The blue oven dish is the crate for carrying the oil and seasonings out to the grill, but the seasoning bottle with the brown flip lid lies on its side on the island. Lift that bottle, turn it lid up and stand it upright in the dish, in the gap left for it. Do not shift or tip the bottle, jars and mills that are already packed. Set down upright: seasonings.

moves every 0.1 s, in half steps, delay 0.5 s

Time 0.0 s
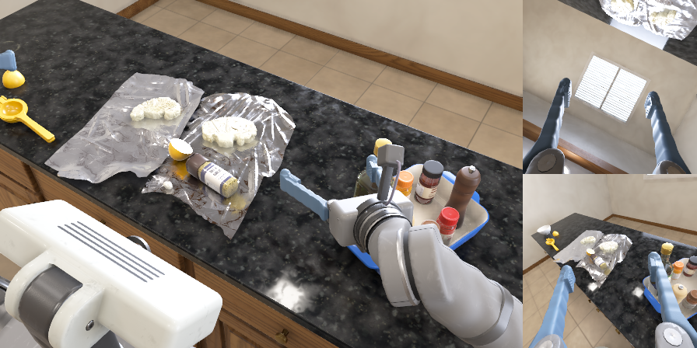C546 R525641388475536590597504526124e603668304 L383629448569531565427530562124e330689384

hold
L508504504
L522508507
L548522515501506504500
L576540525503516509500
L591554530505526515500
L595562531505536520500
L590564528505542521500
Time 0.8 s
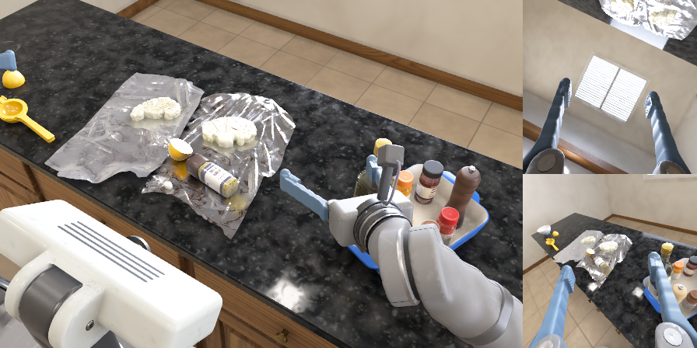C546 R525641388475536590597504526124e603668304 L383629448569531565427529562124e330689384

L585566526506544523500
L581568525508546525500
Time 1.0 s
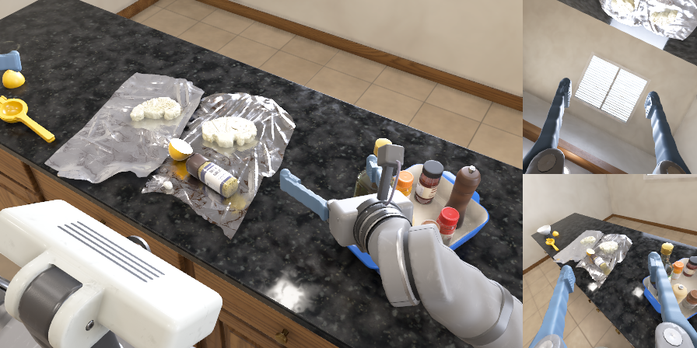C546 R525641388475536590597504526124e603668304 L385630449569532565428529563124e330689384

L578568524508546525500
L576568525508546525500e494442515
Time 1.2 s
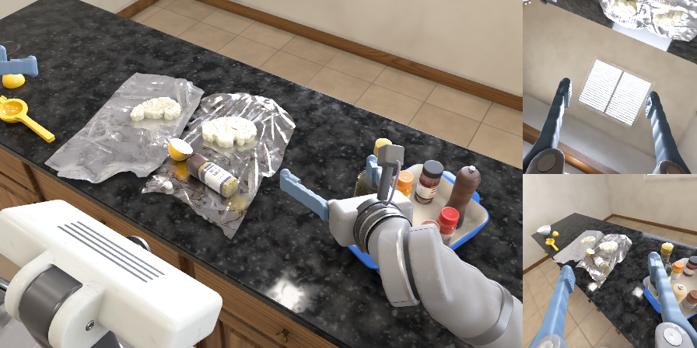C546 R525641388475536590597504526124e603668304 L394635452572534560432525569124e331690385

L574566523506544523500e498434518
L567566523506542523493e508440529
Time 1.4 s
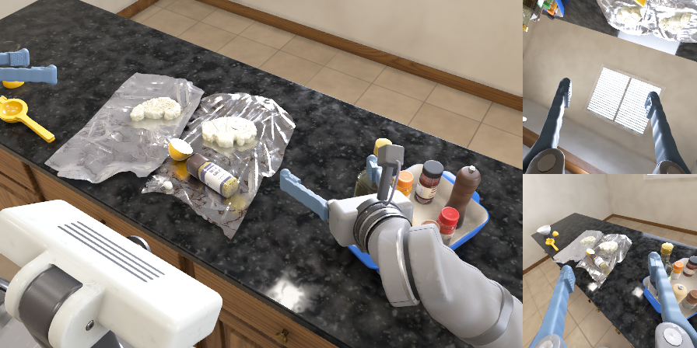C546 R525641388475536590597504526124e603668304 L399639453575537554436521574124e331689386

L562564521505540521500e526466546
L560564522507538521487e549492563
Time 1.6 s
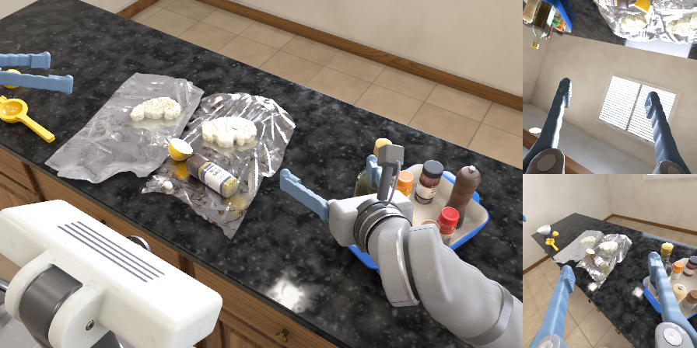C546 R525641388475536590597504526124e603668304 L406644455579542545445515582124e331687387

L565566522508540523500
L569570523508542525482
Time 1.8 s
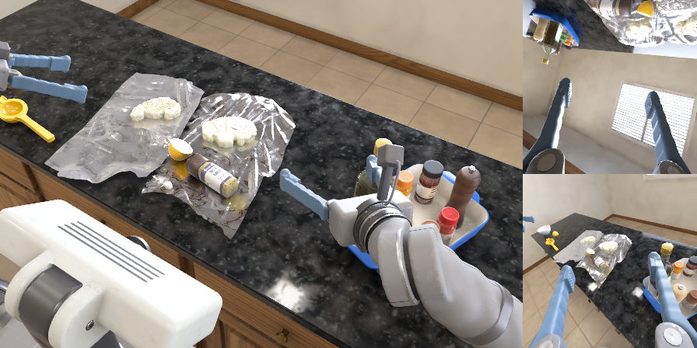C546 R525641388475536590597504526124e603668304 L412649457581546536455510589124e330682388

L571572522509544526500
L571574522507546527494
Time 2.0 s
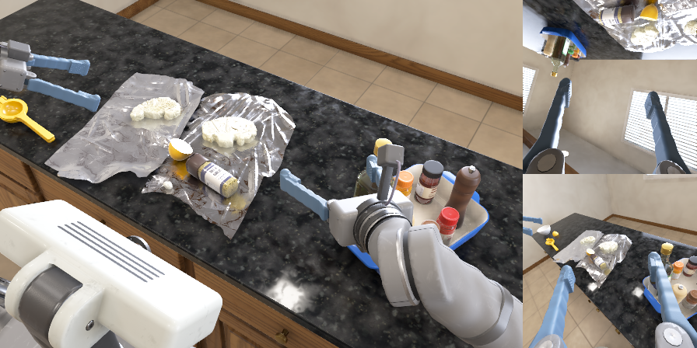C546 R525641388475536590597504525124e603668304 L419656459582552525468505595124e331676391

L571574522507546527500
L568574521507546527494
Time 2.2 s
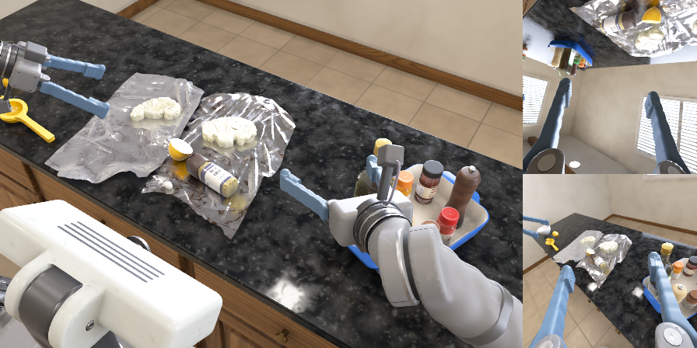C546 R525641388475536590597504525124e603668304 L423661461581556517478502597115e336676397

L568576521509546526500
L566576520509544526494
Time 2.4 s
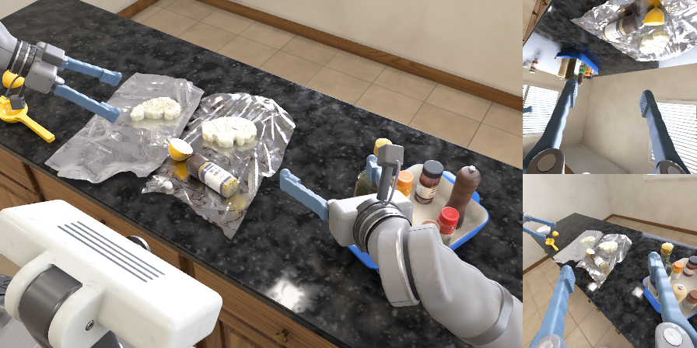C546 R525641388475536590597504525124e603668304 L427665463579560511486500599105e339677400

L566578520508544525500
L564578520507544525494
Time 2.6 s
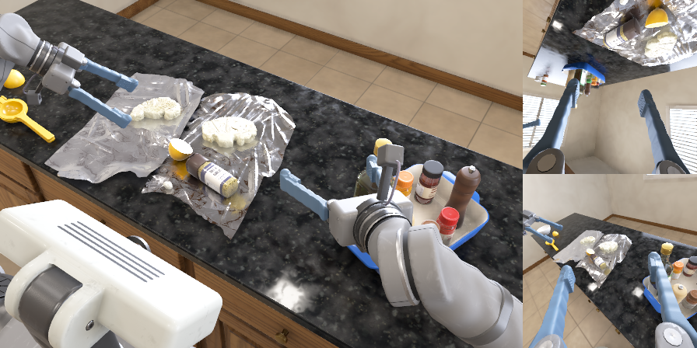C546 R525641388475536590597504525124e603668304 L434672465575566501502497600099e349677409

L563578518507544527500
L563580518509546526495
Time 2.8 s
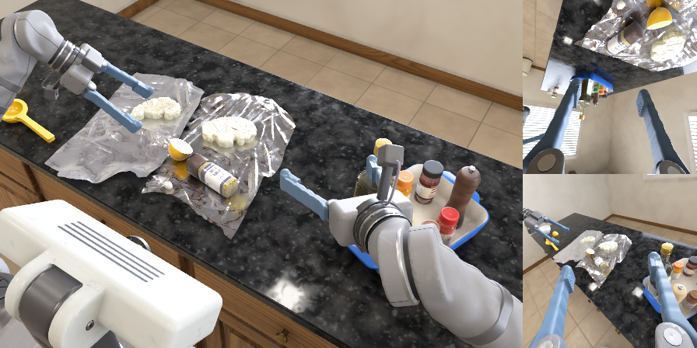C546 R525641388475536590597504525124e603668304 L438677466571570495511496599093e352676412

L567588517509544526500
L571598516508542525500
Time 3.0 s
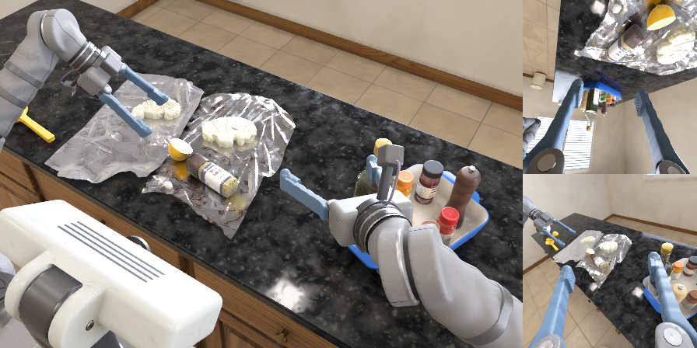C546 R525641388475536590597504525124e603668304 L445684468563576487527495596087e363674418

L574606513506532519500
L570606506505522513500
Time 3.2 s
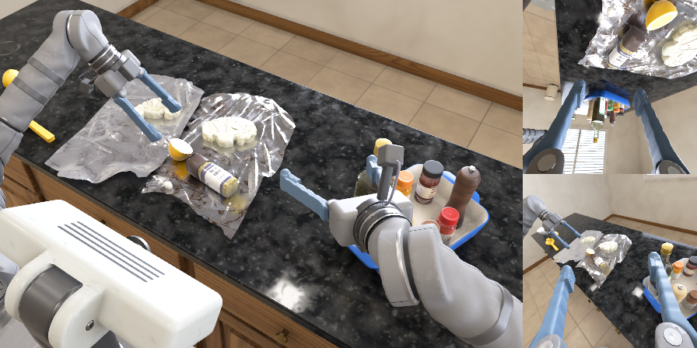C546 R525641388475536590597504525124e603668304 L450690470556581481538496592081e370672422

L555590500e557540506
L539568497
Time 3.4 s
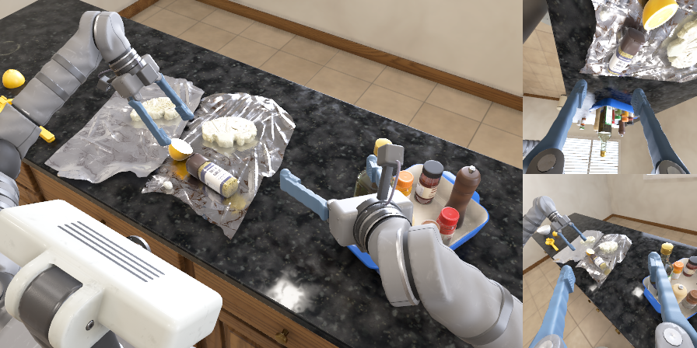C546 R525641388475536590597504525124e603668304 L455696471547585476550497587076e379670425

L522540497
hold
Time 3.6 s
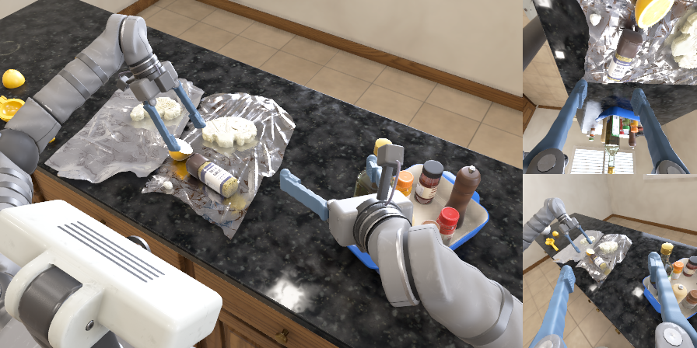C546 R525641388475536590597504525124e603668304 L460704472539588472560499580076e388669427

L504508499
hold
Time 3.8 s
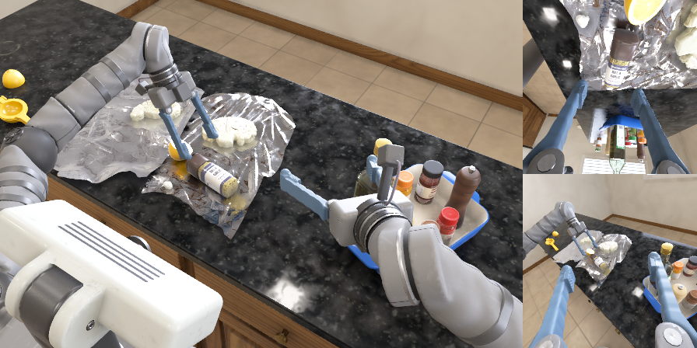C546 R525641388475536590597504525124e603668304 L466712473534589471564501577076e393671428

hold
hold
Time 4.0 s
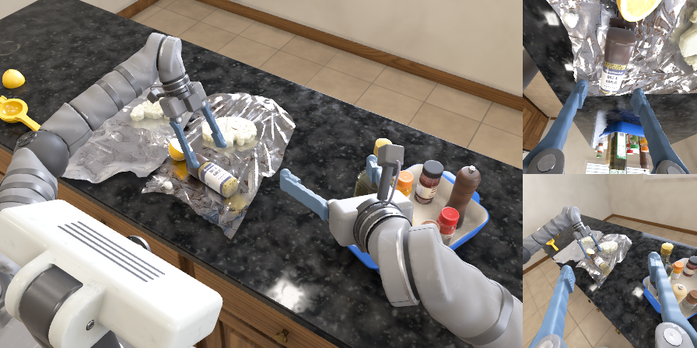C546 R525641388475536590597504526124e603668304 L469718472533590471565501576076e395674428

L505514496
L508528493
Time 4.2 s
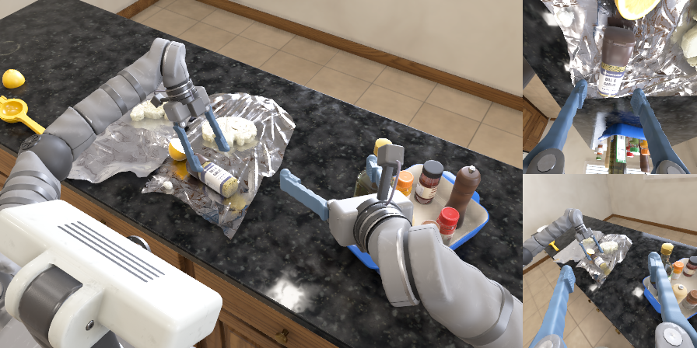C546 R525641388475536590597504526124e603668304 L470719472533590471565500576076e395675428

L515546488
L518556485501502497500
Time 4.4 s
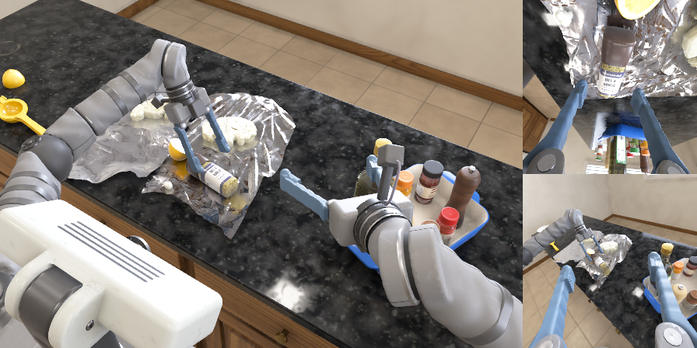C546 R525641388475536590597504526124e603668304 L470719472533590471565500576076e395675428

L519560483
L520554485
L516548486500500500500
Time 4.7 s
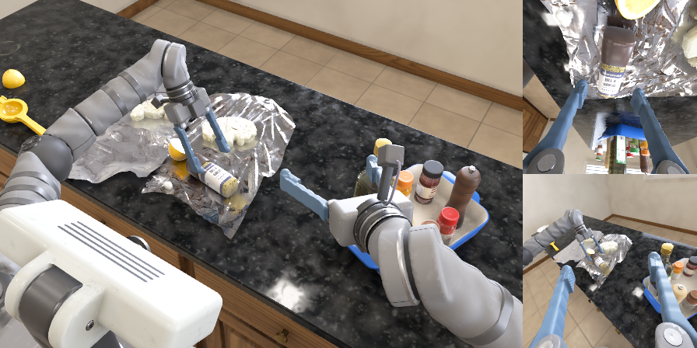C546 R525641388475536590597504526124e603668304 L470720472533590471565500576076e395676428

L515540488500500500460
L511530490500500500460
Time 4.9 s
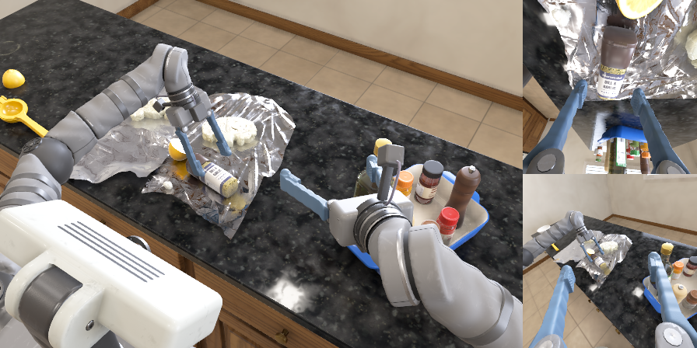C546 R525641388475536590597504526124e603668304 L471722471533590471565500576076e395677427

L508520493500500500460
L505512496
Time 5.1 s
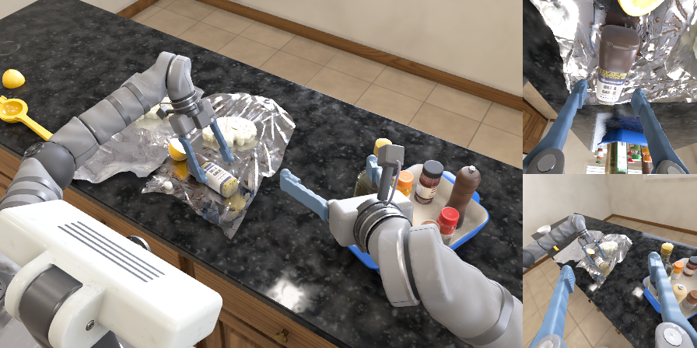C546 R525641388475536590597504526124e603668304 L472727470533590471566500576076e395680427

L502506499500500500460
L500502500500500500460
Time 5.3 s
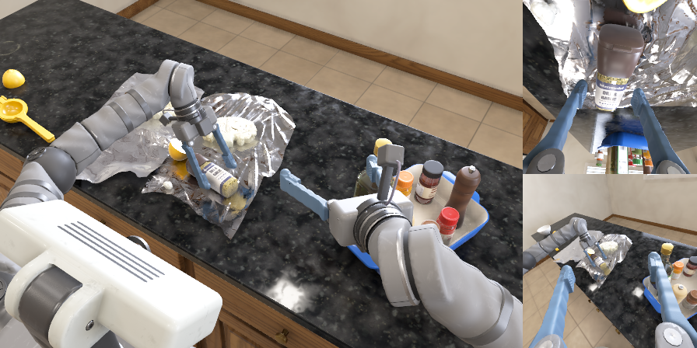C546 R525641388475536590597504526124e603668304 L474732469534590471566500575076e396683426

L500502500500500500490
L500502500500500500490
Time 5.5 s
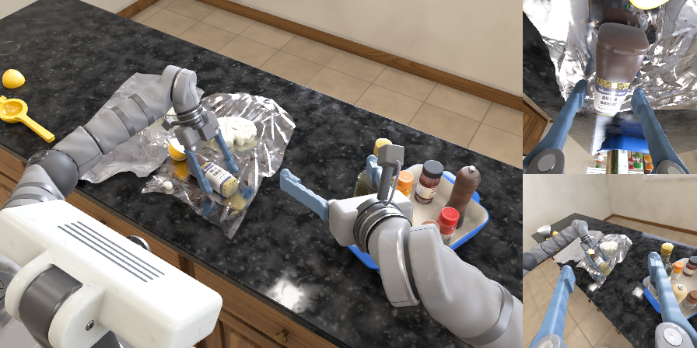C546 R525641388475536590597504526124e603668304 L475734468534590471566500575076e396684426

L500502500500500500490
hold
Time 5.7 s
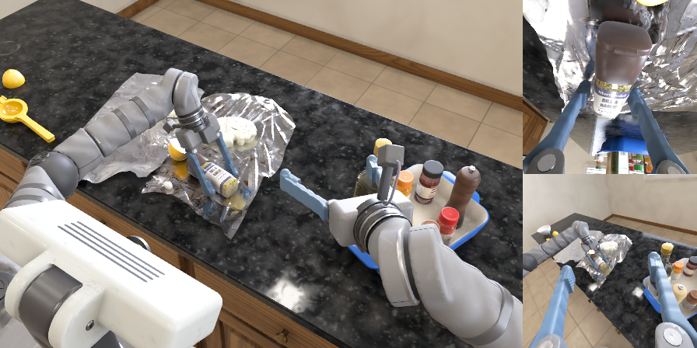C546 R525641388475536590597504526124e603668304 L475735468533590471566500575047e396685426

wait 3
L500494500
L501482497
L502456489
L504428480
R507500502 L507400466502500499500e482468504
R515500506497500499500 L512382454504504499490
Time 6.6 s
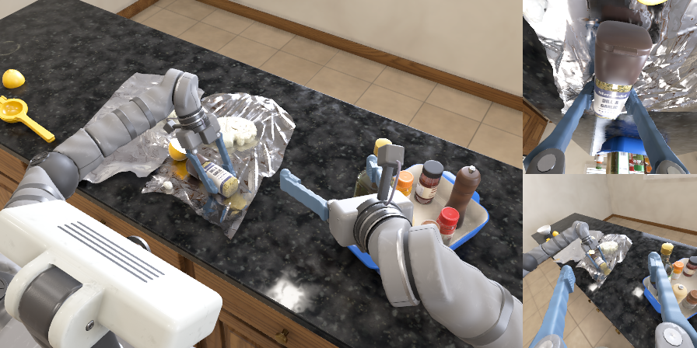C546 R525641388475536590597504526124e603668304 L475735468533590471566500575047e396685426

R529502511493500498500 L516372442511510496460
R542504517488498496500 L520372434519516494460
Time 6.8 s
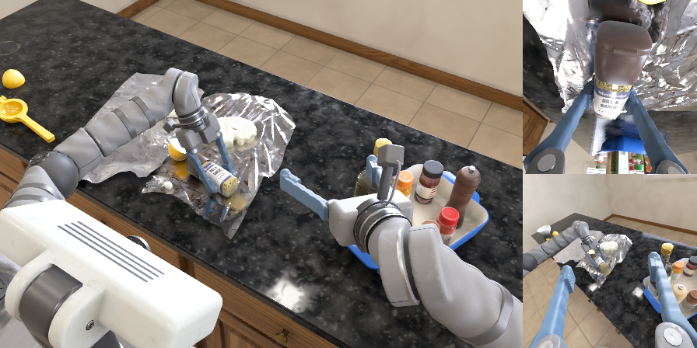C546 R525641388475536590597504526124e603668304 L475734467534590471566500575047e396685426

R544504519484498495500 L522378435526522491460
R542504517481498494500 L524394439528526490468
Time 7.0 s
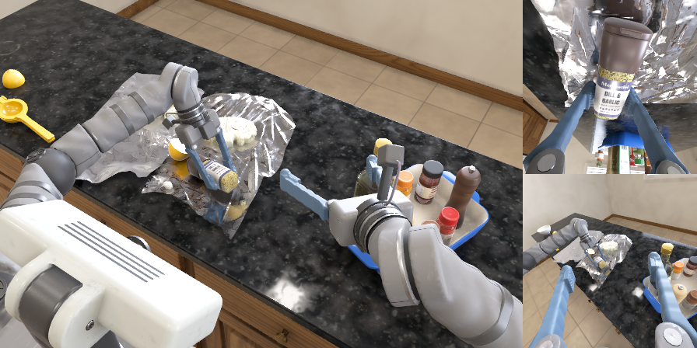C546 R525641388475536590597504526124e603668304 L476726465534590472566499575049e394681427

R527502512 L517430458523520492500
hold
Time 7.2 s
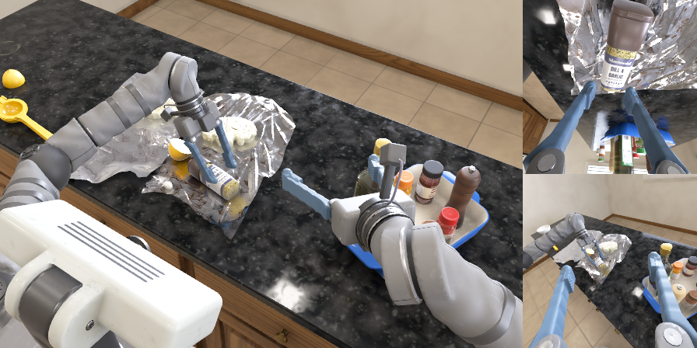C546 R526641388475536590597504526124e603669304 L477719462534590473566498575048e393680427

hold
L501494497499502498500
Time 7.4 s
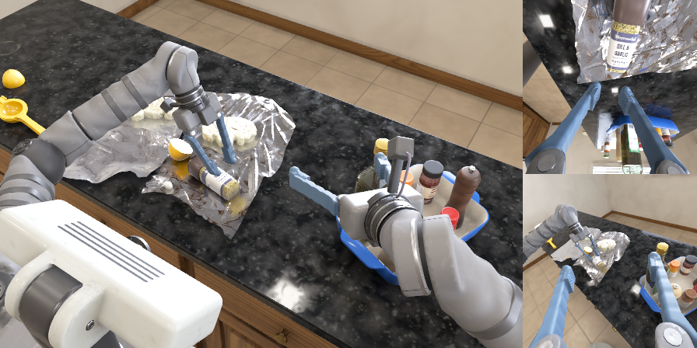C546 R531642390475541588596504526124e604668302 L479707456535591478570491571007e390675427

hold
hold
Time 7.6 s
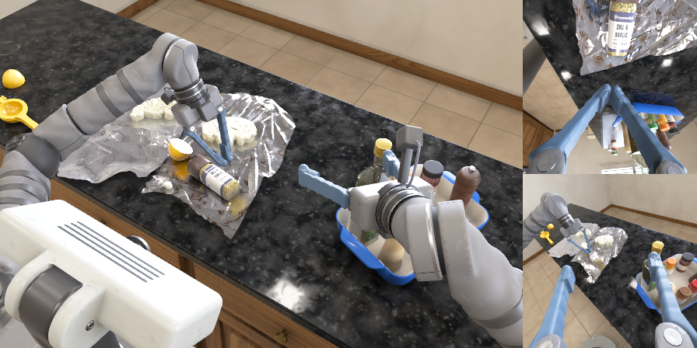C546 R533642391475545585596504527124e604667302 L480699452535592483574484565000e389672427

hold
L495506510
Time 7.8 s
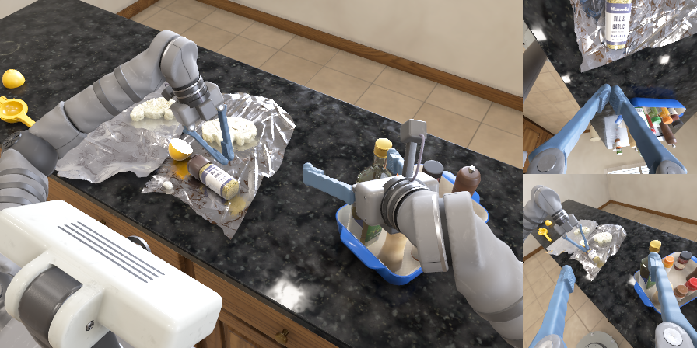C546 R534642392475546585596503526124e604666302 L481698451536592484575482563000e389671427

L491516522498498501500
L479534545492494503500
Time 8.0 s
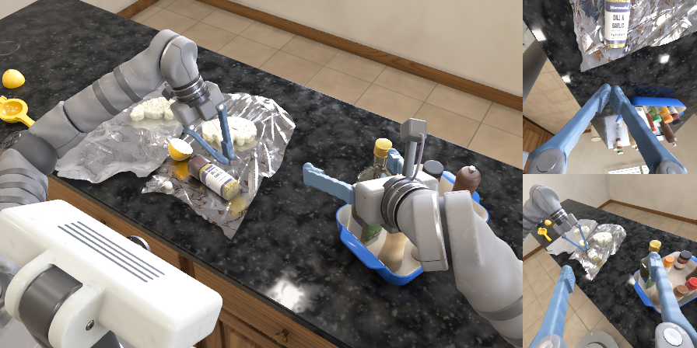C546 R534642392475547585596503526124e604666303 L481698451536592484576482563000e389671427

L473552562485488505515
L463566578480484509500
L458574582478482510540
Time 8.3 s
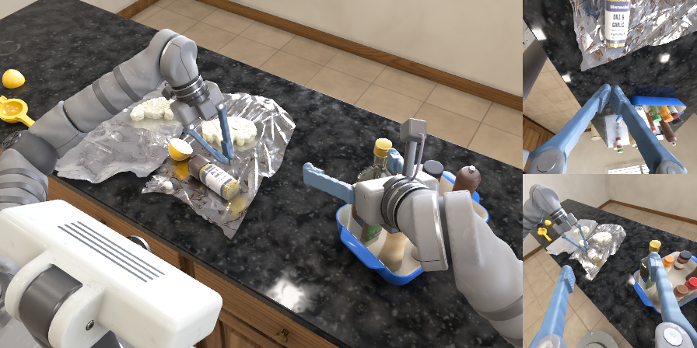C546 R534642392475547585596503526124e604666303 L481698451536592483576482563000e389671427

L455578579478482510540
L458580569482484508540
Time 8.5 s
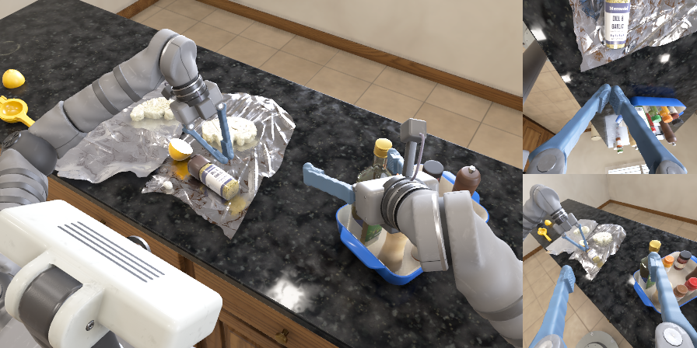C546 R534642392475547585596503526124e604666303 L480699452536592483575482563000e389672427

L473572550487488506536
L486558528
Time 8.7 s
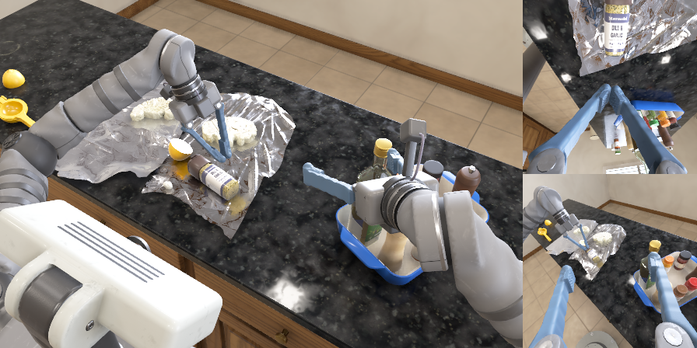C546 R534642392475547585596503526124e604666303 L478703457535591480574486566000e390672427

L496536512
L499520503500498500500
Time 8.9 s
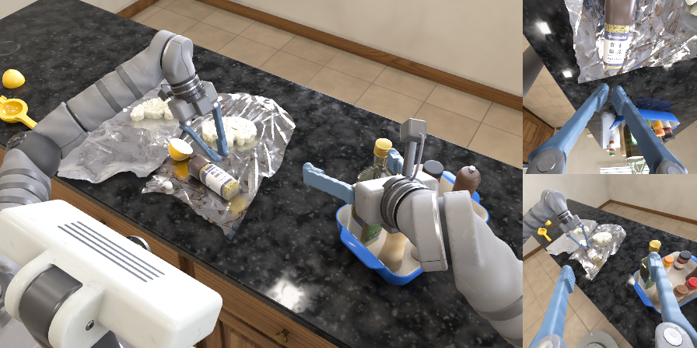C546 R534642392475547585596503526124e604666303 L475709464534591476571492570031e392672428

hold
hold
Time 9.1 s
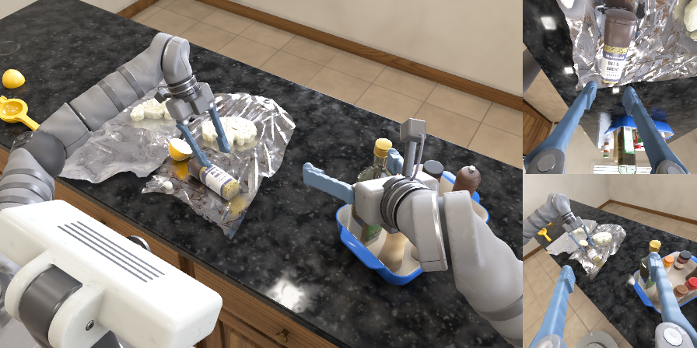C546 R534642392475547585596503526124e604666303 L472713468533590473568497573056e393672428

hold
hold
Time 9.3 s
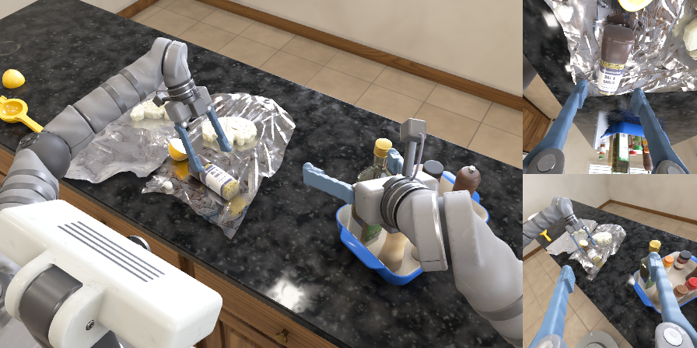C546 R534642392475547585596503526124e604666303 L470718471533590471567500575076e395674428

L505512496
L511524490500502500500
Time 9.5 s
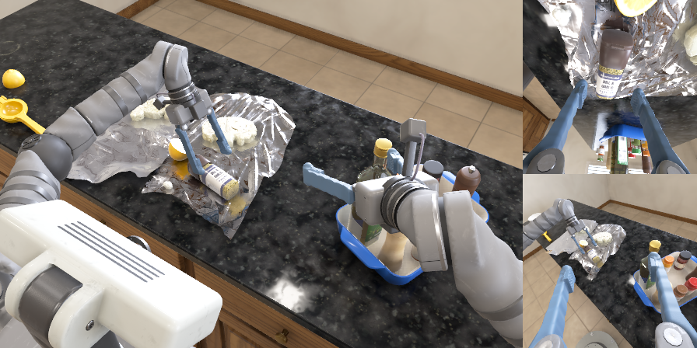C546 R534642392475547585596503526124e604666303 L470721472533590471566500575076e395675428

L518540483500504500500
L520550478500506500500
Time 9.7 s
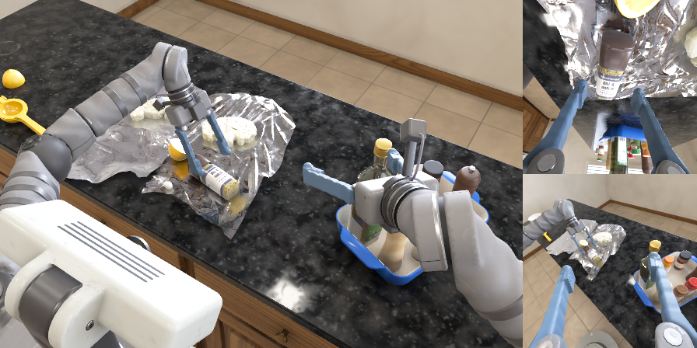C546 R534642392475547585596503526124e604666303 L470721472533590471566500575076e395675428

L520552478
L519550481e506538494
L518542483
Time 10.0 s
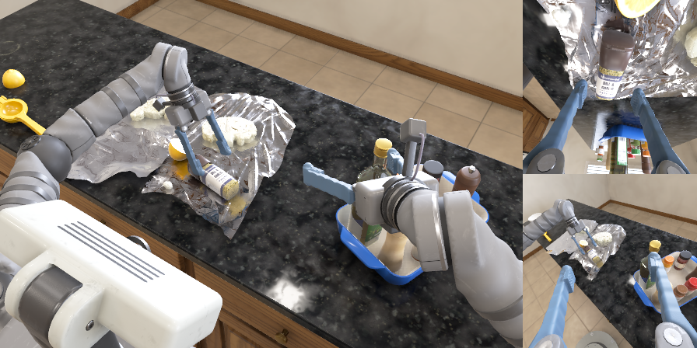C546 R534642392475547585596503526124e604666303 L471722471533590471566500575076e395676428

L514538487500502500460
L511528490500500500460
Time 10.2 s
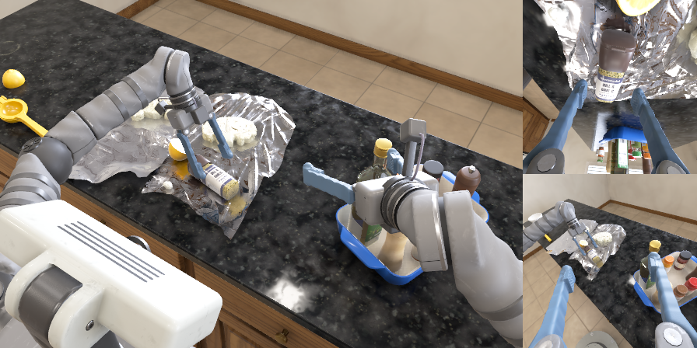C546 R534642392475547585596503526124e604666303 L472725470533590471567500574076e395678427

L508520493500500500460
L504512494500500500460
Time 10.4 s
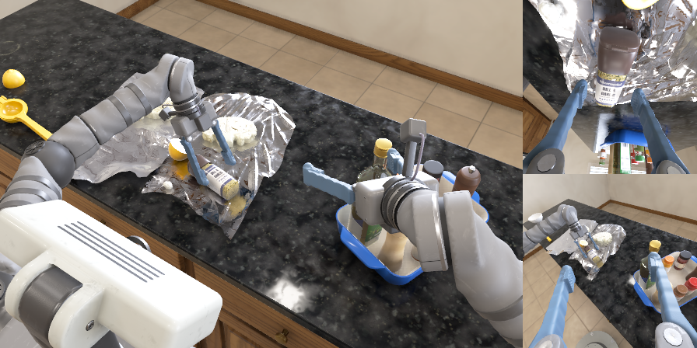C546 R534642392475547585596503526124e604666303 L474729468532590470568500574076e396680427

L501506497500500500460
L499506498500500500490
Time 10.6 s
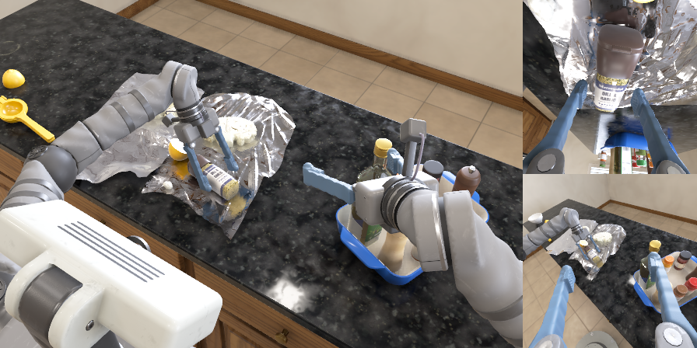C546 R534642392475547585596503526124e604666303 L475732467532590470568500573076e396683426

L500506500500500500490
L500506500500500500490
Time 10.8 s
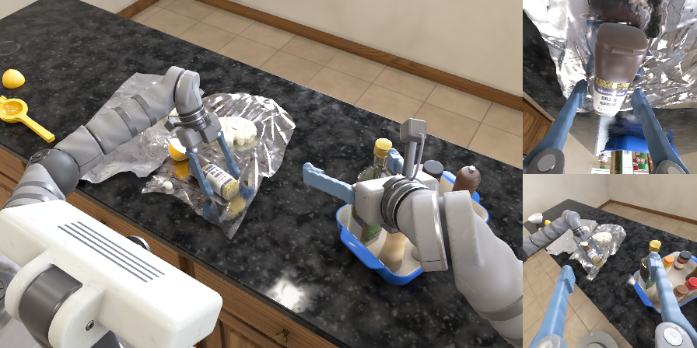C546 R534642392475547585596503526124e604666303 L476734466532590470568500573060e397684426

hold
hold
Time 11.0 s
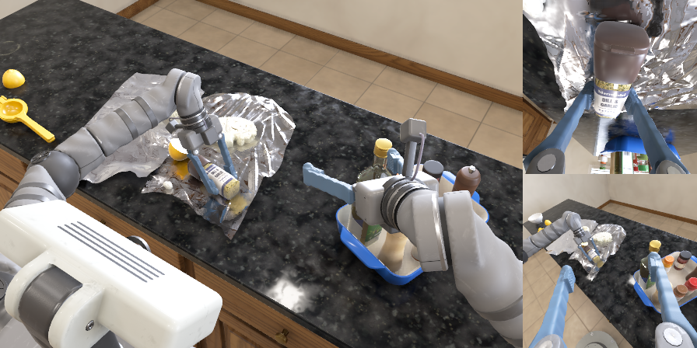C546 R534642392475547585596503526124e604666303 L476735466532590470568500573047e397684426

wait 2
R500500500500500500460 L499498498
R500500500500500500460 L501488496
R500500500500500500460 L504462488
R500500500 L509434478
R500500500500500500460 L520410459504504501500
R500500500500500500481 L527398442510510499500
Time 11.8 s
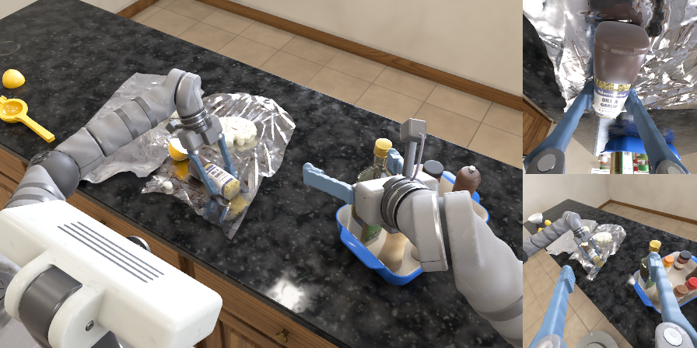C546 R534642392475547585596503526124e604666303 L476735466532590470568500573047e397684426

L534398431518520496500
L539406429525526492500e491476503
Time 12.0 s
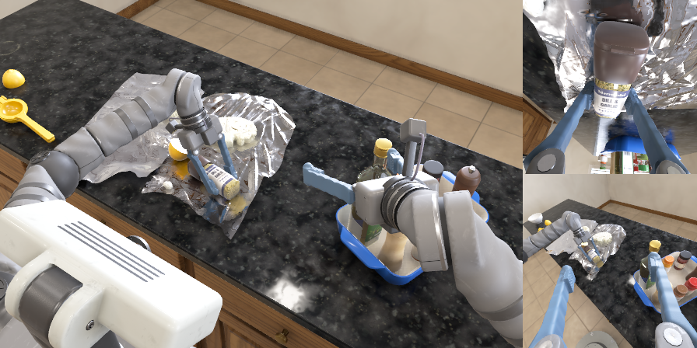C546 R534642392475547585596503526119e604666303 L476733465532590470568500573047e396684426

L542422433528532490500
L543432439532534489500
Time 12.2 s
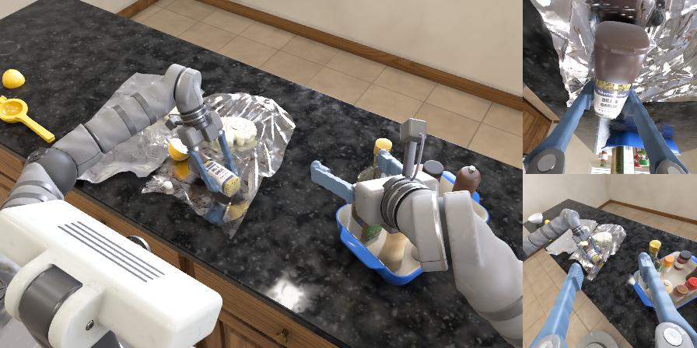C546 R534642392475547585596503526085e604666303 L477729464532590470568500573047e396683426

L543440441534536488500
L544444443534536488500
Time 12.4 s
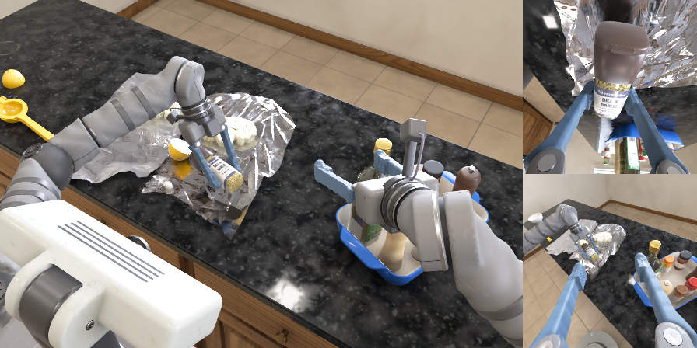C546 R534642392475547585596503526076e604666303 L480719458532591473571496570047e394678427

L546448444535538490500
L551448445535536490500
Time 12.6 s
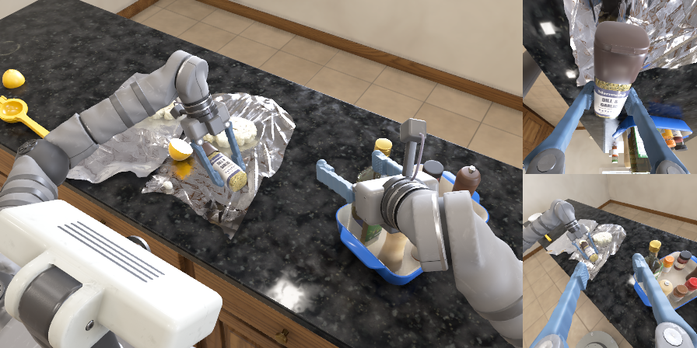C546 R534642392475547585596503526076e604666303 L483712453532592478576489564047e393677427

L555452445535536490500
L557454445534536488500
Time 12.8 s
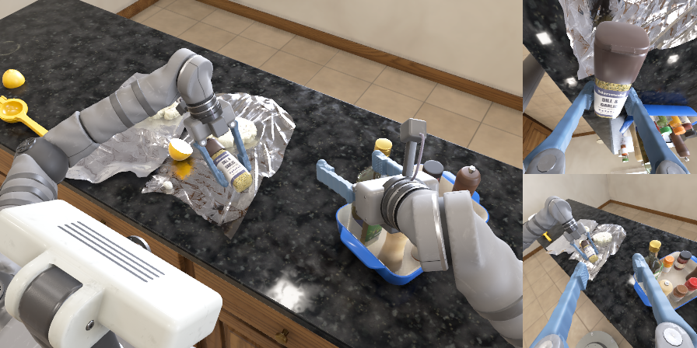C546 R534642392475547585596503526076e604666303 L486709449532593482580483557047e393676427

L558456446534538488500e533484504
R503500501 L560456448534538488500e537484504
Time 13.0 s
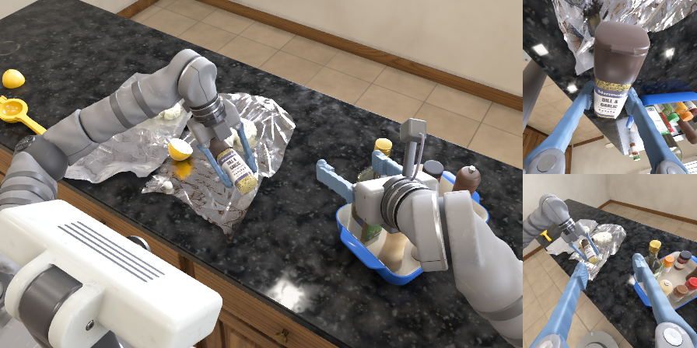C546 R534642392475547585596503526076e604666303 L490703444534593489586474545047e394674428

R510502505498500501500 L563456449534536488500e541482503
R522504509494498500500 L565458450534536488500e543480502
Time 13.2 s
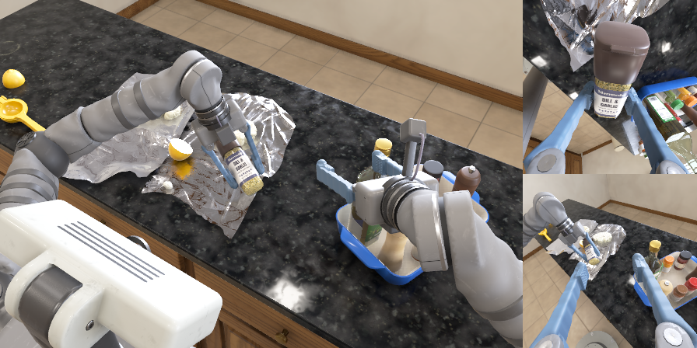C546 R534642392475547585596503526076e604666303 L493701441535593493588470536047e395673428

R532510514487496498500 L567462449534536488500e547480501
R540514518478494497500 L570462451534536488500e549478500
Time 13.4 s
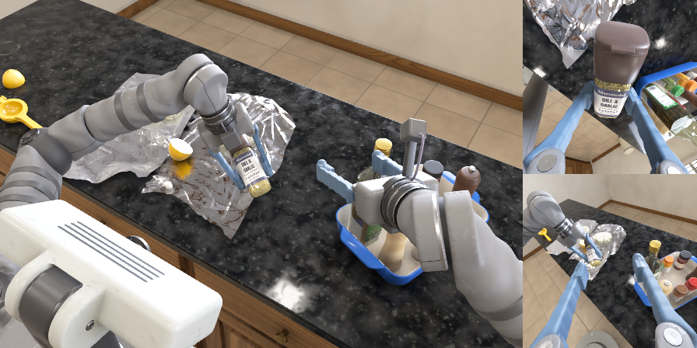C546 R534642392475547585596503526076e604666303 L497697436537593498590464524047e397671428

R543514519469492496500 L570466453535536490500e551480500
R544512519465490497500 L573466454537536490500
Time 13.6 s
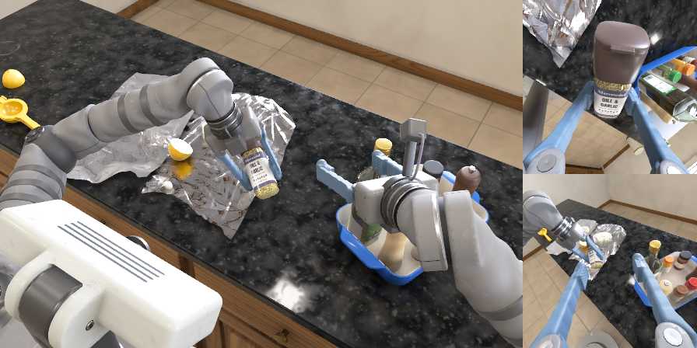C546 R534642392475547585596503526076e604666302 L503693431541591504591459508047e401669429

R546510516463490496500 L574468458537536490500
R545506514463490496500 L576470457536536488500
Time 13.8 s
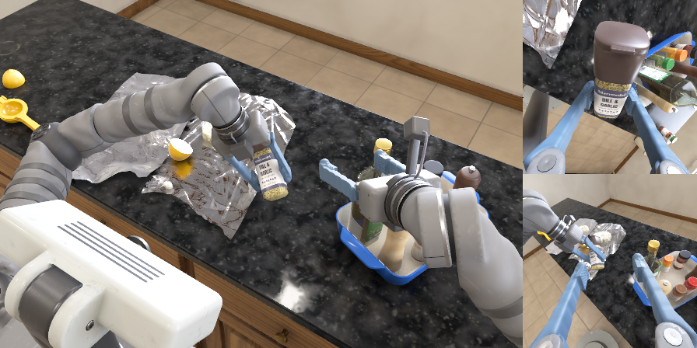C546 R536642393474549583596504527076e604666302 L508690427544589508590456496047e404667429

R547502514463490496500 L578470456534536488500
R546498512463490496500 L579472458534536488500
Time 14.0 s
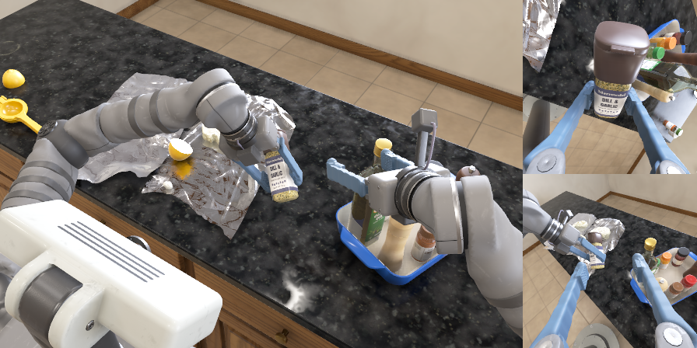C546 R540644394473555579596505529076e604665303 L514687424547587512588455483047e408665429

R548496511463490496500 L581474459534536488500e554492490
R548494509465490495500 L582476461534538488500e554496490
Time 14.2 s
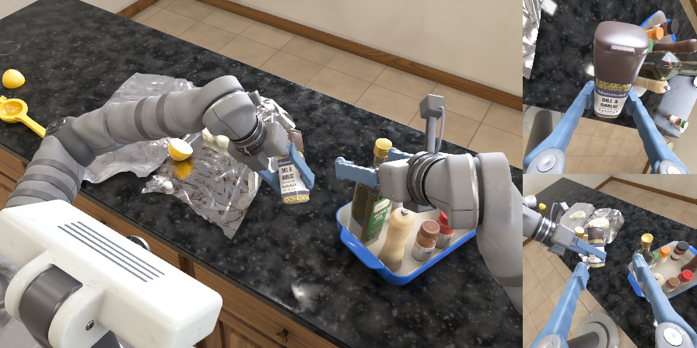C546 R542644395472561574595507530076e603663304 L518685421550585515585455473047e410664429

R547492507465490495500 L582476461536536488500e553498488
R547492507465490495500 L583476463536536488500e552496486
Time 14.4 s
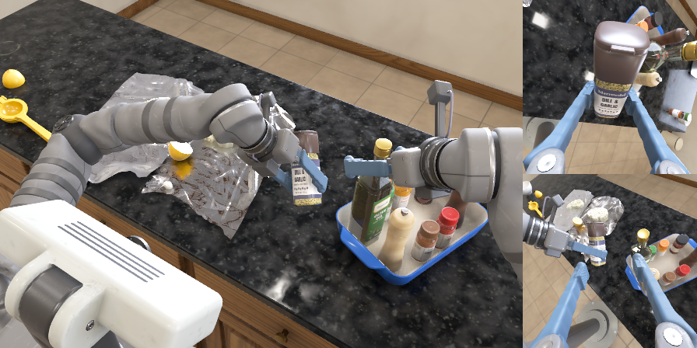C546 R547645397470570565594510533076e603658307 L526682417555581518579456458047e416662428

R547490507463490496500 L584478461536536488500e554496486
R549490507463490496500 L588480459534536488500e557498482
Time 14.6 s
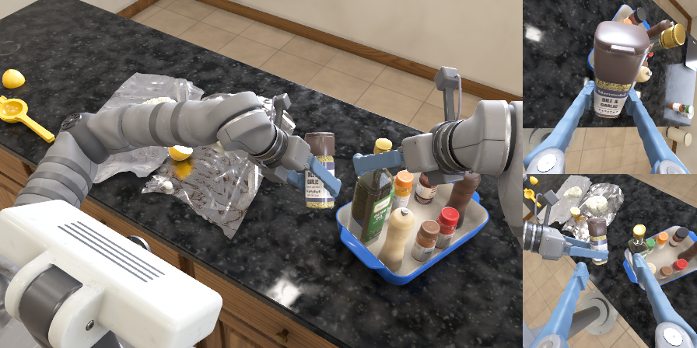C546 R551645398469577556593512534076e601653310 L532680414559578520573458447047e421661428

R554490509465492495500 L596480454532534489500
R556492508469492496500 L603478448526528491500e571470473
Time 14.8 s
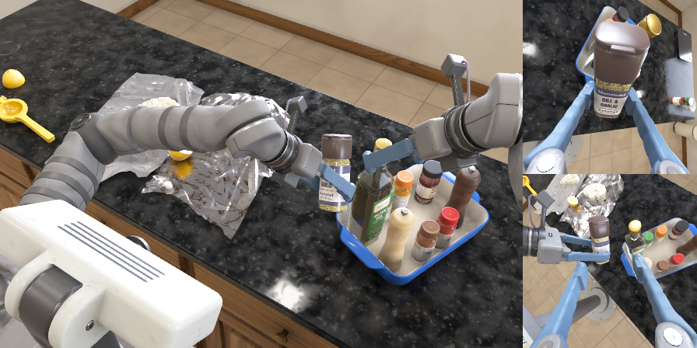C546 R553644398469581550592514535076e601651311 L537679412562575521568461438047e423661427

R548500509478494497500 L589482452519520494500e564464472
R533510510 L569486460511512496500
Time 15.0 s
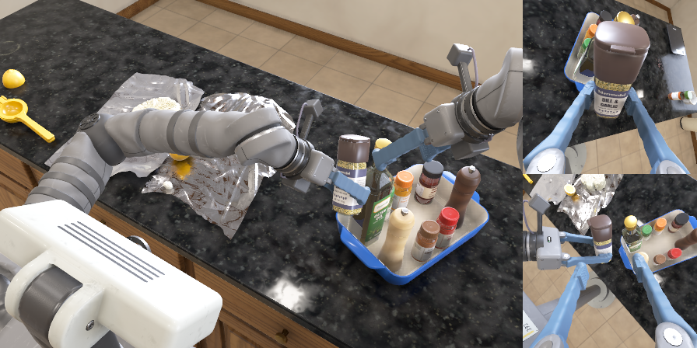C546 R558644399468587538591517537076e598643315 L545677408568570522559466426047e429660426

R517512507 L540492476
hold
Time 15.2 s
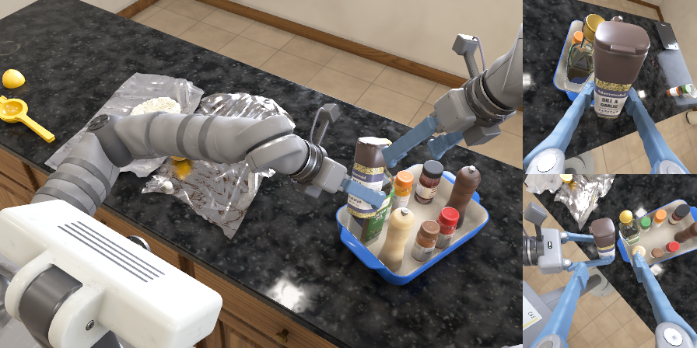C546 R562643400468590528590520538076e595637318 L552675405572567521550472418047e434660424

L507498496
R501502502
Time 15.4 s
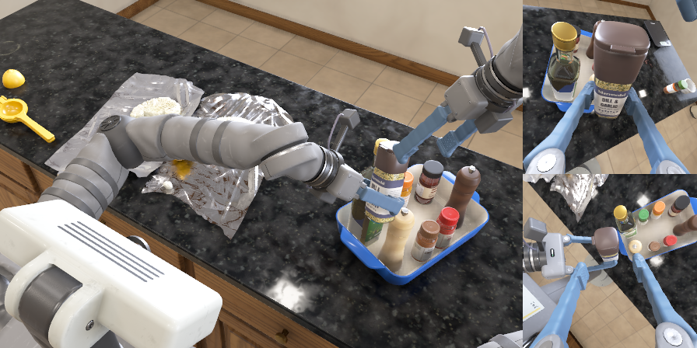C546 R566643400468592521590523538076e592632320 L560674401574564521544476414047e440657422

hold
hold
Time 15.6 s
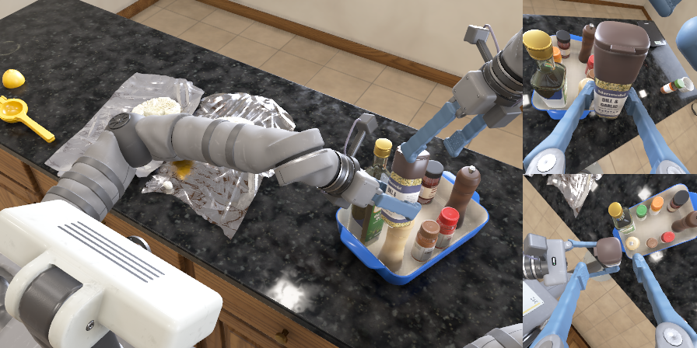C546 R568643401468593519590523538076e592631320 L563673399575563520542478412047e442656421

R496516501
R491530505500502500500
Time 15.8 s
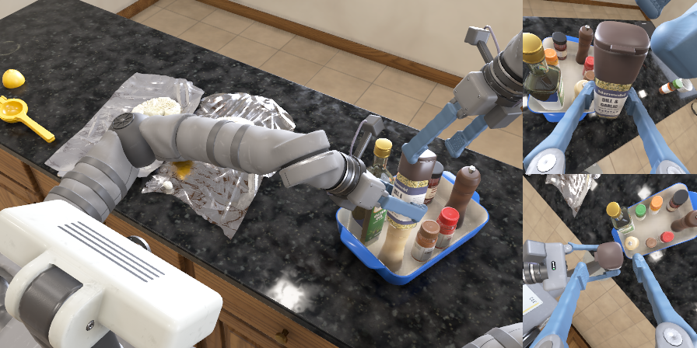C546 R568644401468593518590523538076e592631321 L565673398575563520542478412047e444655420

R487550506
R484560510 L500500500502500499500
R484560510
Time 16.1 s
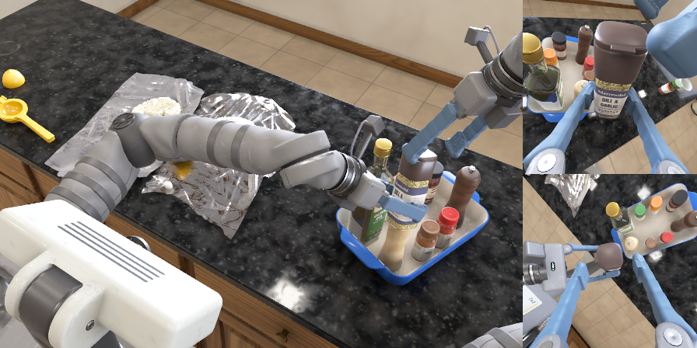C546 R568644401468593518590523538076e592631321 L565673398575563520542478412047e444655420

R484554510500500500460
R487540506500500500460
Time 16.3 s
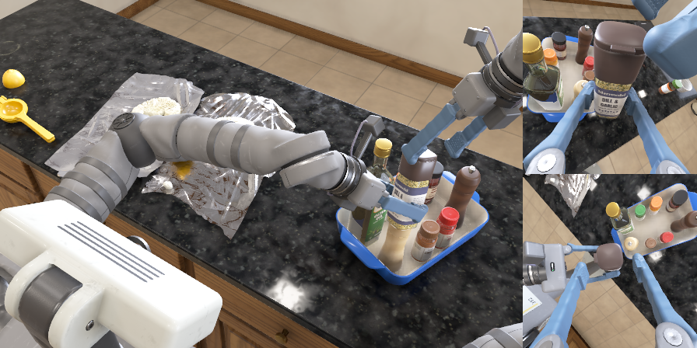C546 R568645402469593519590523538076e592631321 L565673398575563520542478412047e444655420

R489528506500500500460
R495516504
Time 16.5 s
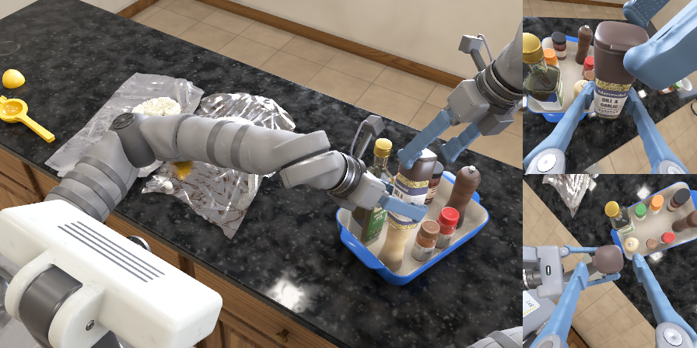C546 R567650402469593519590523537076e594636321 L565673398575563520542478412047e444655420

R496508501501500502460
R498504501499500503490
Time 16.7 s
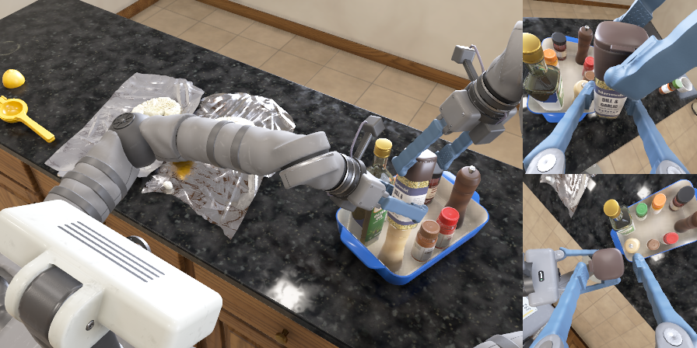C546 R566655403469593519590523537076e594639321 L565673398575562520542478412047e444655420

R498504501499500503490
R498502501498500501490
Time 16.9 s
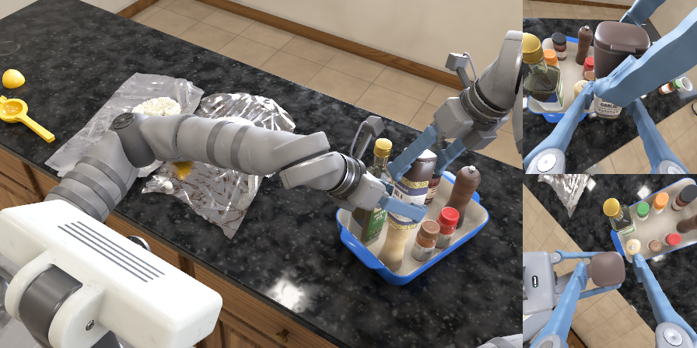C546 R565657404469593519590523537063e595641321 L565673398575562521542478412047e444655420

hold
hold
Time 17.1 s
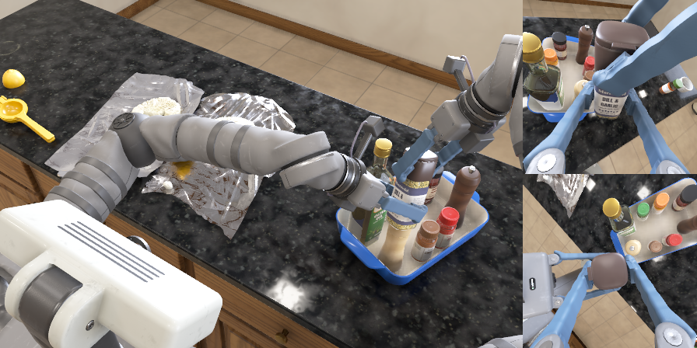C546 R564658404469593519590522537047e595641321 L565673398575563520542478412047e444655420

hold
hold
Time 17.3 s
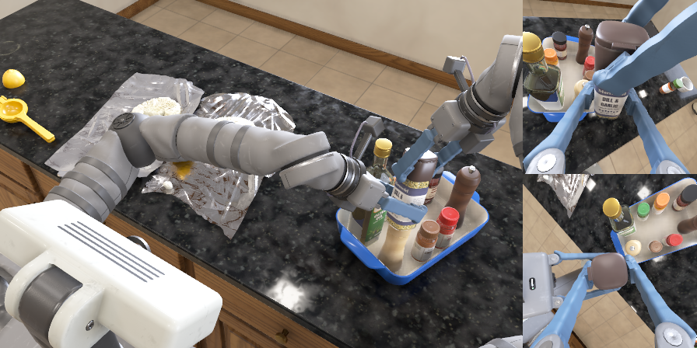C546 R564658404469593519590523537047e595641321 L565673398575563520542478412047e444655420

hold
L500498500500500500537
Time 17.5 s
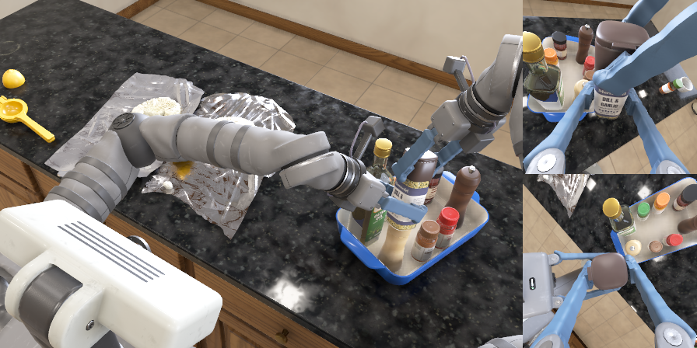C546 R564658404469593519590523537047e595641321 L565673398575563520542478412047e444655420

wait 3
R500502500
hold
hold
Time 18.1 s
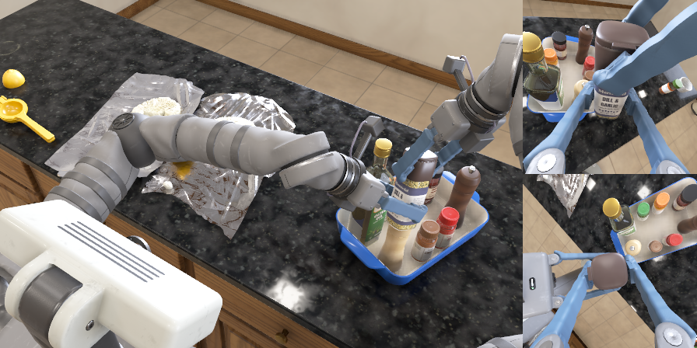C546 R564658404469593518590523537047e595641321 L565673398575563520542478412047e444655420

hold
R503496501 L497498499
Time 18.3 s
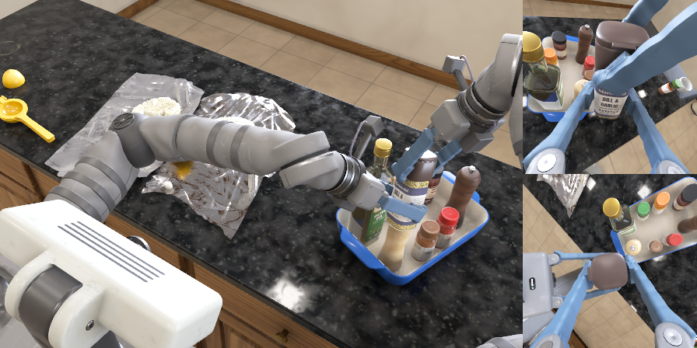C546 R564658404469593518590523537047e595641322 L565673398575562520542478412063e443655420

R503488503 L490492497
R517480507502500499500 L475480494
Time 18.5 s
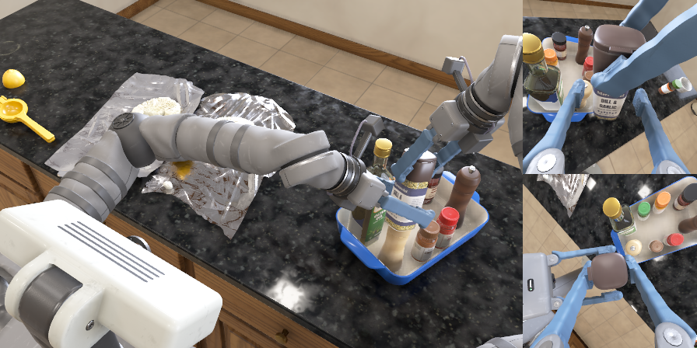C546 R564659404468593518590523537047e595641321 L565673398575563520542478412085e444655420

R540470512 L456466488
R567476522508496497500 L433452485
R591490537515490495500 L415444480
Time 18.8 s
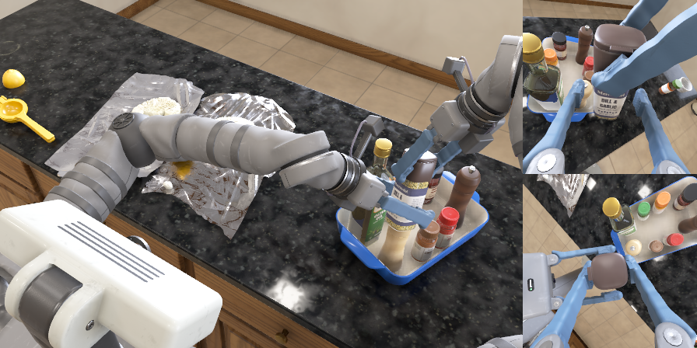C546 R564658404468593518590523537047e595641321 L565673398575563520542478412085e444655420

R595518554523486492500 L402444479e434464518
R584548573528484490500 L395450479e428470518
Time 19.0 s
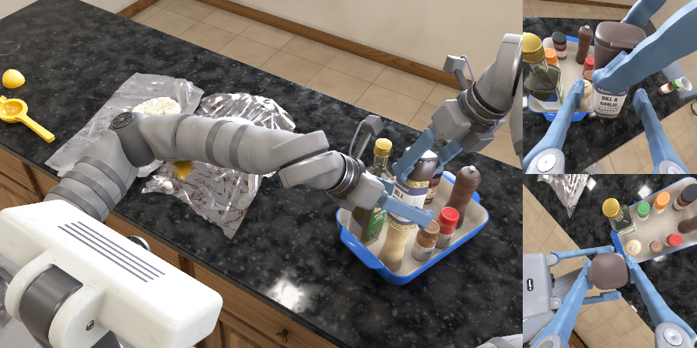C546 R565657404468593518590523537047e595640322 L564672397575563520542478412085e443654420

R559574586530482490500 L403464482
R531588597532482489500 L421476487
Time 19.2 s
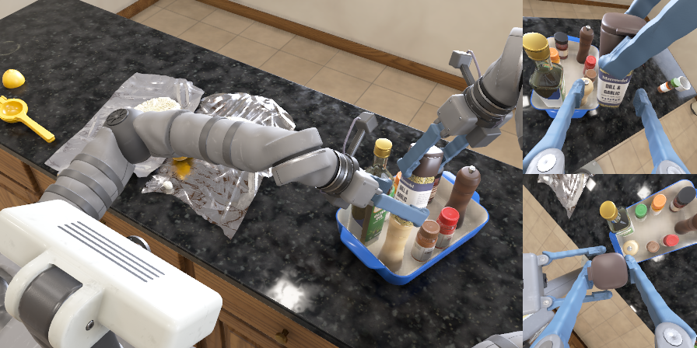C546 R568656405468593519590523537047e594639322 L561670396575563520542478412085e441653421

R508594599531482492500 L446488491
R493594597529484492500
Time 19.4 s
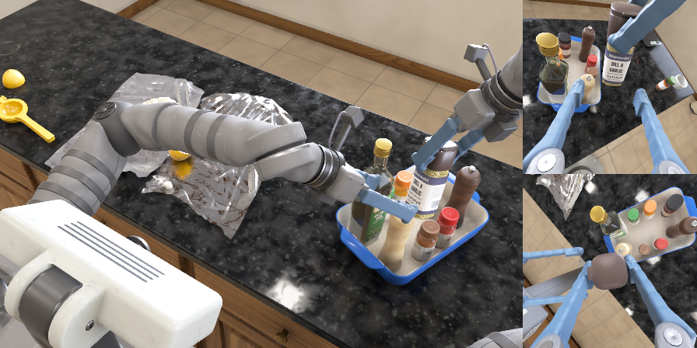C546 R575655408469593521589521541047e593637322 L554665395576562520542478412085e437650422

R489584586521488495500e491570537 L487498498
R491566566
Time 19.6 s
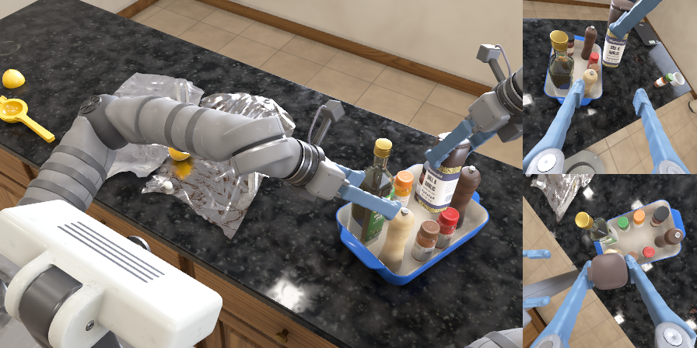C546 R582660415470591528587514548047e594641324 L544660393576562520542478412085e429646424

R495544546508496497500
hold
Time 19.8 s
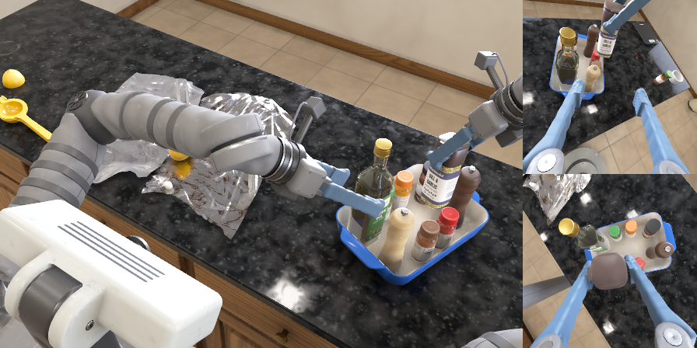C546 R584667423471589534585507553047e594646326 L539659392576562520542478412085e425645425

hold
hold
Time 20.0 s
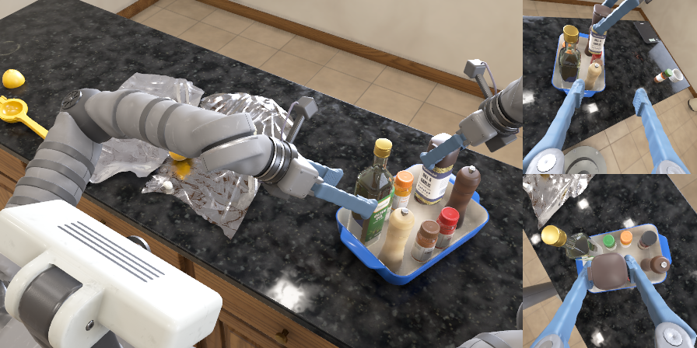C546 R583674430471588539583502556047e593652329 L537659392575562520542478412085e424645425

R498502501
hold
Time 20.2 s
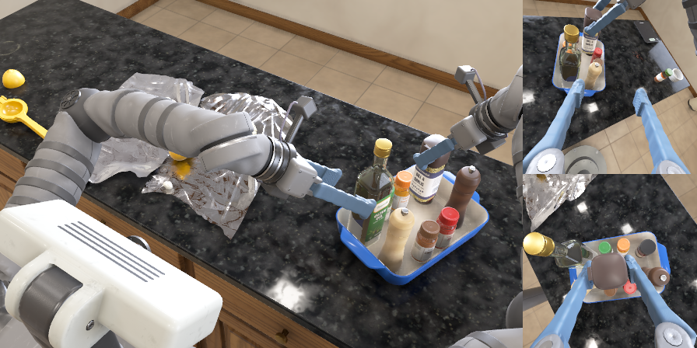C546 R583678434471587540582501558047e592655332 L537659392575563520542478412085e424645425

hold
R501512497
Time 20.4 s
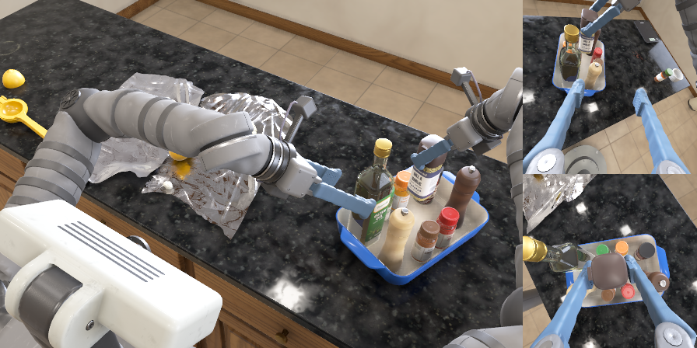C546 R583680435471587541582500558047e592656332 L537659392575563520542478412085e424645425

R501530497
R501558497
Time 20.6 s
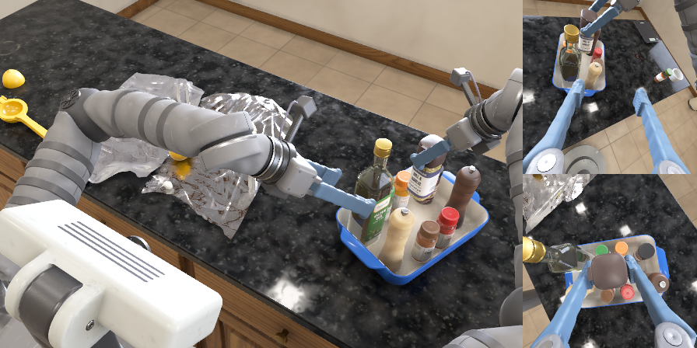C546 R583680436471587541582499558047e592656332 L537659392575563520542478412085e424645425

R501584497
R501598497
R501600497500502500500
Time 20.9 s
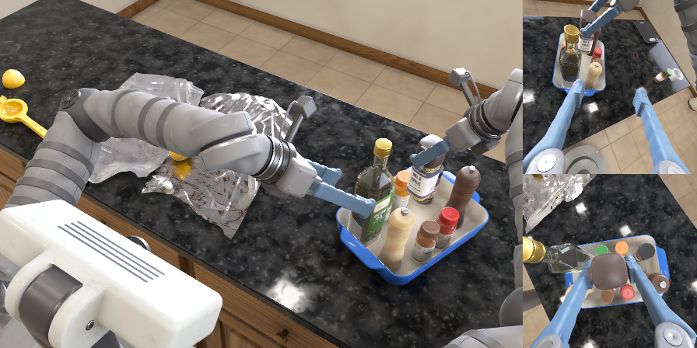C546 R583680436471587541582499558047e592656332 L537659392575563520542478412085e424645425

R499592498
R499582498
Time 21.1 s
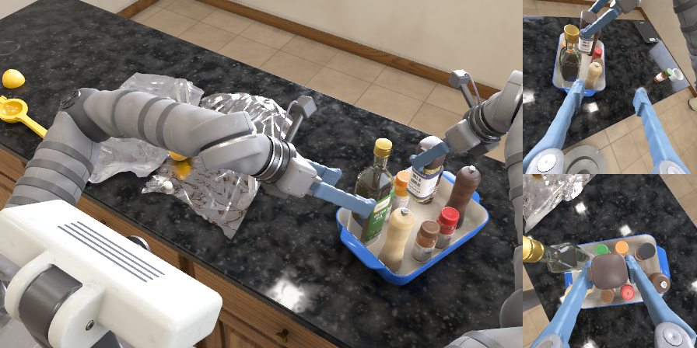C546 R583682435472587541582499558047e593658332 L537659392575563520542478412085e424645425

R499568498
R502556499
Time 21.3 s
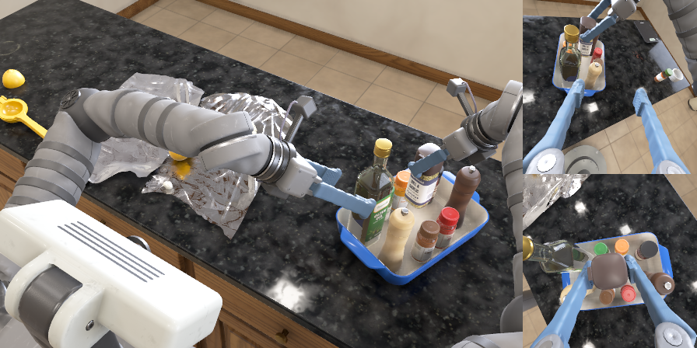C546 R583687435472587541582499558047e593660331 L537659392575563520542478412085e424645425

R500542500
R500530500
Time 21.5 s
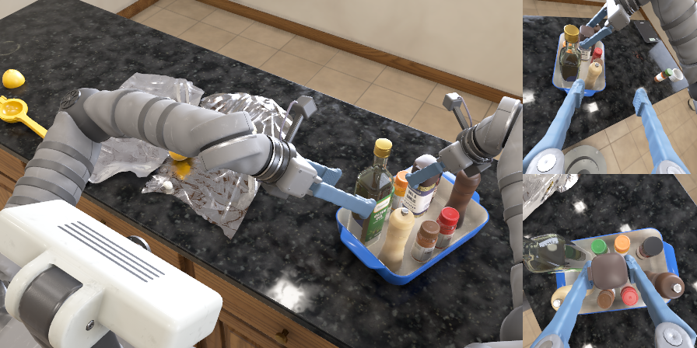C546 R583697435472587541582500558047e594667329 L537659392575563520542478412085e424645425

hold
R500508500
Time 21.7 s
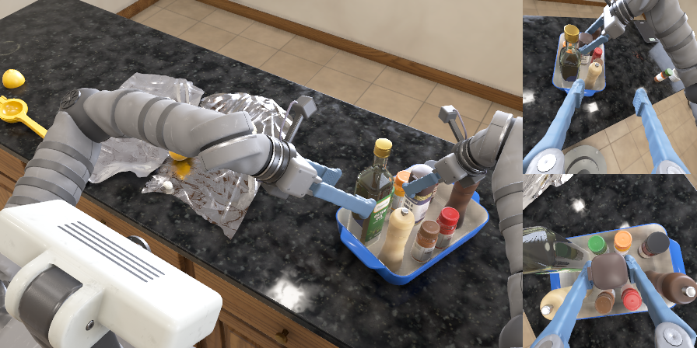C546 R583703435472587541582499557047e595670328 L537659392575563520542478412085e424645425

hold
hold
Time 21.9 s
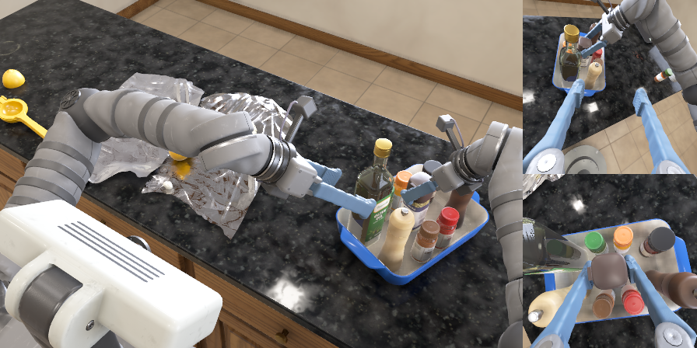C546 R583708435472587541582499557047e595672327 L537659392575563520542478412085e424645425

hold
hold
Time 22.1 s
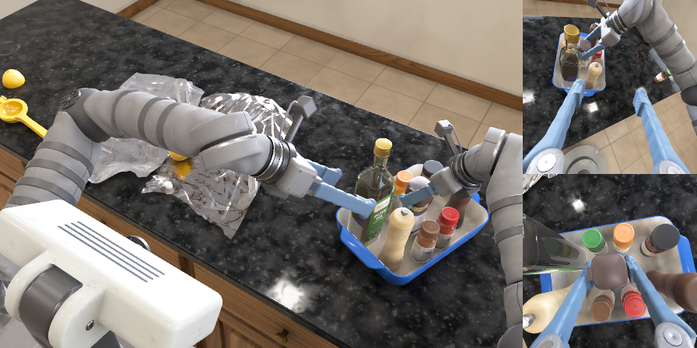C546 R583710435472587541582500557047e595673327 L537659392575563520542478412085e424645425

R500504500500498500500
R500508500
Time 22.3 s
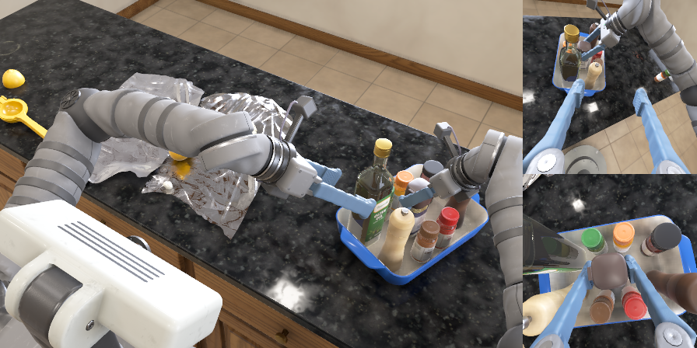C546 R583710435472587541582499557047e595673327 L537659392575563520542478412085e424645425

R500514500
R500516500
R500516500
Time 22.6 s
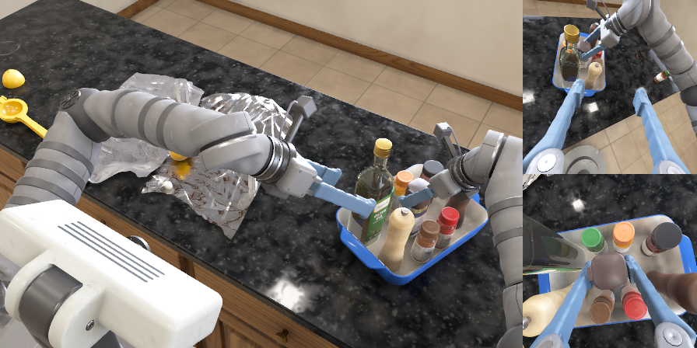C546 R583711435472587541582499557047e595673327 L537659392575563520542478412085e424645425

R500500500
hold
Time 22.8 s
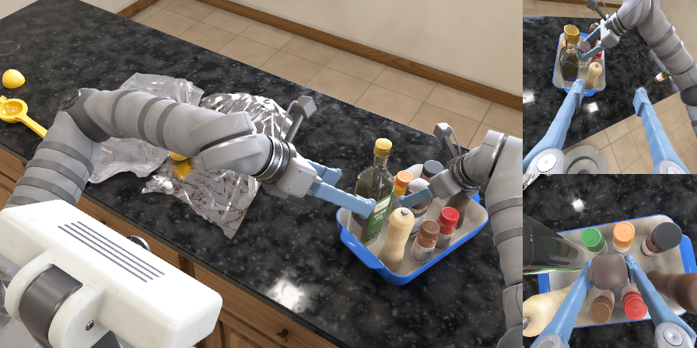C546 R583711435472587541582499558047e595673327 L537659392575563520542478412085e424645425

hold
hold
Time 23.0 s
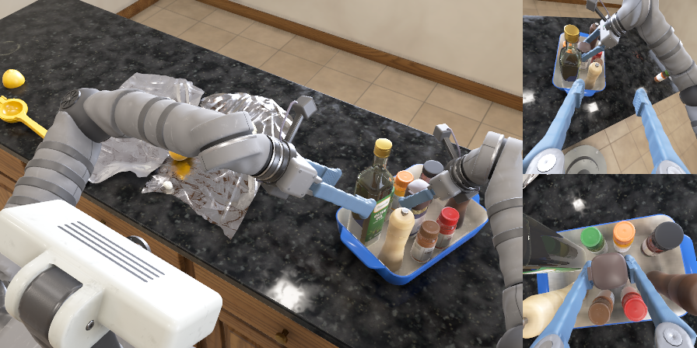C546 R583712435472587541582499558047e595674327 L537659392575563520542478412085e424645425

hold
hold
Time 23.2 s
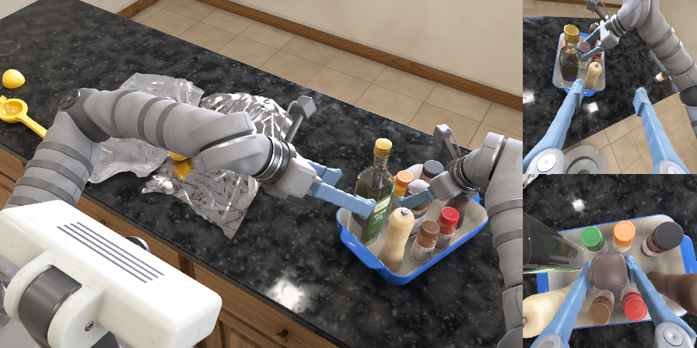C546 R583712435472586542582499558047e595674327 L537659392575563520542478412085e424645425

R500500500500500500525
hold
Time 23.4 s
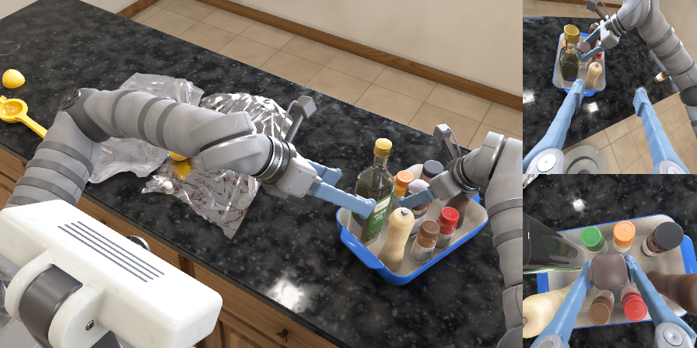C546 R583712435472587541582499558047e595674327 L537659392575563520542478412085e424645425

hold
hold
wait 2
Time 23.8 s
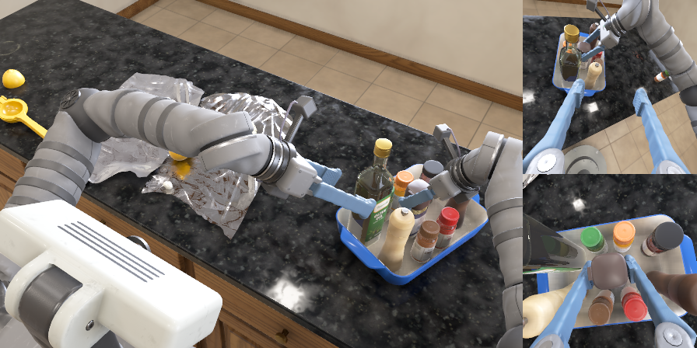C546 R583712435472587541582499558047e595674327 L537659392575563520542478412085e424645425

R499498498
R501492497
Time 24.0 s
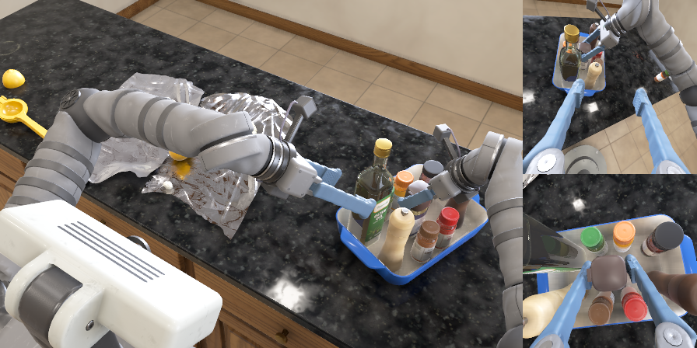C546 R583712435472587541582499558063e595674327 L537659392575563520542478412085e424645425

R506480492
R510462486
R514442480
R519420475
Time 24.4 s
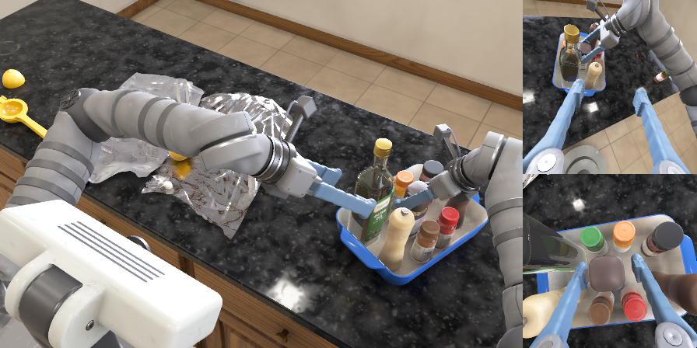C546 R583712435472587541582499558072e595674327 L537659392575563520542478412085e424645425

R520404472
R521390469
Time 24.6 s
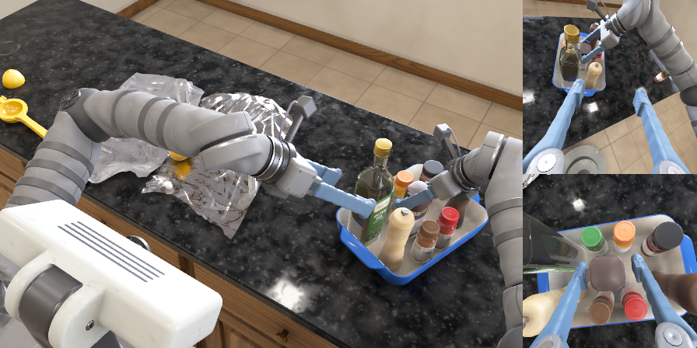C546 R583711435472587541582499558072e595673327 L537659392575563520542478412085e424645425

R519384470
R518380473
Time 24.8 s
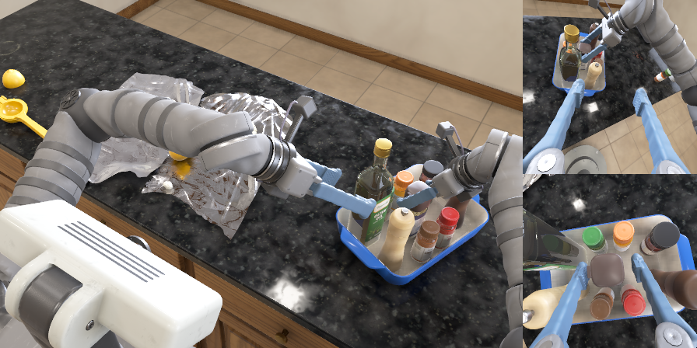C546 R584708434472587541582499558072e595672326 L537659392575563520542478412085e424645425

R514392478
R510414486
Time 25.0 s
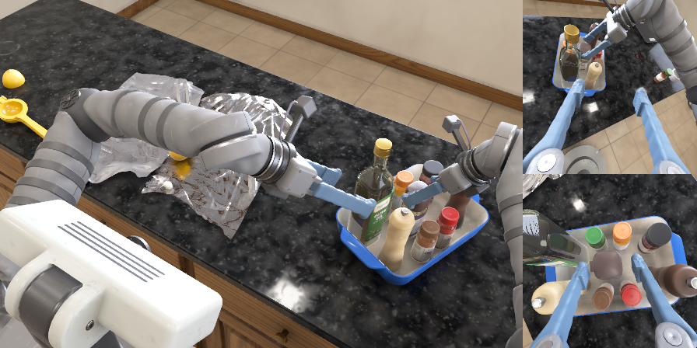C546 R586700431472587541582499558072e596668325 L537659392575563520542478412085e424645425

R506442492
R503466497
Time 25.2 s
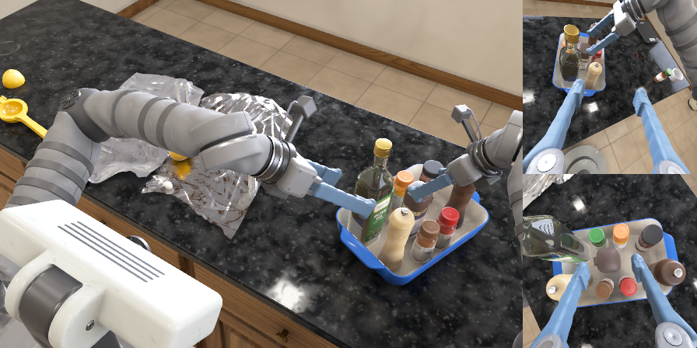C546 R587693430472587541582499558072e597665324 L537659392575563520542478412085e424645425

R501484497
hold
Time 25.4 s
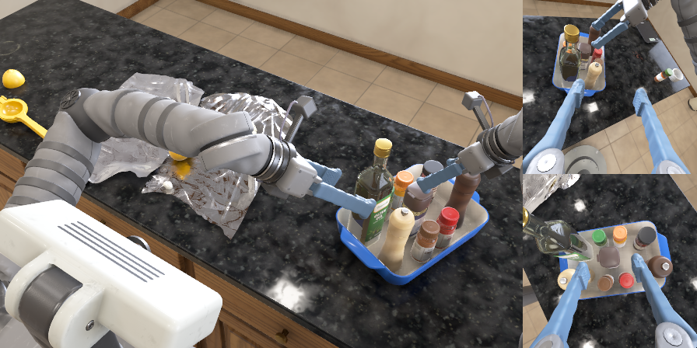C546 R588684427472586541582499558072e597660324 L537659392575563520542478412085e424645425

hold
hold
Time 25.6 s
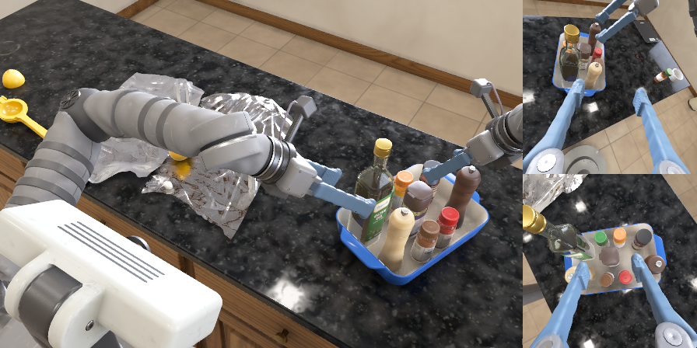C546 R589677426472587541582499558072e597656324 L537659392575563520542478412085e424645425

hold
hold
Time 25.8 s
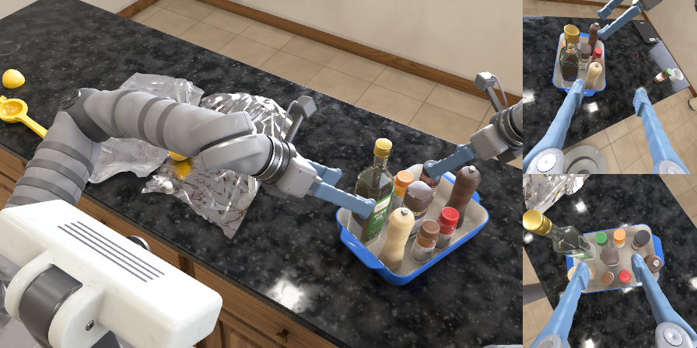C546 R589675426471587541582499558072e596653324 L537659392575563520542478412085e424645425

hold
hold
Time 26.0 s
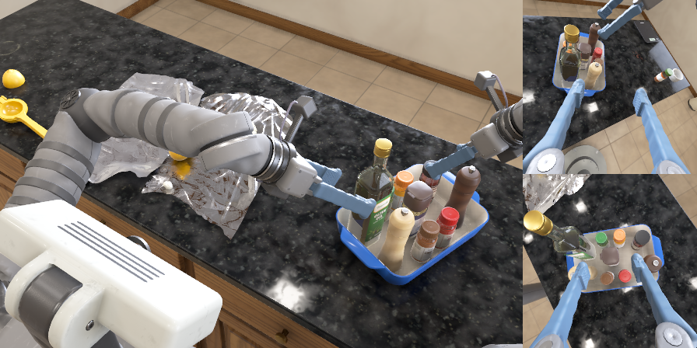C546 R589675426472587541582499558072e596653324 L537659392575563520542478412085e424645425

hold
hold
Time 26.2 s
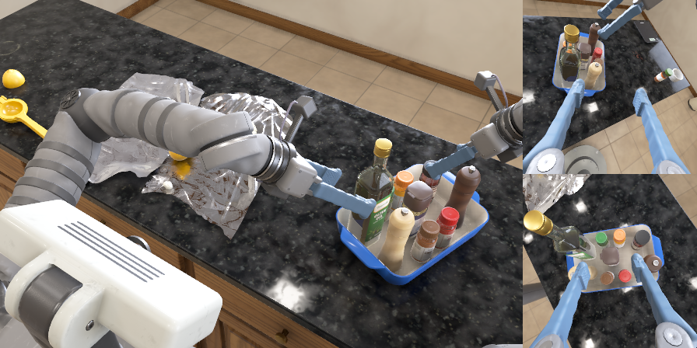C546 R589674426472587541582499558072e596653324 L537659392575563520542478412085e424645425

hold
hold
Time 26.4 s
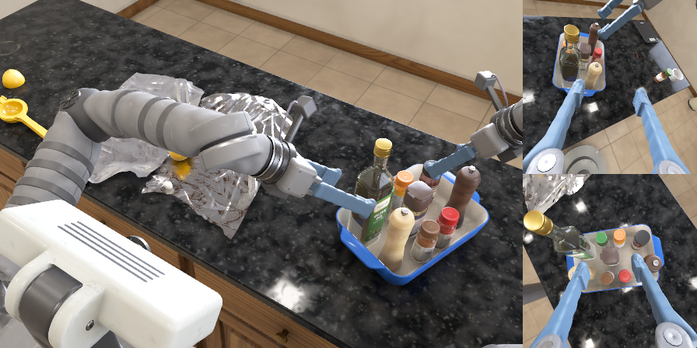C546 R589674426472587541582499558072e596653324 L537659392575563520542478412085e424645425

hold
hold
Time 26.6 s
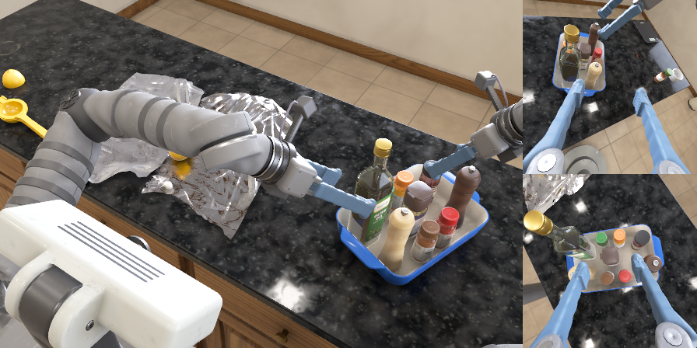C546 R589674426472587541582499558072e596653324 L537659392575563520542478412085e424645425

done
